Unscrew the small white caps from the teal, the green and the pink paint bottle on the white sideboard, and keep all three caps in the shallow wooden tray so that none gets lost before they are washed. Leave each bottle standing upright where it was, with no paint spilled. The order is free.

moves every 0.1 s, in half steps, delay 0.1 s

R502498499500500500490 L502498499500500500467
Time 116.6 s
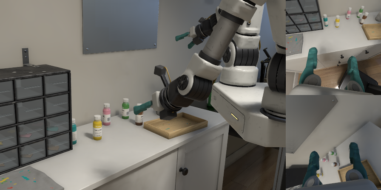C514 R542525611436551557577542548072e584458515 L500562457451555567586521546072e562465414

R490514497503494500500 L496500512492504503500
R472540495508486497500 L489500533479510508500
R452566495512478496500 L481500556467516512500
R441582493514472495500 L477498571459522515500
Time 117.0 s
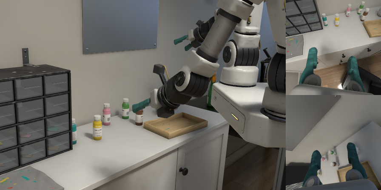C514 R537532610432550554573539557062e583458522 L498563463452561563588530537058e562464418

R435588492515468497500 L475498579454526515500
R436588489518466497500 L475498579453530514500
R443578489516470498500 L481498573460530509500
R453564489513476498500 L482498557467524506500e475508523
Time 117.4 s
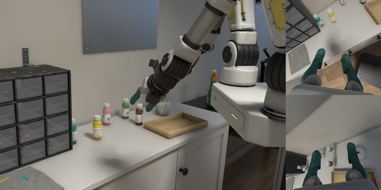C514 R524550609422546543559530575062e576462543 L493563479458575551589545507039e558465424

R460552489512480499500 L482498544473520507500e491500560
R463550489510482500500 L485496545475520506500e506494591
R460556492510480500500 L487494551473524504500e510500596
R457562494513478501500 L486494556470526502500e506508591
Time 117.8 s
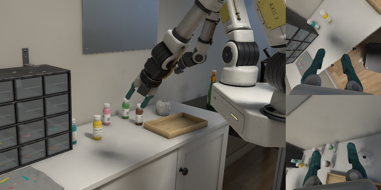C514 R515561607417544535548524584062e571468556 L490562489462582543586548485039e557465438

R451570490514476500500 L482498562467530502500e500516586
R445578488516472501500 L478498569466534500500e491526585
R438584485517470503500 L477498575463540499500
R436586486518468502500e460590561 L477498575463540497500
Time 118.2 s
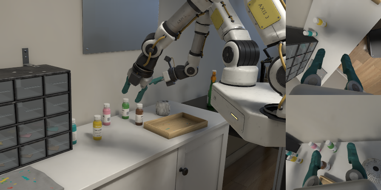C514 R504577606411540523531514594062e563482570 L485562504470591530579541454039e556470455

R439586487518470502500 L481498573468540496500
R445580488517472503500 L482498567474538494500
R450570489514476502500 L485496558478534493500
R457560489511478502500 L486496549483528493500
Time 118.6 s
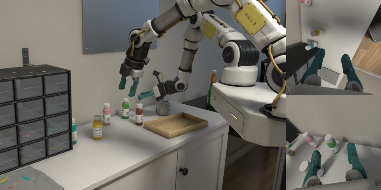C514 R492594604408537510512504599062e555500578 L481562518481597517565526428039e550480466

R470542492508484501500 L491496536488520494500
R488520496 L496498518493512497500
R499502498
hold
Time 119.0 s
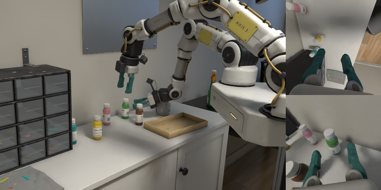C514 R487600604407536505505500600062e552507579 L479562523485598513558519421039e547486470

hold
hold
hold
L503498498
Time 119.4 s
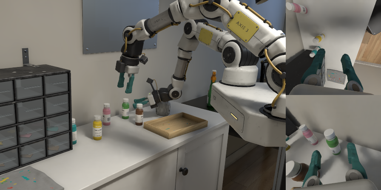C514 R487600604407536505505500600062e552507579 L479562523484598513558520421039e547486470

R503496498 L505496497
hold
hold
hold
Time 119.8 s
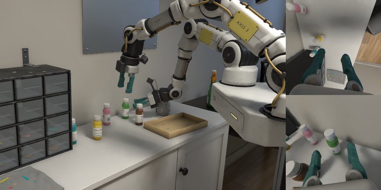C514 R488600603407536505505500600062e552507579 L480562522484598513558520421039e547485470

R484512499501500512500
R464528498501500519500
R453536499502500523500e495582513
R448532500501500522500
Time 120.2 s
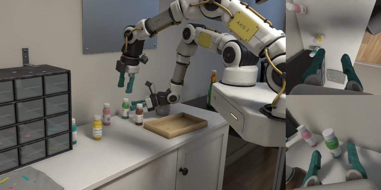C514 R481604604404527505505500600062e551516581 L480562522484598513558520421039e547485470

R453524499501502519500
R460514499502502513500
R476506497
R494500499500500503500
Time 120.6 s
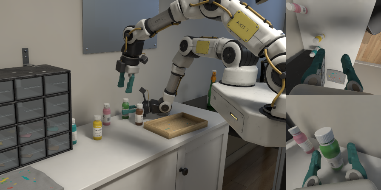C514 R473608604402518505505500600062e549527580 L480562522484598513558520421039e547485470

hold
hold
hold
R500498497500500500460
R500498497500500500460
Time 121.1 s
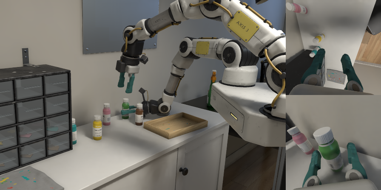C514 R473608604402517505505500600062e549527580 L480562522484598513558520421039e547485470

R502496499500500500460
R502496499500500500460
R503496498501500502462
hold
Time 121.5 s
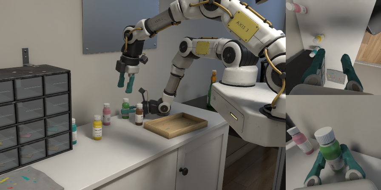C514 R473608604402517505505500600030e549527580 L480562522484598513558520421039e547485470

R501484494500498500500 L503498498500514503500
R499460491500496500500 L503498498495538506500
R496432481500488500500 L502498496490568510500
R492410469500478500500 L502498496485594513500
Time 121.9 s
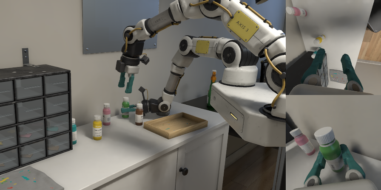C514 R473604603402517503503500600030e548521580 L480562522484598513543519412039e547485469

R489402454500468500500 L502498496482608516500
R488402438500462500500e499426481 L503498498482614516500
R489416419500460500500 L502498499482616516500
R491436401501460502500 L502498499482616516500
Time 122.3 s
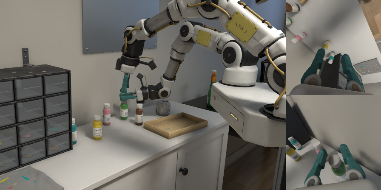C514 R471585593403518483482500598031e548505576 L480562522484598514470508405039e544485466

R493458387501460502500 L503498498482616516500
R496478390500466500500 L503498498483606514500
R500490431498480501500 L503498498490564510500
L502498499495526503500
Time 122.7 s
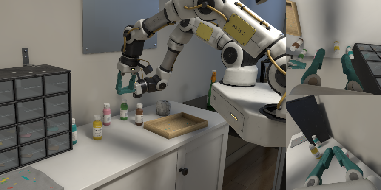C514 R469578573410518461460500592000e545499571 L480562522484598514413493451039e542485463

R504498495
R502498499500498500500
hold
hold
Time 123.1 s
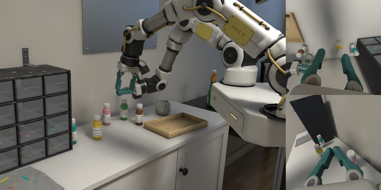C514 R469578572411517459458500591000e545499571 L480562523485598513411492456039e541486463

R511502526503506493540 L532498504497524502500
R523508557506514488540 L564496511495552506500
R533516584507520483540 L592496518491574509500
R537524594507524483540 L603494520490584510500
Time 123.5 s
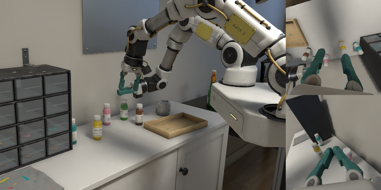C514 R471580579409523464463500593011e546498572 L487562524485598514403489477039e545481461

R538538591506528481538 L607496519490588510500
R538552581507528478500 L607496519491590511500
R543564558505524477500 L602498519493586510500
R546570534505522477500 L595496516491578509500
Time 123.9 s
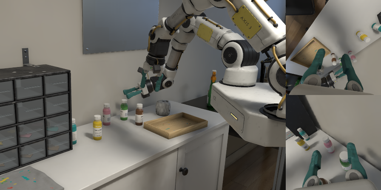C514 R478587595409535479478500598061e548500574 L506561528486598516406482530039e550475459

R544566513505518479500e501518509 L578496513493564507500
R537554503503512483500e503514508 L563498509495552506500
R522530499502506489500e502510506 L539498507497532502500
R509510499 L517498503498512501500
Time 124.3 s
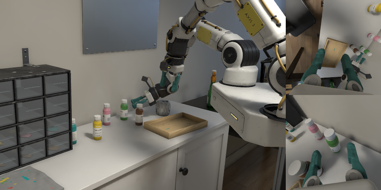C514 R487601600413549492491500600061e548504576 L523561531489598518434479572039e555472458

hold
hold
hold
hold
hold
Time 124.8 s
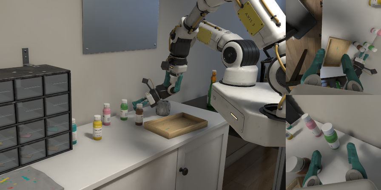C514 R487602600414550492491500600061e548504576 L524561531489598517436480574039e555472458

R502496496
hold
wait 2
R483516497499500508500
R462534495498500518500
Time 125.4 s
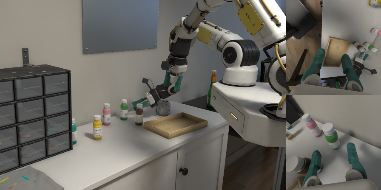C514 R487602600414550492491500600061e548506576 L524561531489598517436480574039e555472458

R449540494498500521500
R448534493498502521500
R453526492498502518500
R460516492499500516500 L502498496
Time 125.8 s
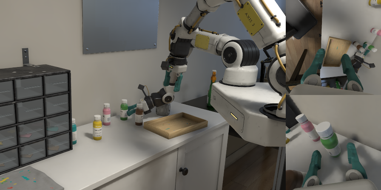C514 R478609599408539492491500600061e546517578 L523561531489598517436480574039e555472458

R477506495
hold
R499498498
hold
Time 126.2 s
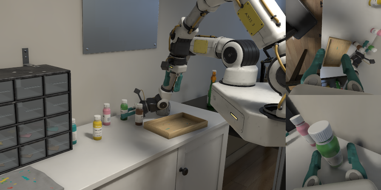C514 R472612599406533491491500600061e544524577 L524561531489598517436480574039e555472458

hold
R502496499500502500460
R503496498500502500460
R503496498500500500460
hold
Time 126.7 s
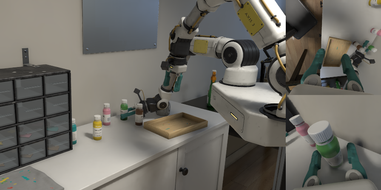C514 R472612598406533492492500600061e544523577 L523561531489598517436480574039e555472458

R502498499501500502460
R502498499501500502460
R502498499500500500500
hold
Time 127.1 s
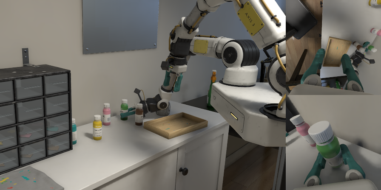C514 R472612599406532492491500600029e544524577 L523561531489598517436480574039e555472458

R504486499500498500500 L502498499500514503500
R510462497500494500500 L502498499496538508500
R524434495500484500500 L503498498494564512500
R541416493500474500500e517432500 L503498498490584514500
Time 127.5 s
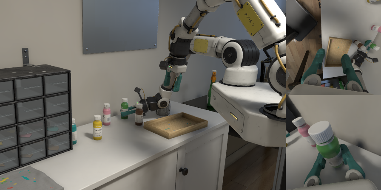C514 R473607598406533489489500599029e545517577 L523561531489598518450479584039e553472457

R553410492501466502500e524432500 L505498497489596515500
R558412488500460500500e523442498 L503498498488598518500
R561418479500456500500 L502498499490600520500
R561428464500456500500 L500500497488600518500
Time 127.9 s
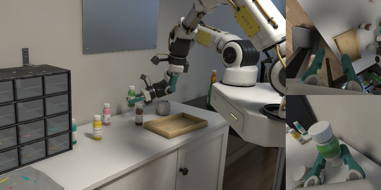C514 R484590597411533469467500594029e549504576 L524561531489598517514484598039e550474455

R557442442498458501500 L502498496490592517500
R554454417498458501500 L502498496490580514500
R550468401498460501500 L503498498494558509500
R546482389500462500500 L502498499498530504500
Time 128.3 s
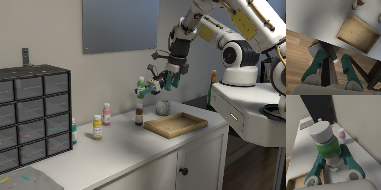C514 R494580584423533446442499582029e550495572 L524561531489598517568495573039e546475453

R545498387500462500500
R546512389499462498500
R548524392497460500500
R552532394500458500500
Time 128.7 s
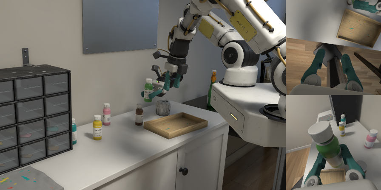C514 R503581562439533428424500565029e547492568 L523561531489598518574496567039e546476453

R555540397500458500500
R556544403500458500500e487526509
R555544415500460500500e509530526
R552542424500462500500e519530533
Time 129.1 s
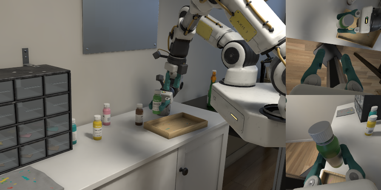C514 R513589543461532414409500541029e545497570 L523561531489598518574496567039e546476453

R544536437500468500500e511534526
R536530450500474500500e507528520
R524520465502482499500e500520510
hold
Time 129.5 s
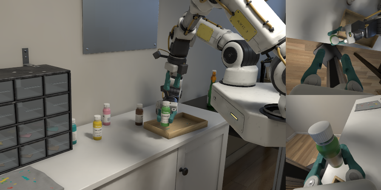C514 R520596531479532408403500522029e547502574 L523561531489598518574496568039e546476453

R504502495
hold
hold
hold
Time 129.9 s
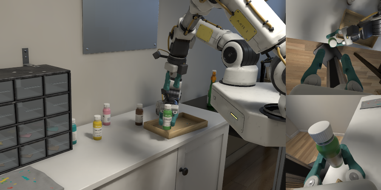C514 R521597530481533407402500520029e547503574 L523561531489598518574496568039e546475453

hold
L500510503492500496500
L497526507484500492500
R502498499 L494546509479500488500e482544550
L496560508479500488500e505538565
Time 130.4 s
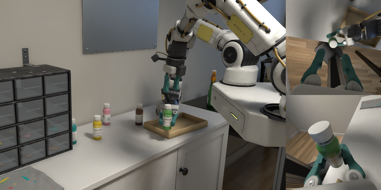C514 R521597530481533408402500520029e547502574 L523566532495599509573498568039e543481459

L499562506484500492500e512534562
L500558503491500494500e505532545
L500548500e494530526
L499536498497500500500
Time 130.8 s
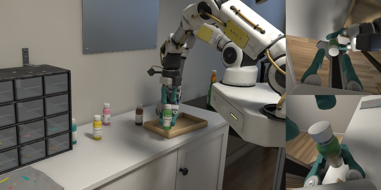C514 R521597530481533408402500520029e547502574 L522578534500600500574500568039e544487468

L500520497
hold
hold
hold
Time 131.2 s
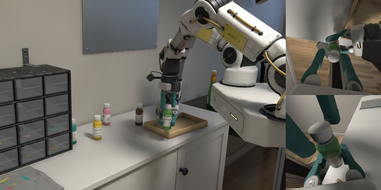C514 R521597530481533407402500520029e547502574 L522581534500600499574501568039e543489469

hold
L502498499502500499461
hold
hold
hold
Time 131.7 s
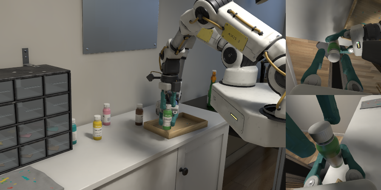C514 R521597530481533407402500520029e547502574 L522581534500600500574500568039e543489469

hold
hold
L502498499501486502500
L502498499501462502500
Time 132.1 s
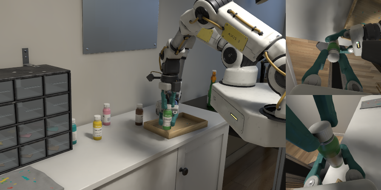C514 R521597530481533407402500520029e547502574 L522581534500600500573500568024e543489469

L502496499500434500500
L500496497500404500500
L502496499501388502500
L503498498500382503500
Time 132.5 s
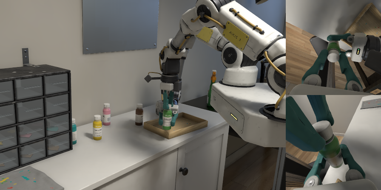C514 R521597530482533407402500520029e547502574 L522581534500600500530500595024e546488471

L503496498498384501500
L500496497500384500500
L500496497501382502500
L500498497500382503500
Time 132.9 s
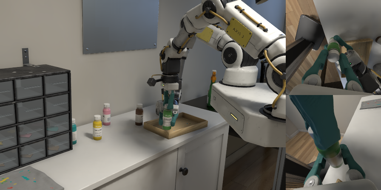C514 R521597530481533408402500520029e547502574 L522581534501600500452500588024e550486473

L502496496498382501500
L502496496498382501500
L502496496500384503500
L502498496498382501500
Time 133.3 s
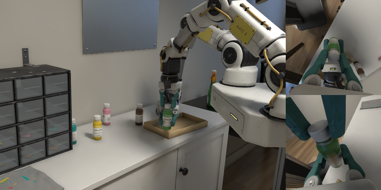C514 R521597530481533407402500520029e547502574 L522581534500600500403500524024e555485476

L502498496498382501500e529500521
L502498496498382501500
L502496496498384501500
L502496496498382501500
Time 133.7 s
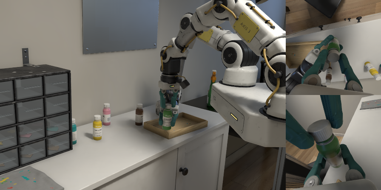C514 R521597530481533407402500520029e547503574 L522581534500600501416501446024e559485479

L502498496498382501500
L503498498498382501500
L503498498498382501500
L503496498498382501500
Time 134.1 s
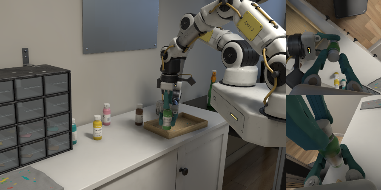C514 R521597530481532407402500520029e547503574 L522581534500600501483501402024e564486482

R502498499 L503496498498384501500
L502494496498384501500
L502494496500382500500
L503492498500382500500e527510517
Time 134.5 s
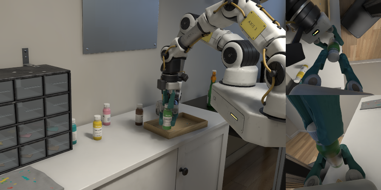C514 R521597530481532407402500520029e547503574 L522580534500600500551501414024e567487484

L503492498500390500500
L503494498500402500500e513506508
L503496498500428500500
L500496497500462500500
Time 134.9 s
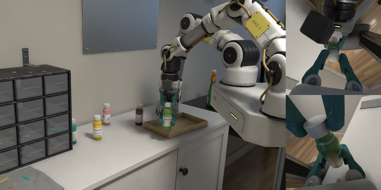C514 R521597530481533408402500520029e547502574 L522579534500600500598500480024e572488486

hold
hold
hold
Le490496497
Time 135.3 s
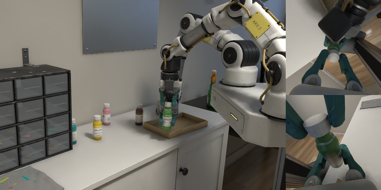C514 R521597530481533407402500520029e547502574 L522579534500600500599500490024e572488486

Le479492488
Le471490484
Le470492482
L510482503503496500500
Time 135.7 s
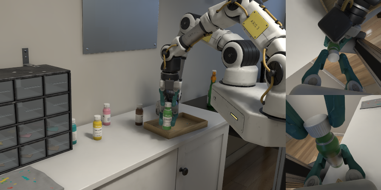C514 R521597530481533407402500520029e547502574 L522579534500600500599500490024e567486483

L521462509506492501500
L543474523513484501500
L564510535521476502500
R496494512500506500500 L574544545524474503500
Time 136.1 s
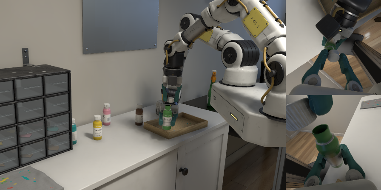C514 R521597530481533407402500520029e547502574 L527575537499600506600501498024e571482481

R487486534501516502500 L573562551527478503500
R476480556500528503500 L565570554527486503500
R468476572498536501500 L556574558528490505500e501536529
R466474583500538500500 L538574567531496505500
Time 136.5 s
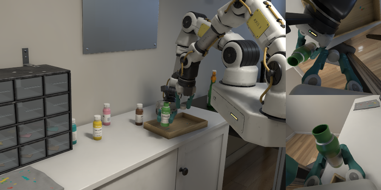C514 R518594538469533411406500533029e551500576 L541588548495597523599502512024e574486486

R465474589500540500500 L516570577532500504500
R467476592500542500500 L487560578531506502500
R470478595500542500500 L463550575530508501500
R473480600500542500500 L457548560526508501500
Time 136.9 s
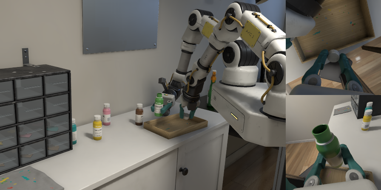C514 R511590557446533423418500558029e558498578 L543602563494591541599502511024e565500491

R477482602500542503500 L464552543517504500500
R484486605500542503500 L479548525512502499500
R489490609500542500500 L489542513
R484500602500542500500e526518516 L495526503
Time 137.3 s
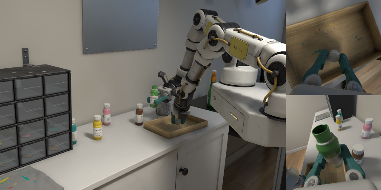C514 R507587578426532441438500578029e563498580 L537612572496586551600500509024e558513492

R475508589500542500500e522522517 L499512498
R461518572501544502500
R450526558502544499500
R437536542502544499500
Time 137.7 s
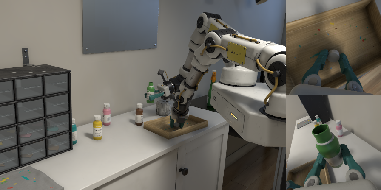C514 R501589596412532464463500593029e565503583 L536614572496586552600500508024e557514492

R428544529500542500500
R422550518500542500500
R419554511502542499500
R429556507502536499500
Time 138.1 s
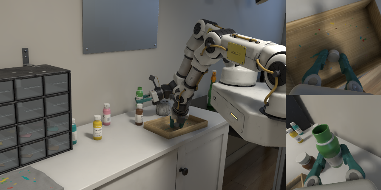C514 R486598603406532491490500600029e561512584 L536614572496586552600500508024e557514492

R441558503500530500500e438554482
R460550502500522500500e433544474
R473540497502514499500e451536479
R489526495e475526489
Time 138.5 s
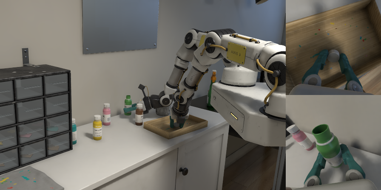C514 R475609605406532508509500600029e551522581 L536614572496586552600500508024e557515492

hold
hold
hold
hold
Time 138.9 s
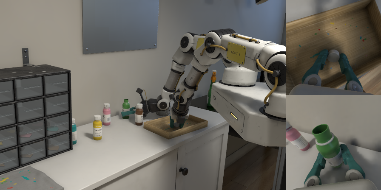C514 R474612604406532510510500599029e549523580 L536614572496586552600500508024e557514492

hold
R500498497500500500533 L502498499500500500514
hold
hold
R502498499
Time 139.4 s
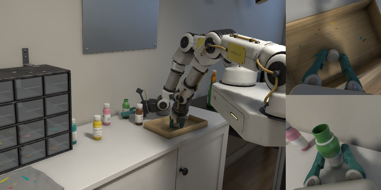C514 R474612604406532510510500599048e549523580 L536614572496586551600500508037e557515492

L502496496
R513494498500502497500 L501480492500502503500
R527488496500502493500 L500456483499506506500
R541480493499500488500e497452492 L492436461496522518500
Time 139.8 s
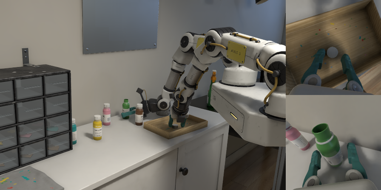C514 R476611604407535511511500599062e550520581 L536611571495586551600502507039e557510491

R551470493500498486500e483438480 L482428437492542533500
R547456494497502482500e477424467 L472434416484560546500
R535442497498508480500e486412463 L465446402479574554500
R510432500497514482500e485414454 L461454393472586557500
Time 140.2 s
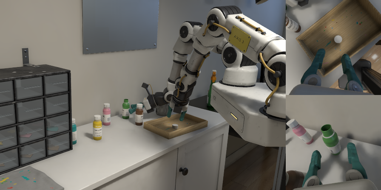C514 R485604603412545512513500599062e547506575 L531598556489588547591528469039e556493483

R485428503498520487500e474424443 L458460390469592556500
R464432501498524494500e461440432 L457464388467594553500
R456438497500528497500e458454427 L457466388464594550500
R456448487500528500500e455466424 L457466388462596547500
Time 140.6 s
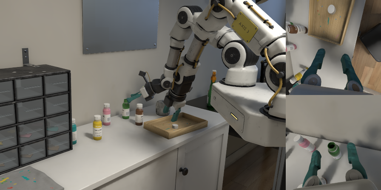C514 R480591604417551524528500596062e540493563 L522590534482591537539542418039e555481472

R459458473501530502500e455476419 L460466389461596542500
R461472456502528506500e450490413 L460466389461598538500
R467490440504528509500e447504405 L460466389460600533500
R474506433507524510500e446520403 L460466391459598529500
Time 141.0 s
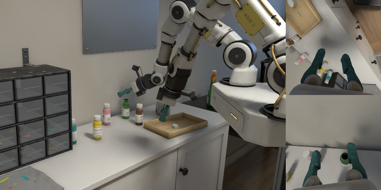C514 R472585596422548540546501589062e531490546 L514584513478594527468520407039e552473458

R478518427507522510500e446534401 L460464389460600526500
R485530430506518508500e451546400 L460464389460602523500
R486536436506514508500e458556403 L460464389461602518500
R488536442506512508500e468558410 L462466392463600514500
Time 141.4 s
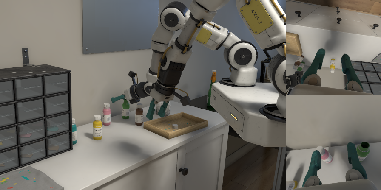C514 R468591583425542551556500583062e521497527 L505577491478596517414489449039e550469441

R490534448506510508500e478556425 L465468400465594510500
R493532456506508505500e486554432 L469472412470582506500
R496526463506506505500e492548440 L475476427478568503500
R498518477e495534459 L485484452487546502500
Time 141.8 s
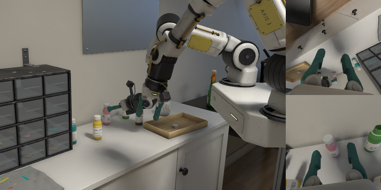C514 R466597574426537557561500579062e518508513 L499571474480598510402480507039e551468428

L494492477
hold
R503498500
hold
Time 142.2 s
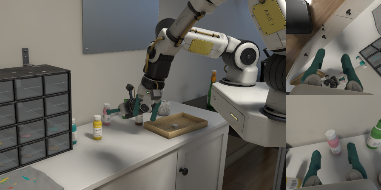C514 R465599573426536557561500579062e517510511 L498571471481598509404479517039e551468426

hold
R487516509506500508500e494544487
R472532523510500515500e489580491
R460542531513500518500e487596506 L502500499
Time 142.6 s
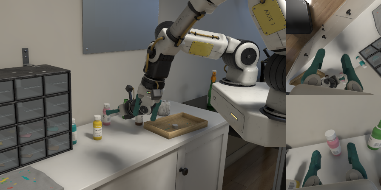C514 R463602575425530559561500579062e516517509 L498571471481598509404479516039e551468426

R460536533512500516500e492586520
R465526530510500515500e497566524
R471518525508500511500
R482506513
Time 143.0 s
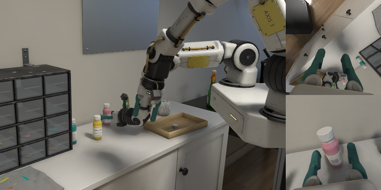C514 R455608581423518561562500579062e515531514 L498571471481598509404479516039e551468426

hold
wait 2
R502498499500500500460
R502498499500500500460
R502498499500500500460
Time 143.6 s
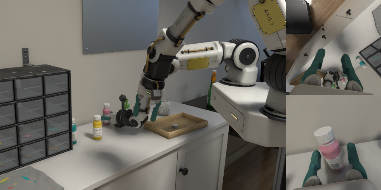C514 R454609582422518561562500579062e515532514 L498571471481598509404479516039e551468426

hold
R502496499500500500460
R503496500501500502462
hold
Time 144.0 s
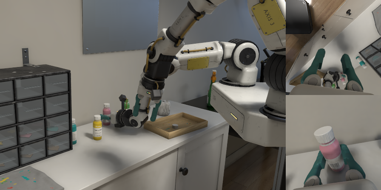C514 R454608582422517561562500579030e515532514 L498571471481598509404479516039e551468426

R502498499
R504488492500496500500 L503498500496514501500
R512474479500490500500 L502498499491540504500
R524464461500480500500 L502498499487566506500
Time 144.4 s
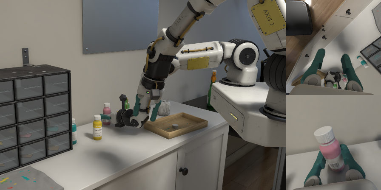C514 R455607580421517558559500581030e515531513 L498571471481598509406479528039e551468426

R534468444500472500500 L503498498483586507500
R541476429500466500500 L503498498481598508500
R543484423501462502500 L502498499480604509500
R546490420501460502500e506498471 L502500499480604509500
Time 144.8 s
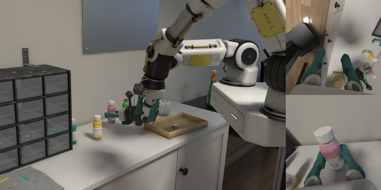C514 R462602567410518540541500591030e516526505 L498571471481598509444482581039e549470421

R546494420500460500500 L502500499480604509500
R548496419498460501500 L502498499480602509500
R549498416498458501500 L502498499480602509500e487524468
R550500415501458502500 L503498500481596508500
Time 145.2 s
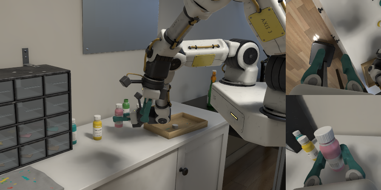C514 R471601551403518514514500599030e518527499 L498571471481598509513494599039e546474415

R552504411501460502500 L502498499483584507500
R555506412501460502500e514522468 L502498499489558505500
R555510409500460500500 L503500500495528503500
R556512406498458501500
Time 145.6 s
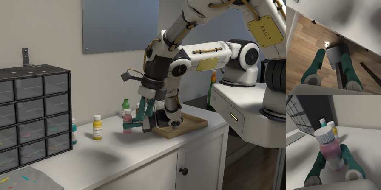C514 R481602533402518488487500599030e521531492 L498571471481598509553503585039e544477412

R554512400498460501500 L503498500
R548510395500462500500
R536506388500464500500e546516438
R526502385500464500500e550504435
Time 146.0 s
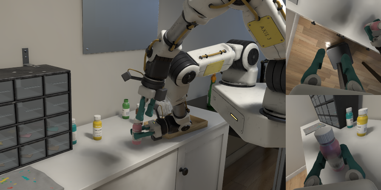C514 R490604515408518466465500594030e525534485 L498571471481598509553503585039e544477412

R519500386501466502500
R514496385500468500500
R509494385500470500500
R505492393498474501500
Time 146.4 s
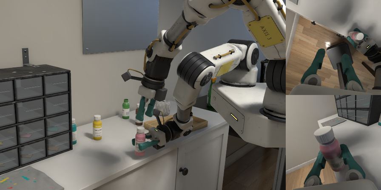C514 R493604489419518444443500582030e537532471 L498571471481598509553503585039e544477412

R503492404498476501500
R502492420500480500500
R501494436500484500500
R499494457500490500500
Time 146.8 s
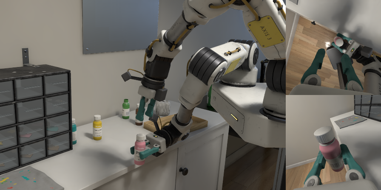C514 R492603472428517433432500573030e543528466 L498571471481598509553503585039e544477412

R500496480
hold
hold
hold
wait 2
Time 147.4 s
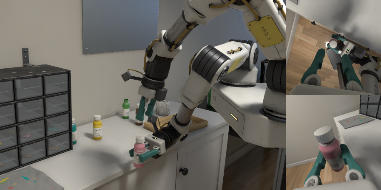C514 R492603469429517431430500572030e544527465 L498571471481598509553503585039e544477412

R501500504
L502498503
hold
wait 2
L500512503496500491500
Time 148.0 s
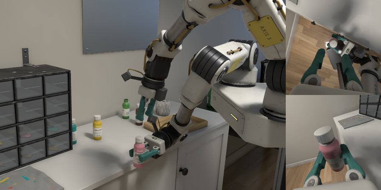C514 R492603470429517431430500572030e544528465 L498571471481598509553503585039e544477412

L493528505492500481500e462530515
L490546507491500477500e452536532
L491558509489500478500e454534542
L497562507493500483500e460532543
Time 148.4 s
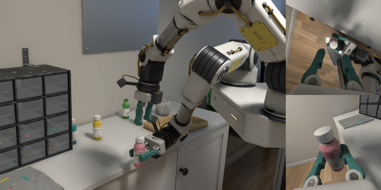C514 R492603470429517432430500572030e544528465 L496578472493600504553501585039e536483418

L500558503495500489500e469528536
L501548502e479524525
L501536502499500498500
L501518502
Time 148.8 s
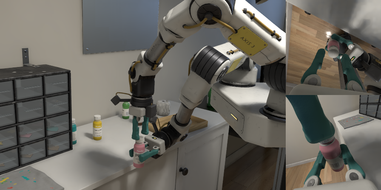C514 R492603470429517432430500572030e544528465 L495589473500600500553500585039e531488423

hold
hold
hold
L503498500500500500461
hold
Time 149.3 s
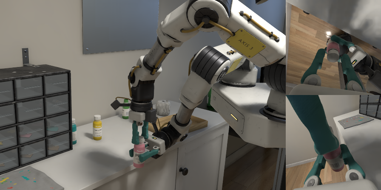C514 R492603470429517431430500572030e544528465 L495591473500600500553500585039e531489423

hold
hold
L501498502
hold
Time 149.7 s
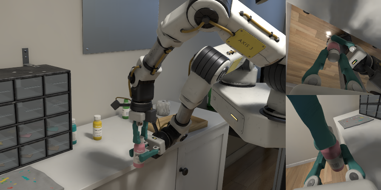C514 R492603470429517431430500572030e544528465 L495591473501600500553500585025e531489423

L501498502500488500500
L501498502500464500500
L501498502498432501500
L501498502498404501500
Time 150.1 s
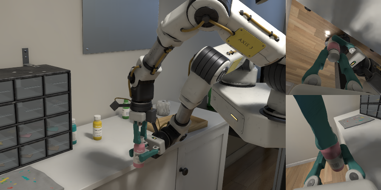C514 R492603470430517431430500571030e544528466 L495591473501600500533500594025e531488425

L503498500498388501500
L502498499500384500500
L502498499500384500500
L502498499497382500500
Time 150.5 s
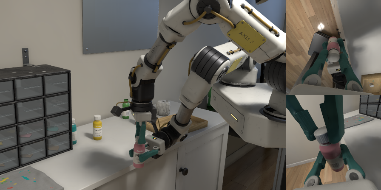C514 R492603470429518431430500572030e544527465 L495591473500600501456499590025e533484430

L503498500497382500500
L502498499497382500500
L502498499499382498500
L503498498499382498500
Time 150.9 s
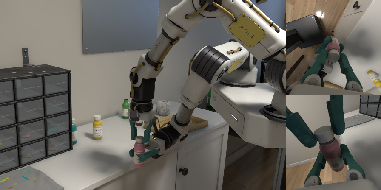C514 R492603470430518431430500572030e544527465 L495591473499600501404499529025e536481437

L504498499499382498500
L504498499499384498500
L504498499500382497500
L504498499500382497500
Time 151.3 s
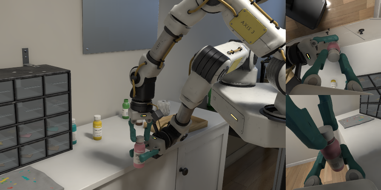C514 R492603470430518431430500572030e544527465 L495590473499600500414499450025e538479443

L504498499500384497500
L504498499500382497500
L506498501500382497500
L506498501500382497500
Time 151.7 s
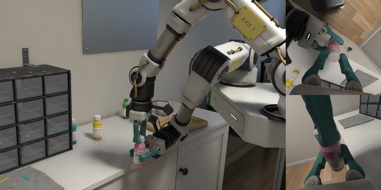C514 R492603470429518431430499572030e544527465 L495590473499600499478499402025e541479449

L506498501502384499500
L506498501502384499500
L506498501502382499500
L506496501502384499500
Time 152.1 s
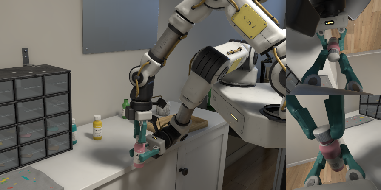C514 R492603470429517431430499572030e544528465 L495590473500600500556500417025e543479454

L506494501500382500500
L504494502500384500500
L504494502500390500500
L504494502500400500500
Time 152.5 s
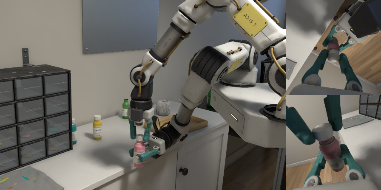C514 R492603470429517431430500572030e544528465 L495589473500600500598500482025e546479460

L503496500500428500500
L503496500500464500500
L503498500
hold
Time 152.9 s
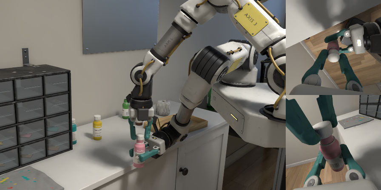C514 R492603470429517431430500572030e544528465 L495589473500600500599500516025e548479462

hold
L504472499501502502500
L506444498502502506500
L514428495505500514500
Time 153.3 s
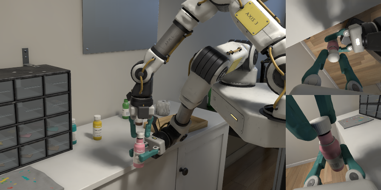C514 R492603470429517431430500572030e544528465 L495584473498600501599502515025e551476460

L520428493508500519500
L519440492508500519500
R501498504 L515460494507500517500
R501500526500506500500 L509480496
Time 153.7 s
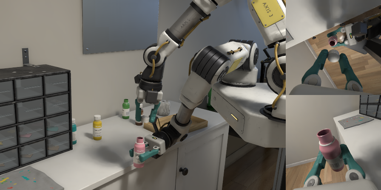C514 R492603470429517431430500572030e544528466 L499572471486599506598513515025e561467453

R504502554500512500500e480508514
R505504583500518500500e470518524
R503506604500524500500e463524531
R500506613500528500500e461530538
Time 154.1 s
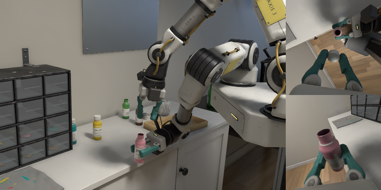C514 R493604482423518438437500578030e540530468 L499571471484599507598514516025e562466453

R496504616500530500500e470536534
R492502616501530502500e476538529 L503498500
R486498615501532502500e472530537
R477494617500536500500
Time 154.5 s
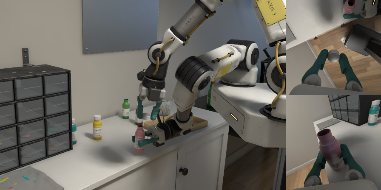C514 R491605508411517457457500590030e532538477 L499571471484599507598515515025e562466452

R468492614500538500500
R457490609500540500500
R450486602500540500500
R445484598500542500500
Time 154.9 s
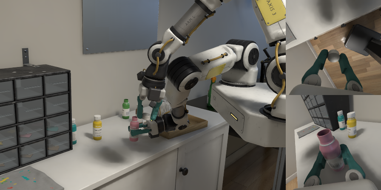C514 R483603530403517482481500598030e526537486 L499571471484599507598514515025e562466453

R446486593500542500500
R446488590500542500500
R448492586500540500500e478474538
R450494585500540500500
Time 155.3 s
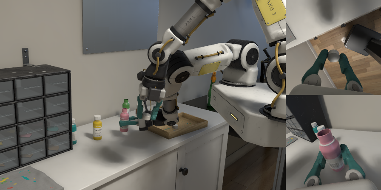C514 R472602549402517509509500600030e521533493 L499571471484599507598514515025e562466453

R453496582500542500500
R454498580500542500500
R455500579499542498500
R456504576499540498500
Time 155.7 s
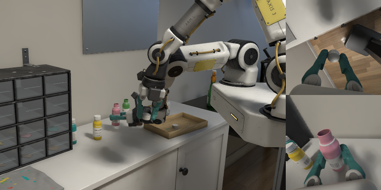C514 R463602566408517536536500593030e518531500 L499571471484599507598514515025e562466453

R459508571500538500500
R465514562500532500500
R472518550499528498500
R480522534499520498500
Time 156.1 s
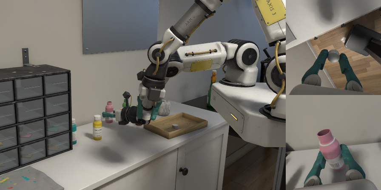C514 R456605580419517556557500582030e517533507 L499571471484599507598514515025e562466453

R488524518500512500500
R495516506500506500500
hold
R500500497
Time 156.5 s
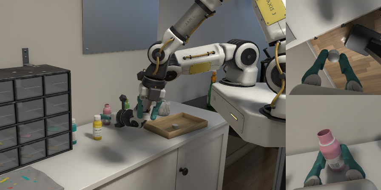C514 R454609583422517561561500579030e516537509 L499571471484599507598514515025e562466453

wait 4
L500498497
hold
hold
hold
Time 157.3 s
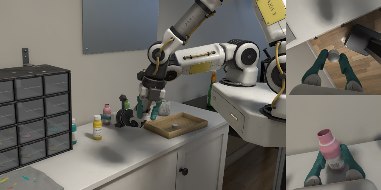C514 R454609582422517561561500579030e516537509 L499571471484599507598514516025e562466452

R502498499
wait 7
R502498499500500500532
hold
hold
hold
hold
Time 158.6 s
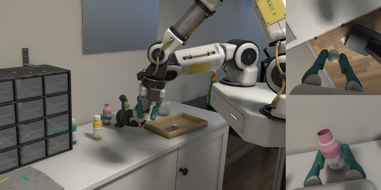C514 R454609583422518560561500579061e516536509 L499571471484599507598514515025e562466452

hold
R507494495
R522488482497500495500
R540476469492500489500
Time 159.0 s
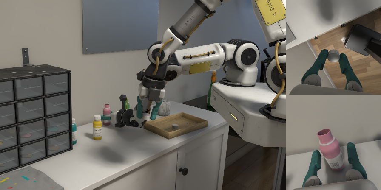C514 R456608581422519560561500579062e516535508 L499571471484599507598514515025e562466452

R553454467487500482500
R561436476485502479500
R562422505486506483500
R557424528489510488500e513404511
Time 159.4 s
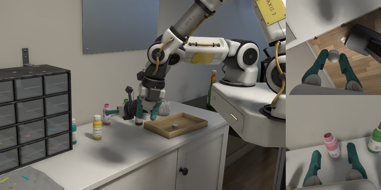C514 R465599577426532558562500579062e517522502 L499571471484599507598514515025e562466452

R535452529 Le495498489
Le492498481
R504494502 Le489498478
R510486507499502498500 L505500507501498502500
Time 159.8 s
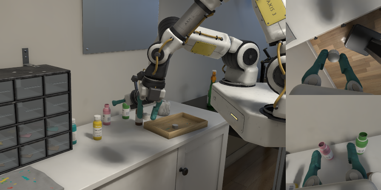C514 R471591581429537560565500576062e519509504 L499571471484599507598514515025e561465450

R529456531498506497500 L514500530504494502500
R547432555497510495500 L522508555507492503500
R554422569497514495500 L530518580507492503500
R555424571495514496500 L532530593510494503500
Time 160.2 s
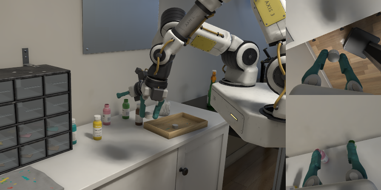C514 R478580590434541563569500572062e522498508 L502573481483598509597515521025e561466453

R557426573495514496500e529428548 L535536600510494503500e490522544
R557430573497514495500e535432549 L535538600511494502500
R557430573497514495500 L535538600511494502500
R561434575495514496500 L535538598511494502500
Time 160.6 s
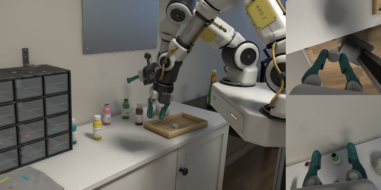C514 R490566605442545568576500565062e529484518 L509581501481597514595515526025e560471463

R563436578495514496500 L536538599511494502500
R564442580495516496500 L536536599513494501500
R562448581495516496500 L535536598513494498500
R565452581495516496500 L535538600513494498500
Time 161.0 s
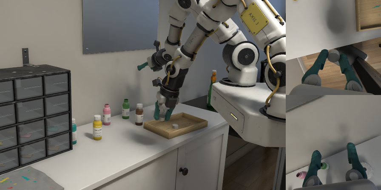C514 R502555621450549572582500557062e538475527 L516589521481596521594512531025e561479474

R566458583495516496500 L534538599513496498500
R569462586495516496500 L535538600513496498500
R570466588495516496500 L536538599512494496500
R567470580493516497500 L535540598512494496500
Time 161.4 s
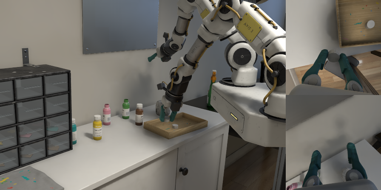C514 R516547639460553574588500548062e546471538 L523597542482595527593508536025e564490485

R561474572493514497500 L532544590512496496500
R554476565496512498500 L527550579512496496500
R543482550496510498500 L520554559509496496500
R533488536497508500500e528500532 L512554541507496495500e490564520
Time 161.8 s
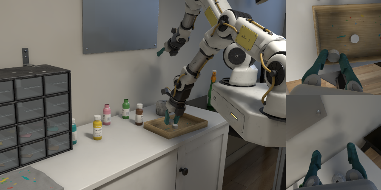C514 R527543652467557575592500540062e553471548 L529608558484593532592502539025e566504493

R517492517 L506546523e485552510
R507494503500502500500 L501534509504498499500e489536505
L500516503503498500500e495520503
hold
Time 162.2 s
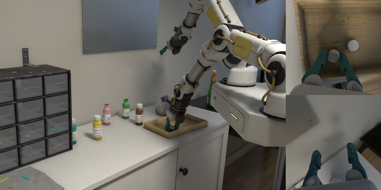C514 R529542655469557576593501538062e556470550 L529615561485593534591500540025e564511494

hold
R502500499
R502500499500500500486 L500498497500500500510
R500498497
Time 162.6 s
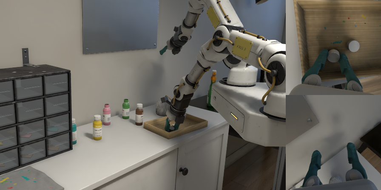C514 R529543655469558576593501538062e555470550 L529615562484593534591500541025e564511494

hold
hold
hold
hold
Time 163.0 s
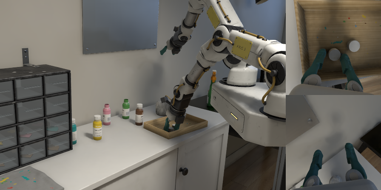C514 R529543655469558576593500538048e555470550 L529615561485593534591500541035e564511494

R502498496 L502496499
R489504478500492500500 L503478493
R471512456502482499500 L505452487503500500500
R451520432500470500500 L506424474507500503500e519426482
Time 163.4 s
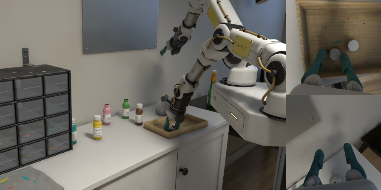C514 R526544651465558574590500543048e555470548 L530611561484592535591500541035e564507493

R439524418499462498500 L507408461511500505500e522408469
R432528408499458498500 L504402443519498509500
R430530405499456498500 L503408429525496511500
R426532400497454500500 L504412419529496514500
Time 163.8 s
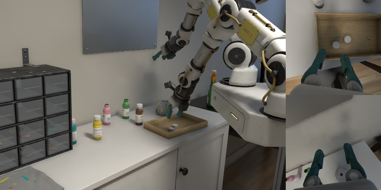C514 R513550635447558562576499566048e554468543 L530593550479586546591500542035e563487482

R426532400497454500500 L502412417530498515500
R428534402499456498500 L504412419530498515500
R429534401499456498500 L505412420530498515500
R430530402499454498500 L505420425529498514500
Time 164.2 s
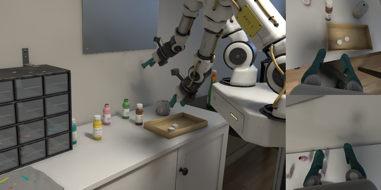C514 R497556615432559542552499585048e551469541 L531575534470572562590500544035e555472459

R433530403497454500500 L504426433526500513500e503464407
R433532403497456500500 L503440446523500511500e506474422
R430532402499454498500 L502452454519500509500e509480440
R432530404499456498500 L502470472511500505500e507488465
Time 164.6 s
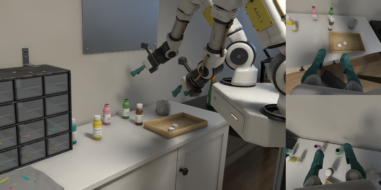C514 R483563596423561519523500597048e546472540 L531563523464559572590500544035e557466444

R434530404499456498500 Le501496484
R435532402499456498500
R433530403500454497500
R433528403500456497500
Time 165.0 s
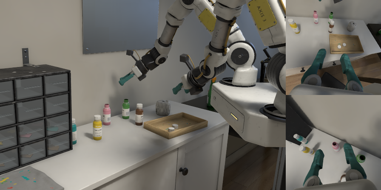C514 R469570577422562494493500600048e539477539 L531561521464558573590500544035e557465442

R435528402502456499500
R436530403500456500500
R437530405500456500500
R437530405500456497500
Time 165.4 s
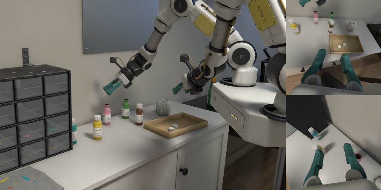C514 R456576560427563474466500594048e533483537 L531561521464558573590500544035e557465442

R437530405502456499500
R441528410502458499500
R443526413502462499500
R449522426502466499500
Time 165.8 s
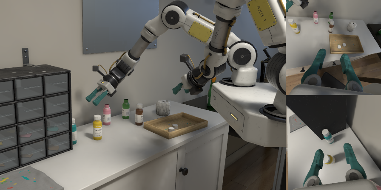C514 R442583540441564452437500578048e523496533 L531561521464558573590500544035e557465442

R459518439500472500500
R475510461500482500500
hold
L503498498
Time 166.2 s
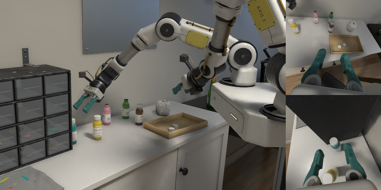C514 R436586531448565444427501568048e519504532 L531561521464558573590500544035e557465442

hold
hold
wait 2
R502496496
R502496496
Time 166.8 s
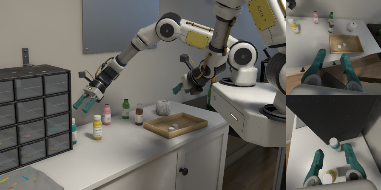C514 R436586531448565444427500568048e519504532 L531561521464558573590500544035e558465442

hold
hold
R490512485
R477526475501500502500
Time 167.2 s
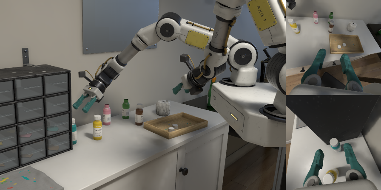C514 R435586530448565444427500568048e519505531 L531561521464558573590500544035e558465442

R470534465
R471534466
R476528470
R481522477
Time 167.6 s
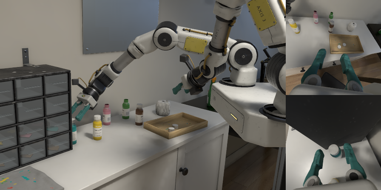C514 R429593524448565444427500568048e516514530 L531561521464558573590500544035e558465442

R491512484
hold
hold
hold
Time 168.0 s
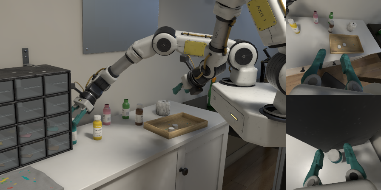C514 R428595522448564444427500568048e516516529 L531561521464558573590500544035e558465442

R502496499500500500460
R502498499500500500460
R502498499500500500460
hold
R502496499500500500466
hold
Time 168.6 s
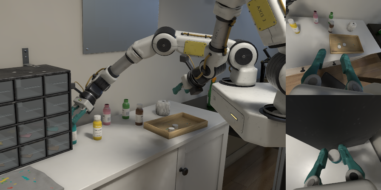C514 R428595523448564444427500568024e516517529 L531561521464558573590500544035e558465442

R505494497
R513474494
R525456487
R556460475500502500500e519420492
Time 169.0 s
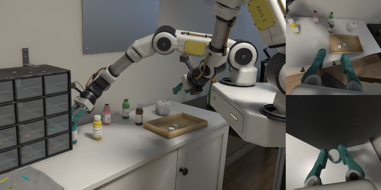C514 R429593522447564444427500568024e517511528 L531561521464558573590500544035e558465442

R587476467500500500500
R608484479500492500500
R613484503500484500500
R612488526
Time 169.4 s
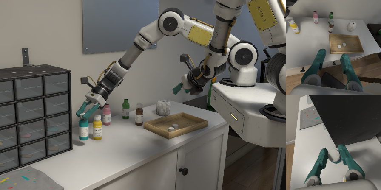C514 R446588518448564444426499567024e523494528 L531561521464558573590500544035e558465442

R605496533499496498500
R588516531499506498500
R566532520499510498500
R539540509
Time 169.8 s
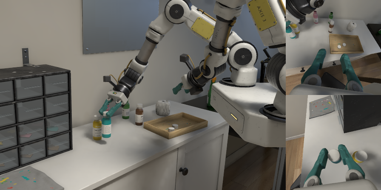C514 R463588523449564442425499566024e527489531 L531561521464558573590500544035e558465441

R520538503
R508524501500502500500
hold
hold
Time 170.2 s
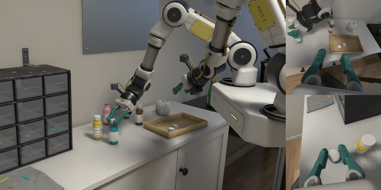C514 R468595524447564444427500569024e525492533 L531561521464558573590500544035e558465441

hold
hold
R502500499500500500524 L502498499501500502527
hold
hold
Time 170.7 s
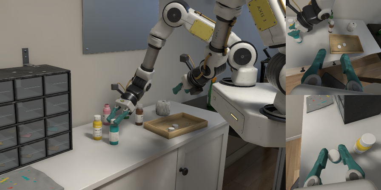C514 R468595525447564444427500569024e525492533 L531561521464557573590500544035e557465442

hold
hold
hold
R509488506 L496504498502496499500
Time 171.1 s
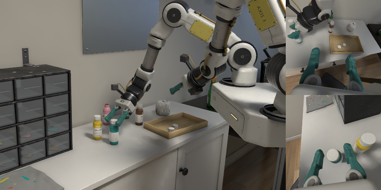C514 R468596525447564444427500569048e525492533 L531561521464557573590501544062e557465442

R521472519 L482514498502492499500e467518502
R532456531499508496500 L467526499503486500500e447530505
R537446535496522483500 L454534498501482502500
R530448528491544470500 L446542497502478503500
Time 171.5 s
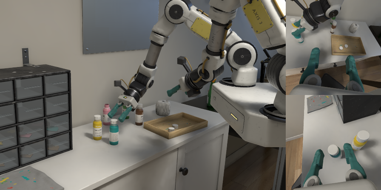C514 R472590529446565446430502572048e530485533 L526565522459556572587500550062e549470443

R515462511483568456500 L439548497502476503500
R502476496478584449500 L436552496504474502500
R496484491476592449500 L435552495504474502500
R495484489475596451500 L435552495502474503500
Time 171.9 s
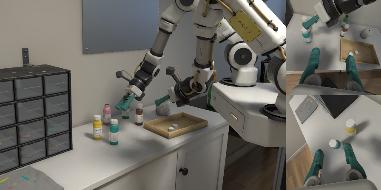C514 R475583531446576463475527593048e537476527 L514575522447554565577500564062e538481448

R497484490475596454500 L436552496501474502500
R497484490475596459500 L437550498502474503500
R497486490476594463500e510492449 L439548497502474503500e474554529
R497486490478594466500e501504416 L440548499502476503500
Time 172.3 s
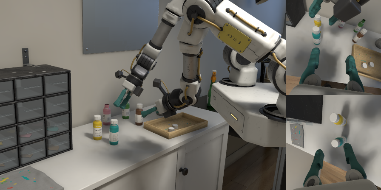C514 R474581530453587482545540579048e541472520 L500586522435553555565500576062e531493453

R498486487478596466500e500516400 L440546496502476503500
R498484487481596470500e498524404 L443544496502476503500
R499486488482594471500 L449540497501478502500
R500486490484588474500 L454536498501480502500
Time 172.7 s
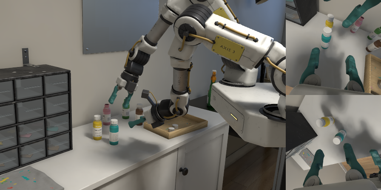C514 R473578528466594496590534527048e541475502 L488596522426551545552500586062e528504458

R501490492488578479500 L459532497501484502500
R501492492491558484500 L470524499501488502500
R501494494494534492500 L484512499501492502500
hold
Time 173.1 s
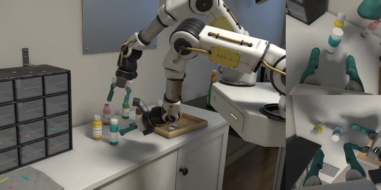C514 R473576526478598501596521480048e540480493 L481602522422550537543500590062e527510460

hold
hold
hold
L485514506503500508500
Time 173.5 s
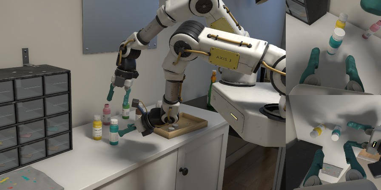C514 R473576526479598501595521477048e540481493 L480602522421550536542500591062e527510460

L467530516507500517500
L456538521509500520500
L455534522509500520500
L458526517507502517500
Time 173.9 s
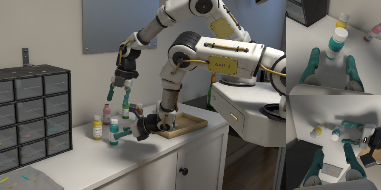C514 R472576526479598501595521477048e540480493 L473608525417540538542500591062e526524463

L466516514506502513500
R503498498 L481506508
hold
L500498500
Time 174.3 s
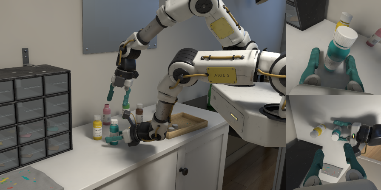C514 R473576526479598501595521477048e540480493 L467611528414533540542500591062e527530464

hold
hold
R502498499500500500491 L503498498500500500460
L503498498500500500460
L502498499500500500460
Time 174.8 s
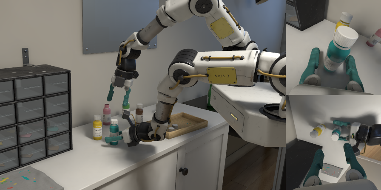C514 R473576526479598501595521477048e540481493 L467611528414533540542500591062e527530464

hold
L502498499500500500460
L502498499500500500469
hold
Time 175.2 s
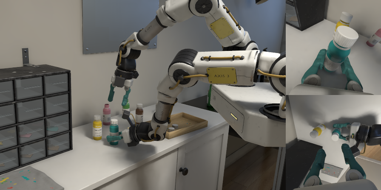C514 R473576526479598501595521477039e540481493 L467612528414533540542500591030e527530464

hold
R502498499497514500500
R502498499493538500500
R503498498486568500500
R503498498478594501500
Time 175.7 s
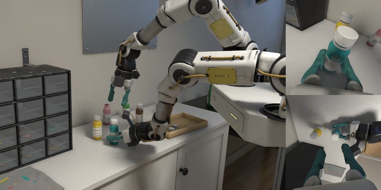C514 R473576526479598501590520460039e540482491 L467612528414533540542500591030e527530464

R503498498478600501500
R502498499481590501500
R502498499487564502500
R502498499493532500500
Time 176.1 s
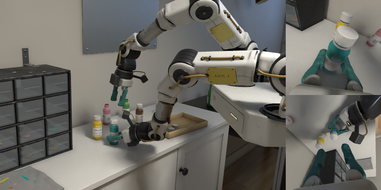C514 R473576526479598501548511413039e540485487 L467612528414533540542500591030e527530464

hold
hold
hold
R499510498497518492500
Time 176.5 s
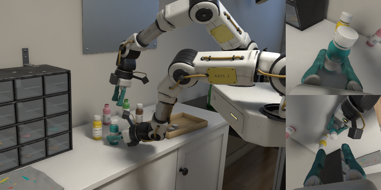C514 R473576526479598501540509409039e540486487 L467612528414533540542500591030e527530464

R496526498494540482500
R494544499493558476500
R494556499493564476500
R496560498494556482500
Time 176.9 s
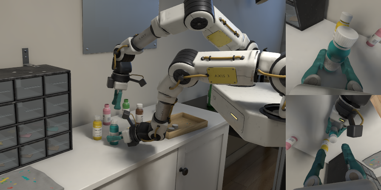C514 R471583526492600501513502401039e532496486 L467612528415533540542500591030e527530464

R499558498496544488500
R500548500499530496500
R502538499500518497500
R502520499500510500500
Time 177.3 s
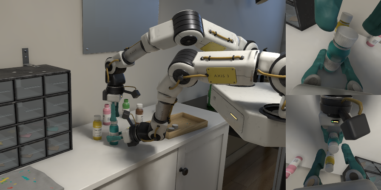C514 R471594526500600500485500401039e528505486 L467612528414533540542500591030e527530464

hold
hold
hold
R502498499500498500462
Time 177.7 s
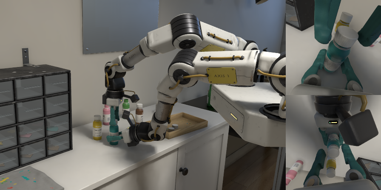C514 R471596526500600500482500402039e528506486 L467612528414533540542500591030e527530464

hold
hold
hold
hold
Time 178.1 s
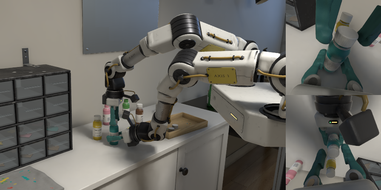C514 R471596526500600500483500402026e528506486 L467612528414533540542500591030e527530464

hold
R503496498500488500500e499494506
R503496498500464500500
R502496499501434502500
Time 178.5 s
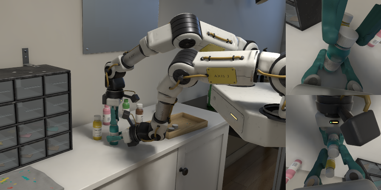C514 R471596526500600500492500400025e528505487 L467612528414533539541500591030e527530464

R502496499500404500500
R502496499500386500500
R500496497500380500500
R502496496500382500500e496480522
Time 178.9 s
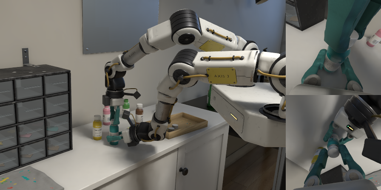C514 R471596526500600500559500420025e527502490 L467612528414533540542499591030e527530464

R502496496500382500500
R503496498500382500500
R503496498500382500500 L503498500498500501500
R502496496500382500500
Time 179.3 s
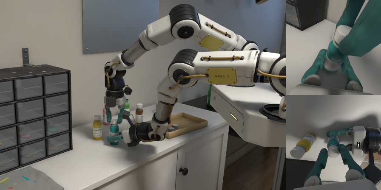C514 R471596526500600500599500489025e527498494 L467612528414532540542499591030e527530464

R502496496500382500500e496480530 L500498500
R502496496500382500500
R503496498500382500500
R503496498499384498500
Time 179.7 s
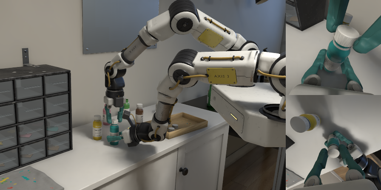C514 R470595526499600501576500565025e526494500 L467611528414532540542499591030e527530464

R505496497499382498500
R505496497500382500500
R505496497500382500500e498496511
R503496498502382499500e500500503
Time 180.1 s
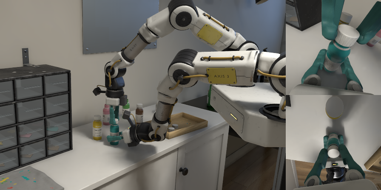C514 R470595526499600500504500600025e526492504 L467611528414532540542500591030e527530464

R503496498502384499500e499504498
R503496498502382499500e499504498
R504496499500382500500e500500503
R504496499500382500500e498500504
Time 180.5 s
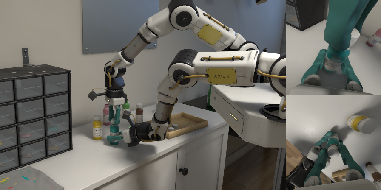C514 R470595526499600500430499572025e527492504 L467611528414532540542500591030e527530464

R504494499502382499500e498500501
R504494499502382499500e499500498
R504492499502384499500e500500500
R503492500502390499500e500502497
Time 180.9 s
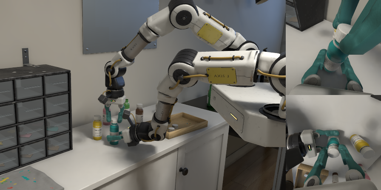C514 R471595526500600500400500498025e527491504 L467611528414533540542500591030e527530464

R502492499500400500500e501498504
R502494499500428500500
R502496499500464500500
hold
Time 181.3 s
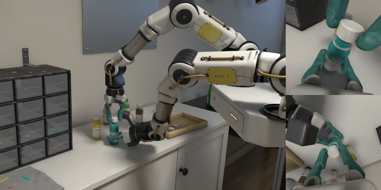C514 R471594526500600500414500449025e527490505 L467612528414533540542500591030e527530464

R503498498500498500500
hold
hold
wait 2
R507474503501524502500
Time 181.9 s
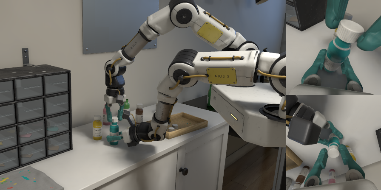C514 R471594526500600500414500448025e527490505 L467612528414533540542500591030e527530464

R515456511501548504500
R538462529498570511500
R559484549496584518500
R571508562493588522500
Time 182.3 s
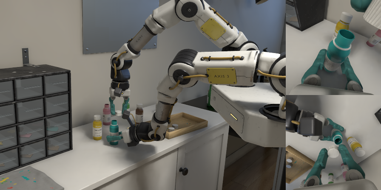C514 R477588532492600500401492490025e533482505 L467612528414533540542500591030e527530464

R576522569493586525500
R578528568490582524500
R578528568486578525500
R569524559486568522500
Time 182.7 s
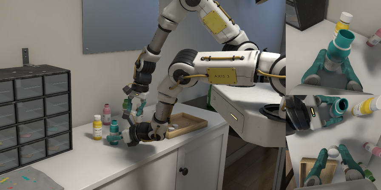C514 R492593545476597502414478547025e537476519 L467612528414533540542500591030e527530464

R560520550486558518500e511492578
R556520544484554516500e486514508
R560524550481560521500e460536472
R566524561479568525500e445554475
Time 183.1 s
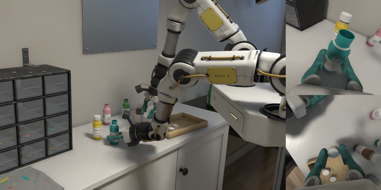C514 R504598555465594503444477579025e535477526 L467612528414533540542500591030e527530464

R569528566473572527500e436574496
R565536564470572526500e437586522
R550546550471562521500e452582549
R533552533474552516500
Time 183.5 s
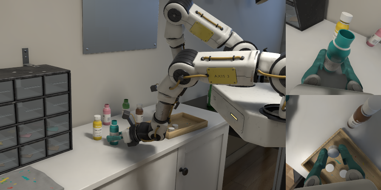C514 R517606568451587505491489599025e524493530 L467612528414533540542500591030e527530464

R518548514481536508500
R508540504486524505500
R503522500491512501500
hold
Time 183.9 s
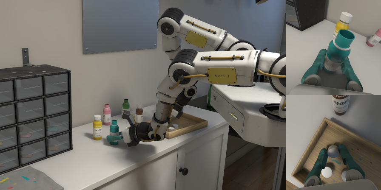C514 R519614570448586506511500599025e521501537 L467612528414533540542500591030e527530464

R502500499500502500500
hold
hold
hold
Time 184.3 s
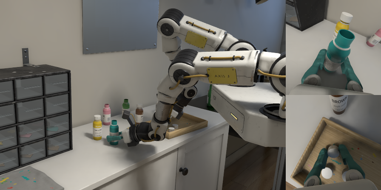C514 R519614570448585506512500599025e521501538 L467612528414533540542500591030e527530464

R502498499500500500500
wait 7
R502498499500500500523 L503498498500500500532
hold
hold
hold
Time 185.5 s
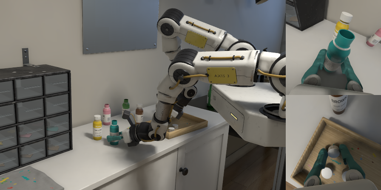C514 R519614570449586506512500599048e521501538 L467612528414533540542500591034e527530464

hold
hold
R503494498 L503496498
R504474495500496500500 L520490491499500496500
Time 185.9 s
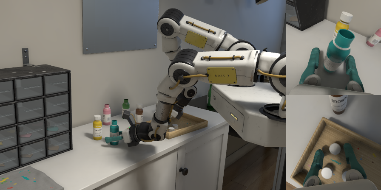C514 R519614570449586506512500599048e521501538 L467612528414533540542500591062e527530464

R500450490501494502500 L539482482496500491500
R484430474502484506500 L555464473493500483500
R463422458501472512500 L566450468488500476500
R438436441500458514500 L569446459488502476500
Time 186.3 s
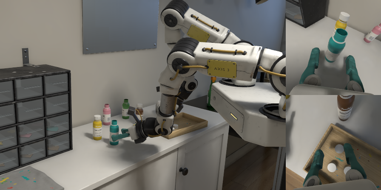C514 R516602566445584501502500600048e526490532 L477606523419544538542500591062e526517460

R421452431497450517500 L568448454491506480500
R412462425496448518500 L561458452494508485500
R412464425494446519500 L555468453495508489500e512436472
R414464424494446519500 L547476462494508492500
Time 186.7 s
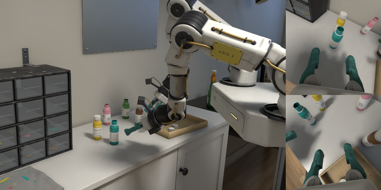C514 R499594552439577479466500594048e529484526 L489597514426554539547500588062e527501453

R419466428491448519500 L535480470495506493500
R425466428489450515500 L522488482
R432470435489456513500 L509494491
R443474447491462511500
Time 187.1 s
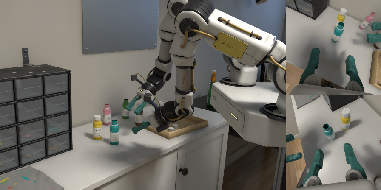C514 R483588538443568454437500578048e528485524 L494595510429557540549500587062e528496451

R455480458494470509500
R475486476496482505500
R492492489 L503498498
R500496497498500501500
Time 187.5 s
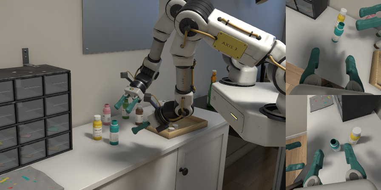C514 R477585533448565444426500568048e527486524 L494595510429557540549500587062e528496451

hold
hold
R490514485
R477528472
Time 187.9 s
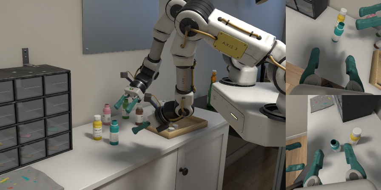C514 R476586532448564444427500568048e526487523 L494595510429557540549500587062e528496451

R472538464
R471534466
R476528473
R482522478
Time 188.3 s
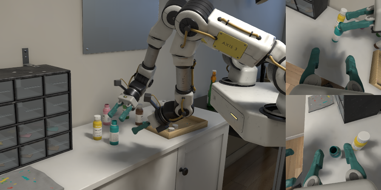C514 R469593526448564444427500568048e523493521 L494595510429557540549500587062e528496451

R492514486
hold
hold
hold
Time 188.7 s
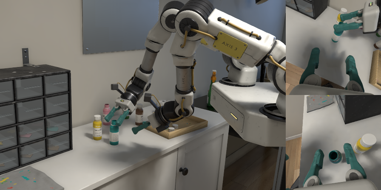C514 R468595524448564444427500568048e522495521 L494595510429557540549500587062e528496451

hold
R502498499500500500460
R502498499500500500460
R502498499500500500460
R502498499500500500460
R502498499500500500473
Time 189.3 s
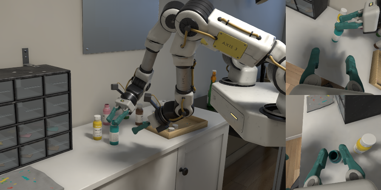C514 R468595524448564444427500568019e522495521 L494595510429557540549500587062e528496451

hold
R500494497
R494474495
R481458491
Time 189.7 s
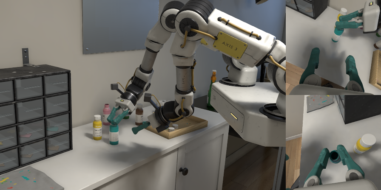C514 R467594524448564444427500568018e522494521 L494595510429557540549500587062e528496451

R451464483
R421482478500496500500
R398500481501494502500
R393508491501494502500
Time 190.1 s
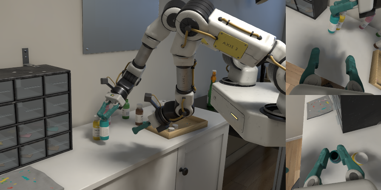C514 R453590521450565443425500566018e521497519 L494595510429557540549500587062e528496451

R395502501
R403494508500502503500
R417496508500508503500
R435508505500510503500
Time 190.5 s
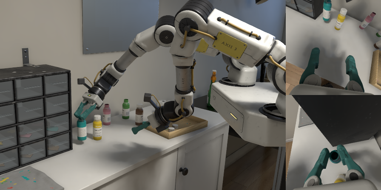C514 R433590522450564442425500566018e516510522 L494595510429557540549500587062e528496451

R461520501
R483526500501504502500
R497518500
R502506499
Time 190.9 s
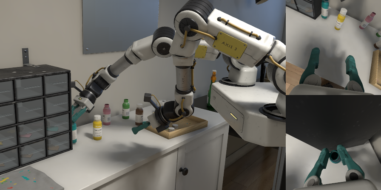C514 R428595523447564444427500568018e515518524 L494595510429557540549500587062e528496451

hold
hold
R502498499500500500530
hold
hold
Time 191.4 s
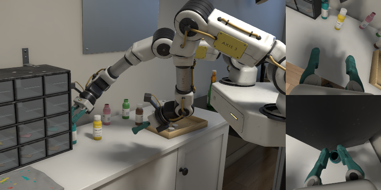C514 R427595523447564444427500569018e515518524 L494595510429557540549500587062e528496451

hold
hold
hold
R506496501
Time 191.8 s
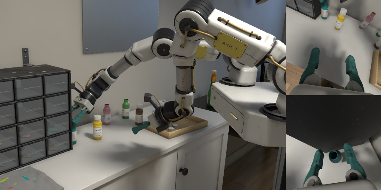C514 R427595523447564444427500569048e515518524 L494595510429557540549500587062e528496451

R515482511
R527464525
R538444537
R541430540498500501500
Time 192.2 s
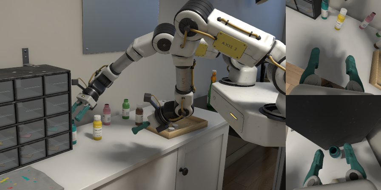C514 R432589527447564444427500569048e516511524 L494595510429557540549500587062e528496451

R530410528495500503500
R515400511493500505500
R504404499493498505500
R502412496493498505500
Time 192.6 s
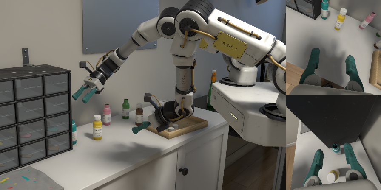C514 R436571531445560442428500569048e521498524 L494595510429557540549500587062e528496451

R500428497495498503500
R502444499496500505500
R502466499
hold
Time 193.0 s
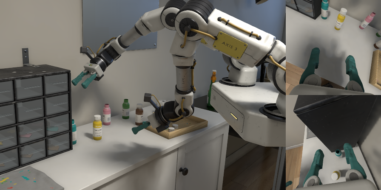C514 R435560531443557441428500569048e523492524 L494595510429557540549500587062e528496451

hold
hold
hold
hold
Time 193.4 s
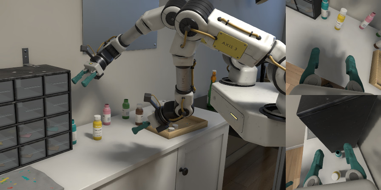C514 R435560531443557441427500569048e523492524 L494595510429557540549500587062e528496451

hold
hold
hold
hold
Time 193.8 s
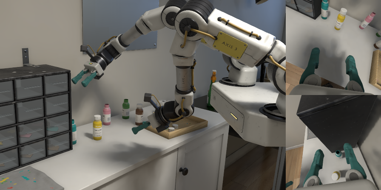C514 R435560531443557441427500569048e523492524 L494595510429557540549500587062e528496451

done
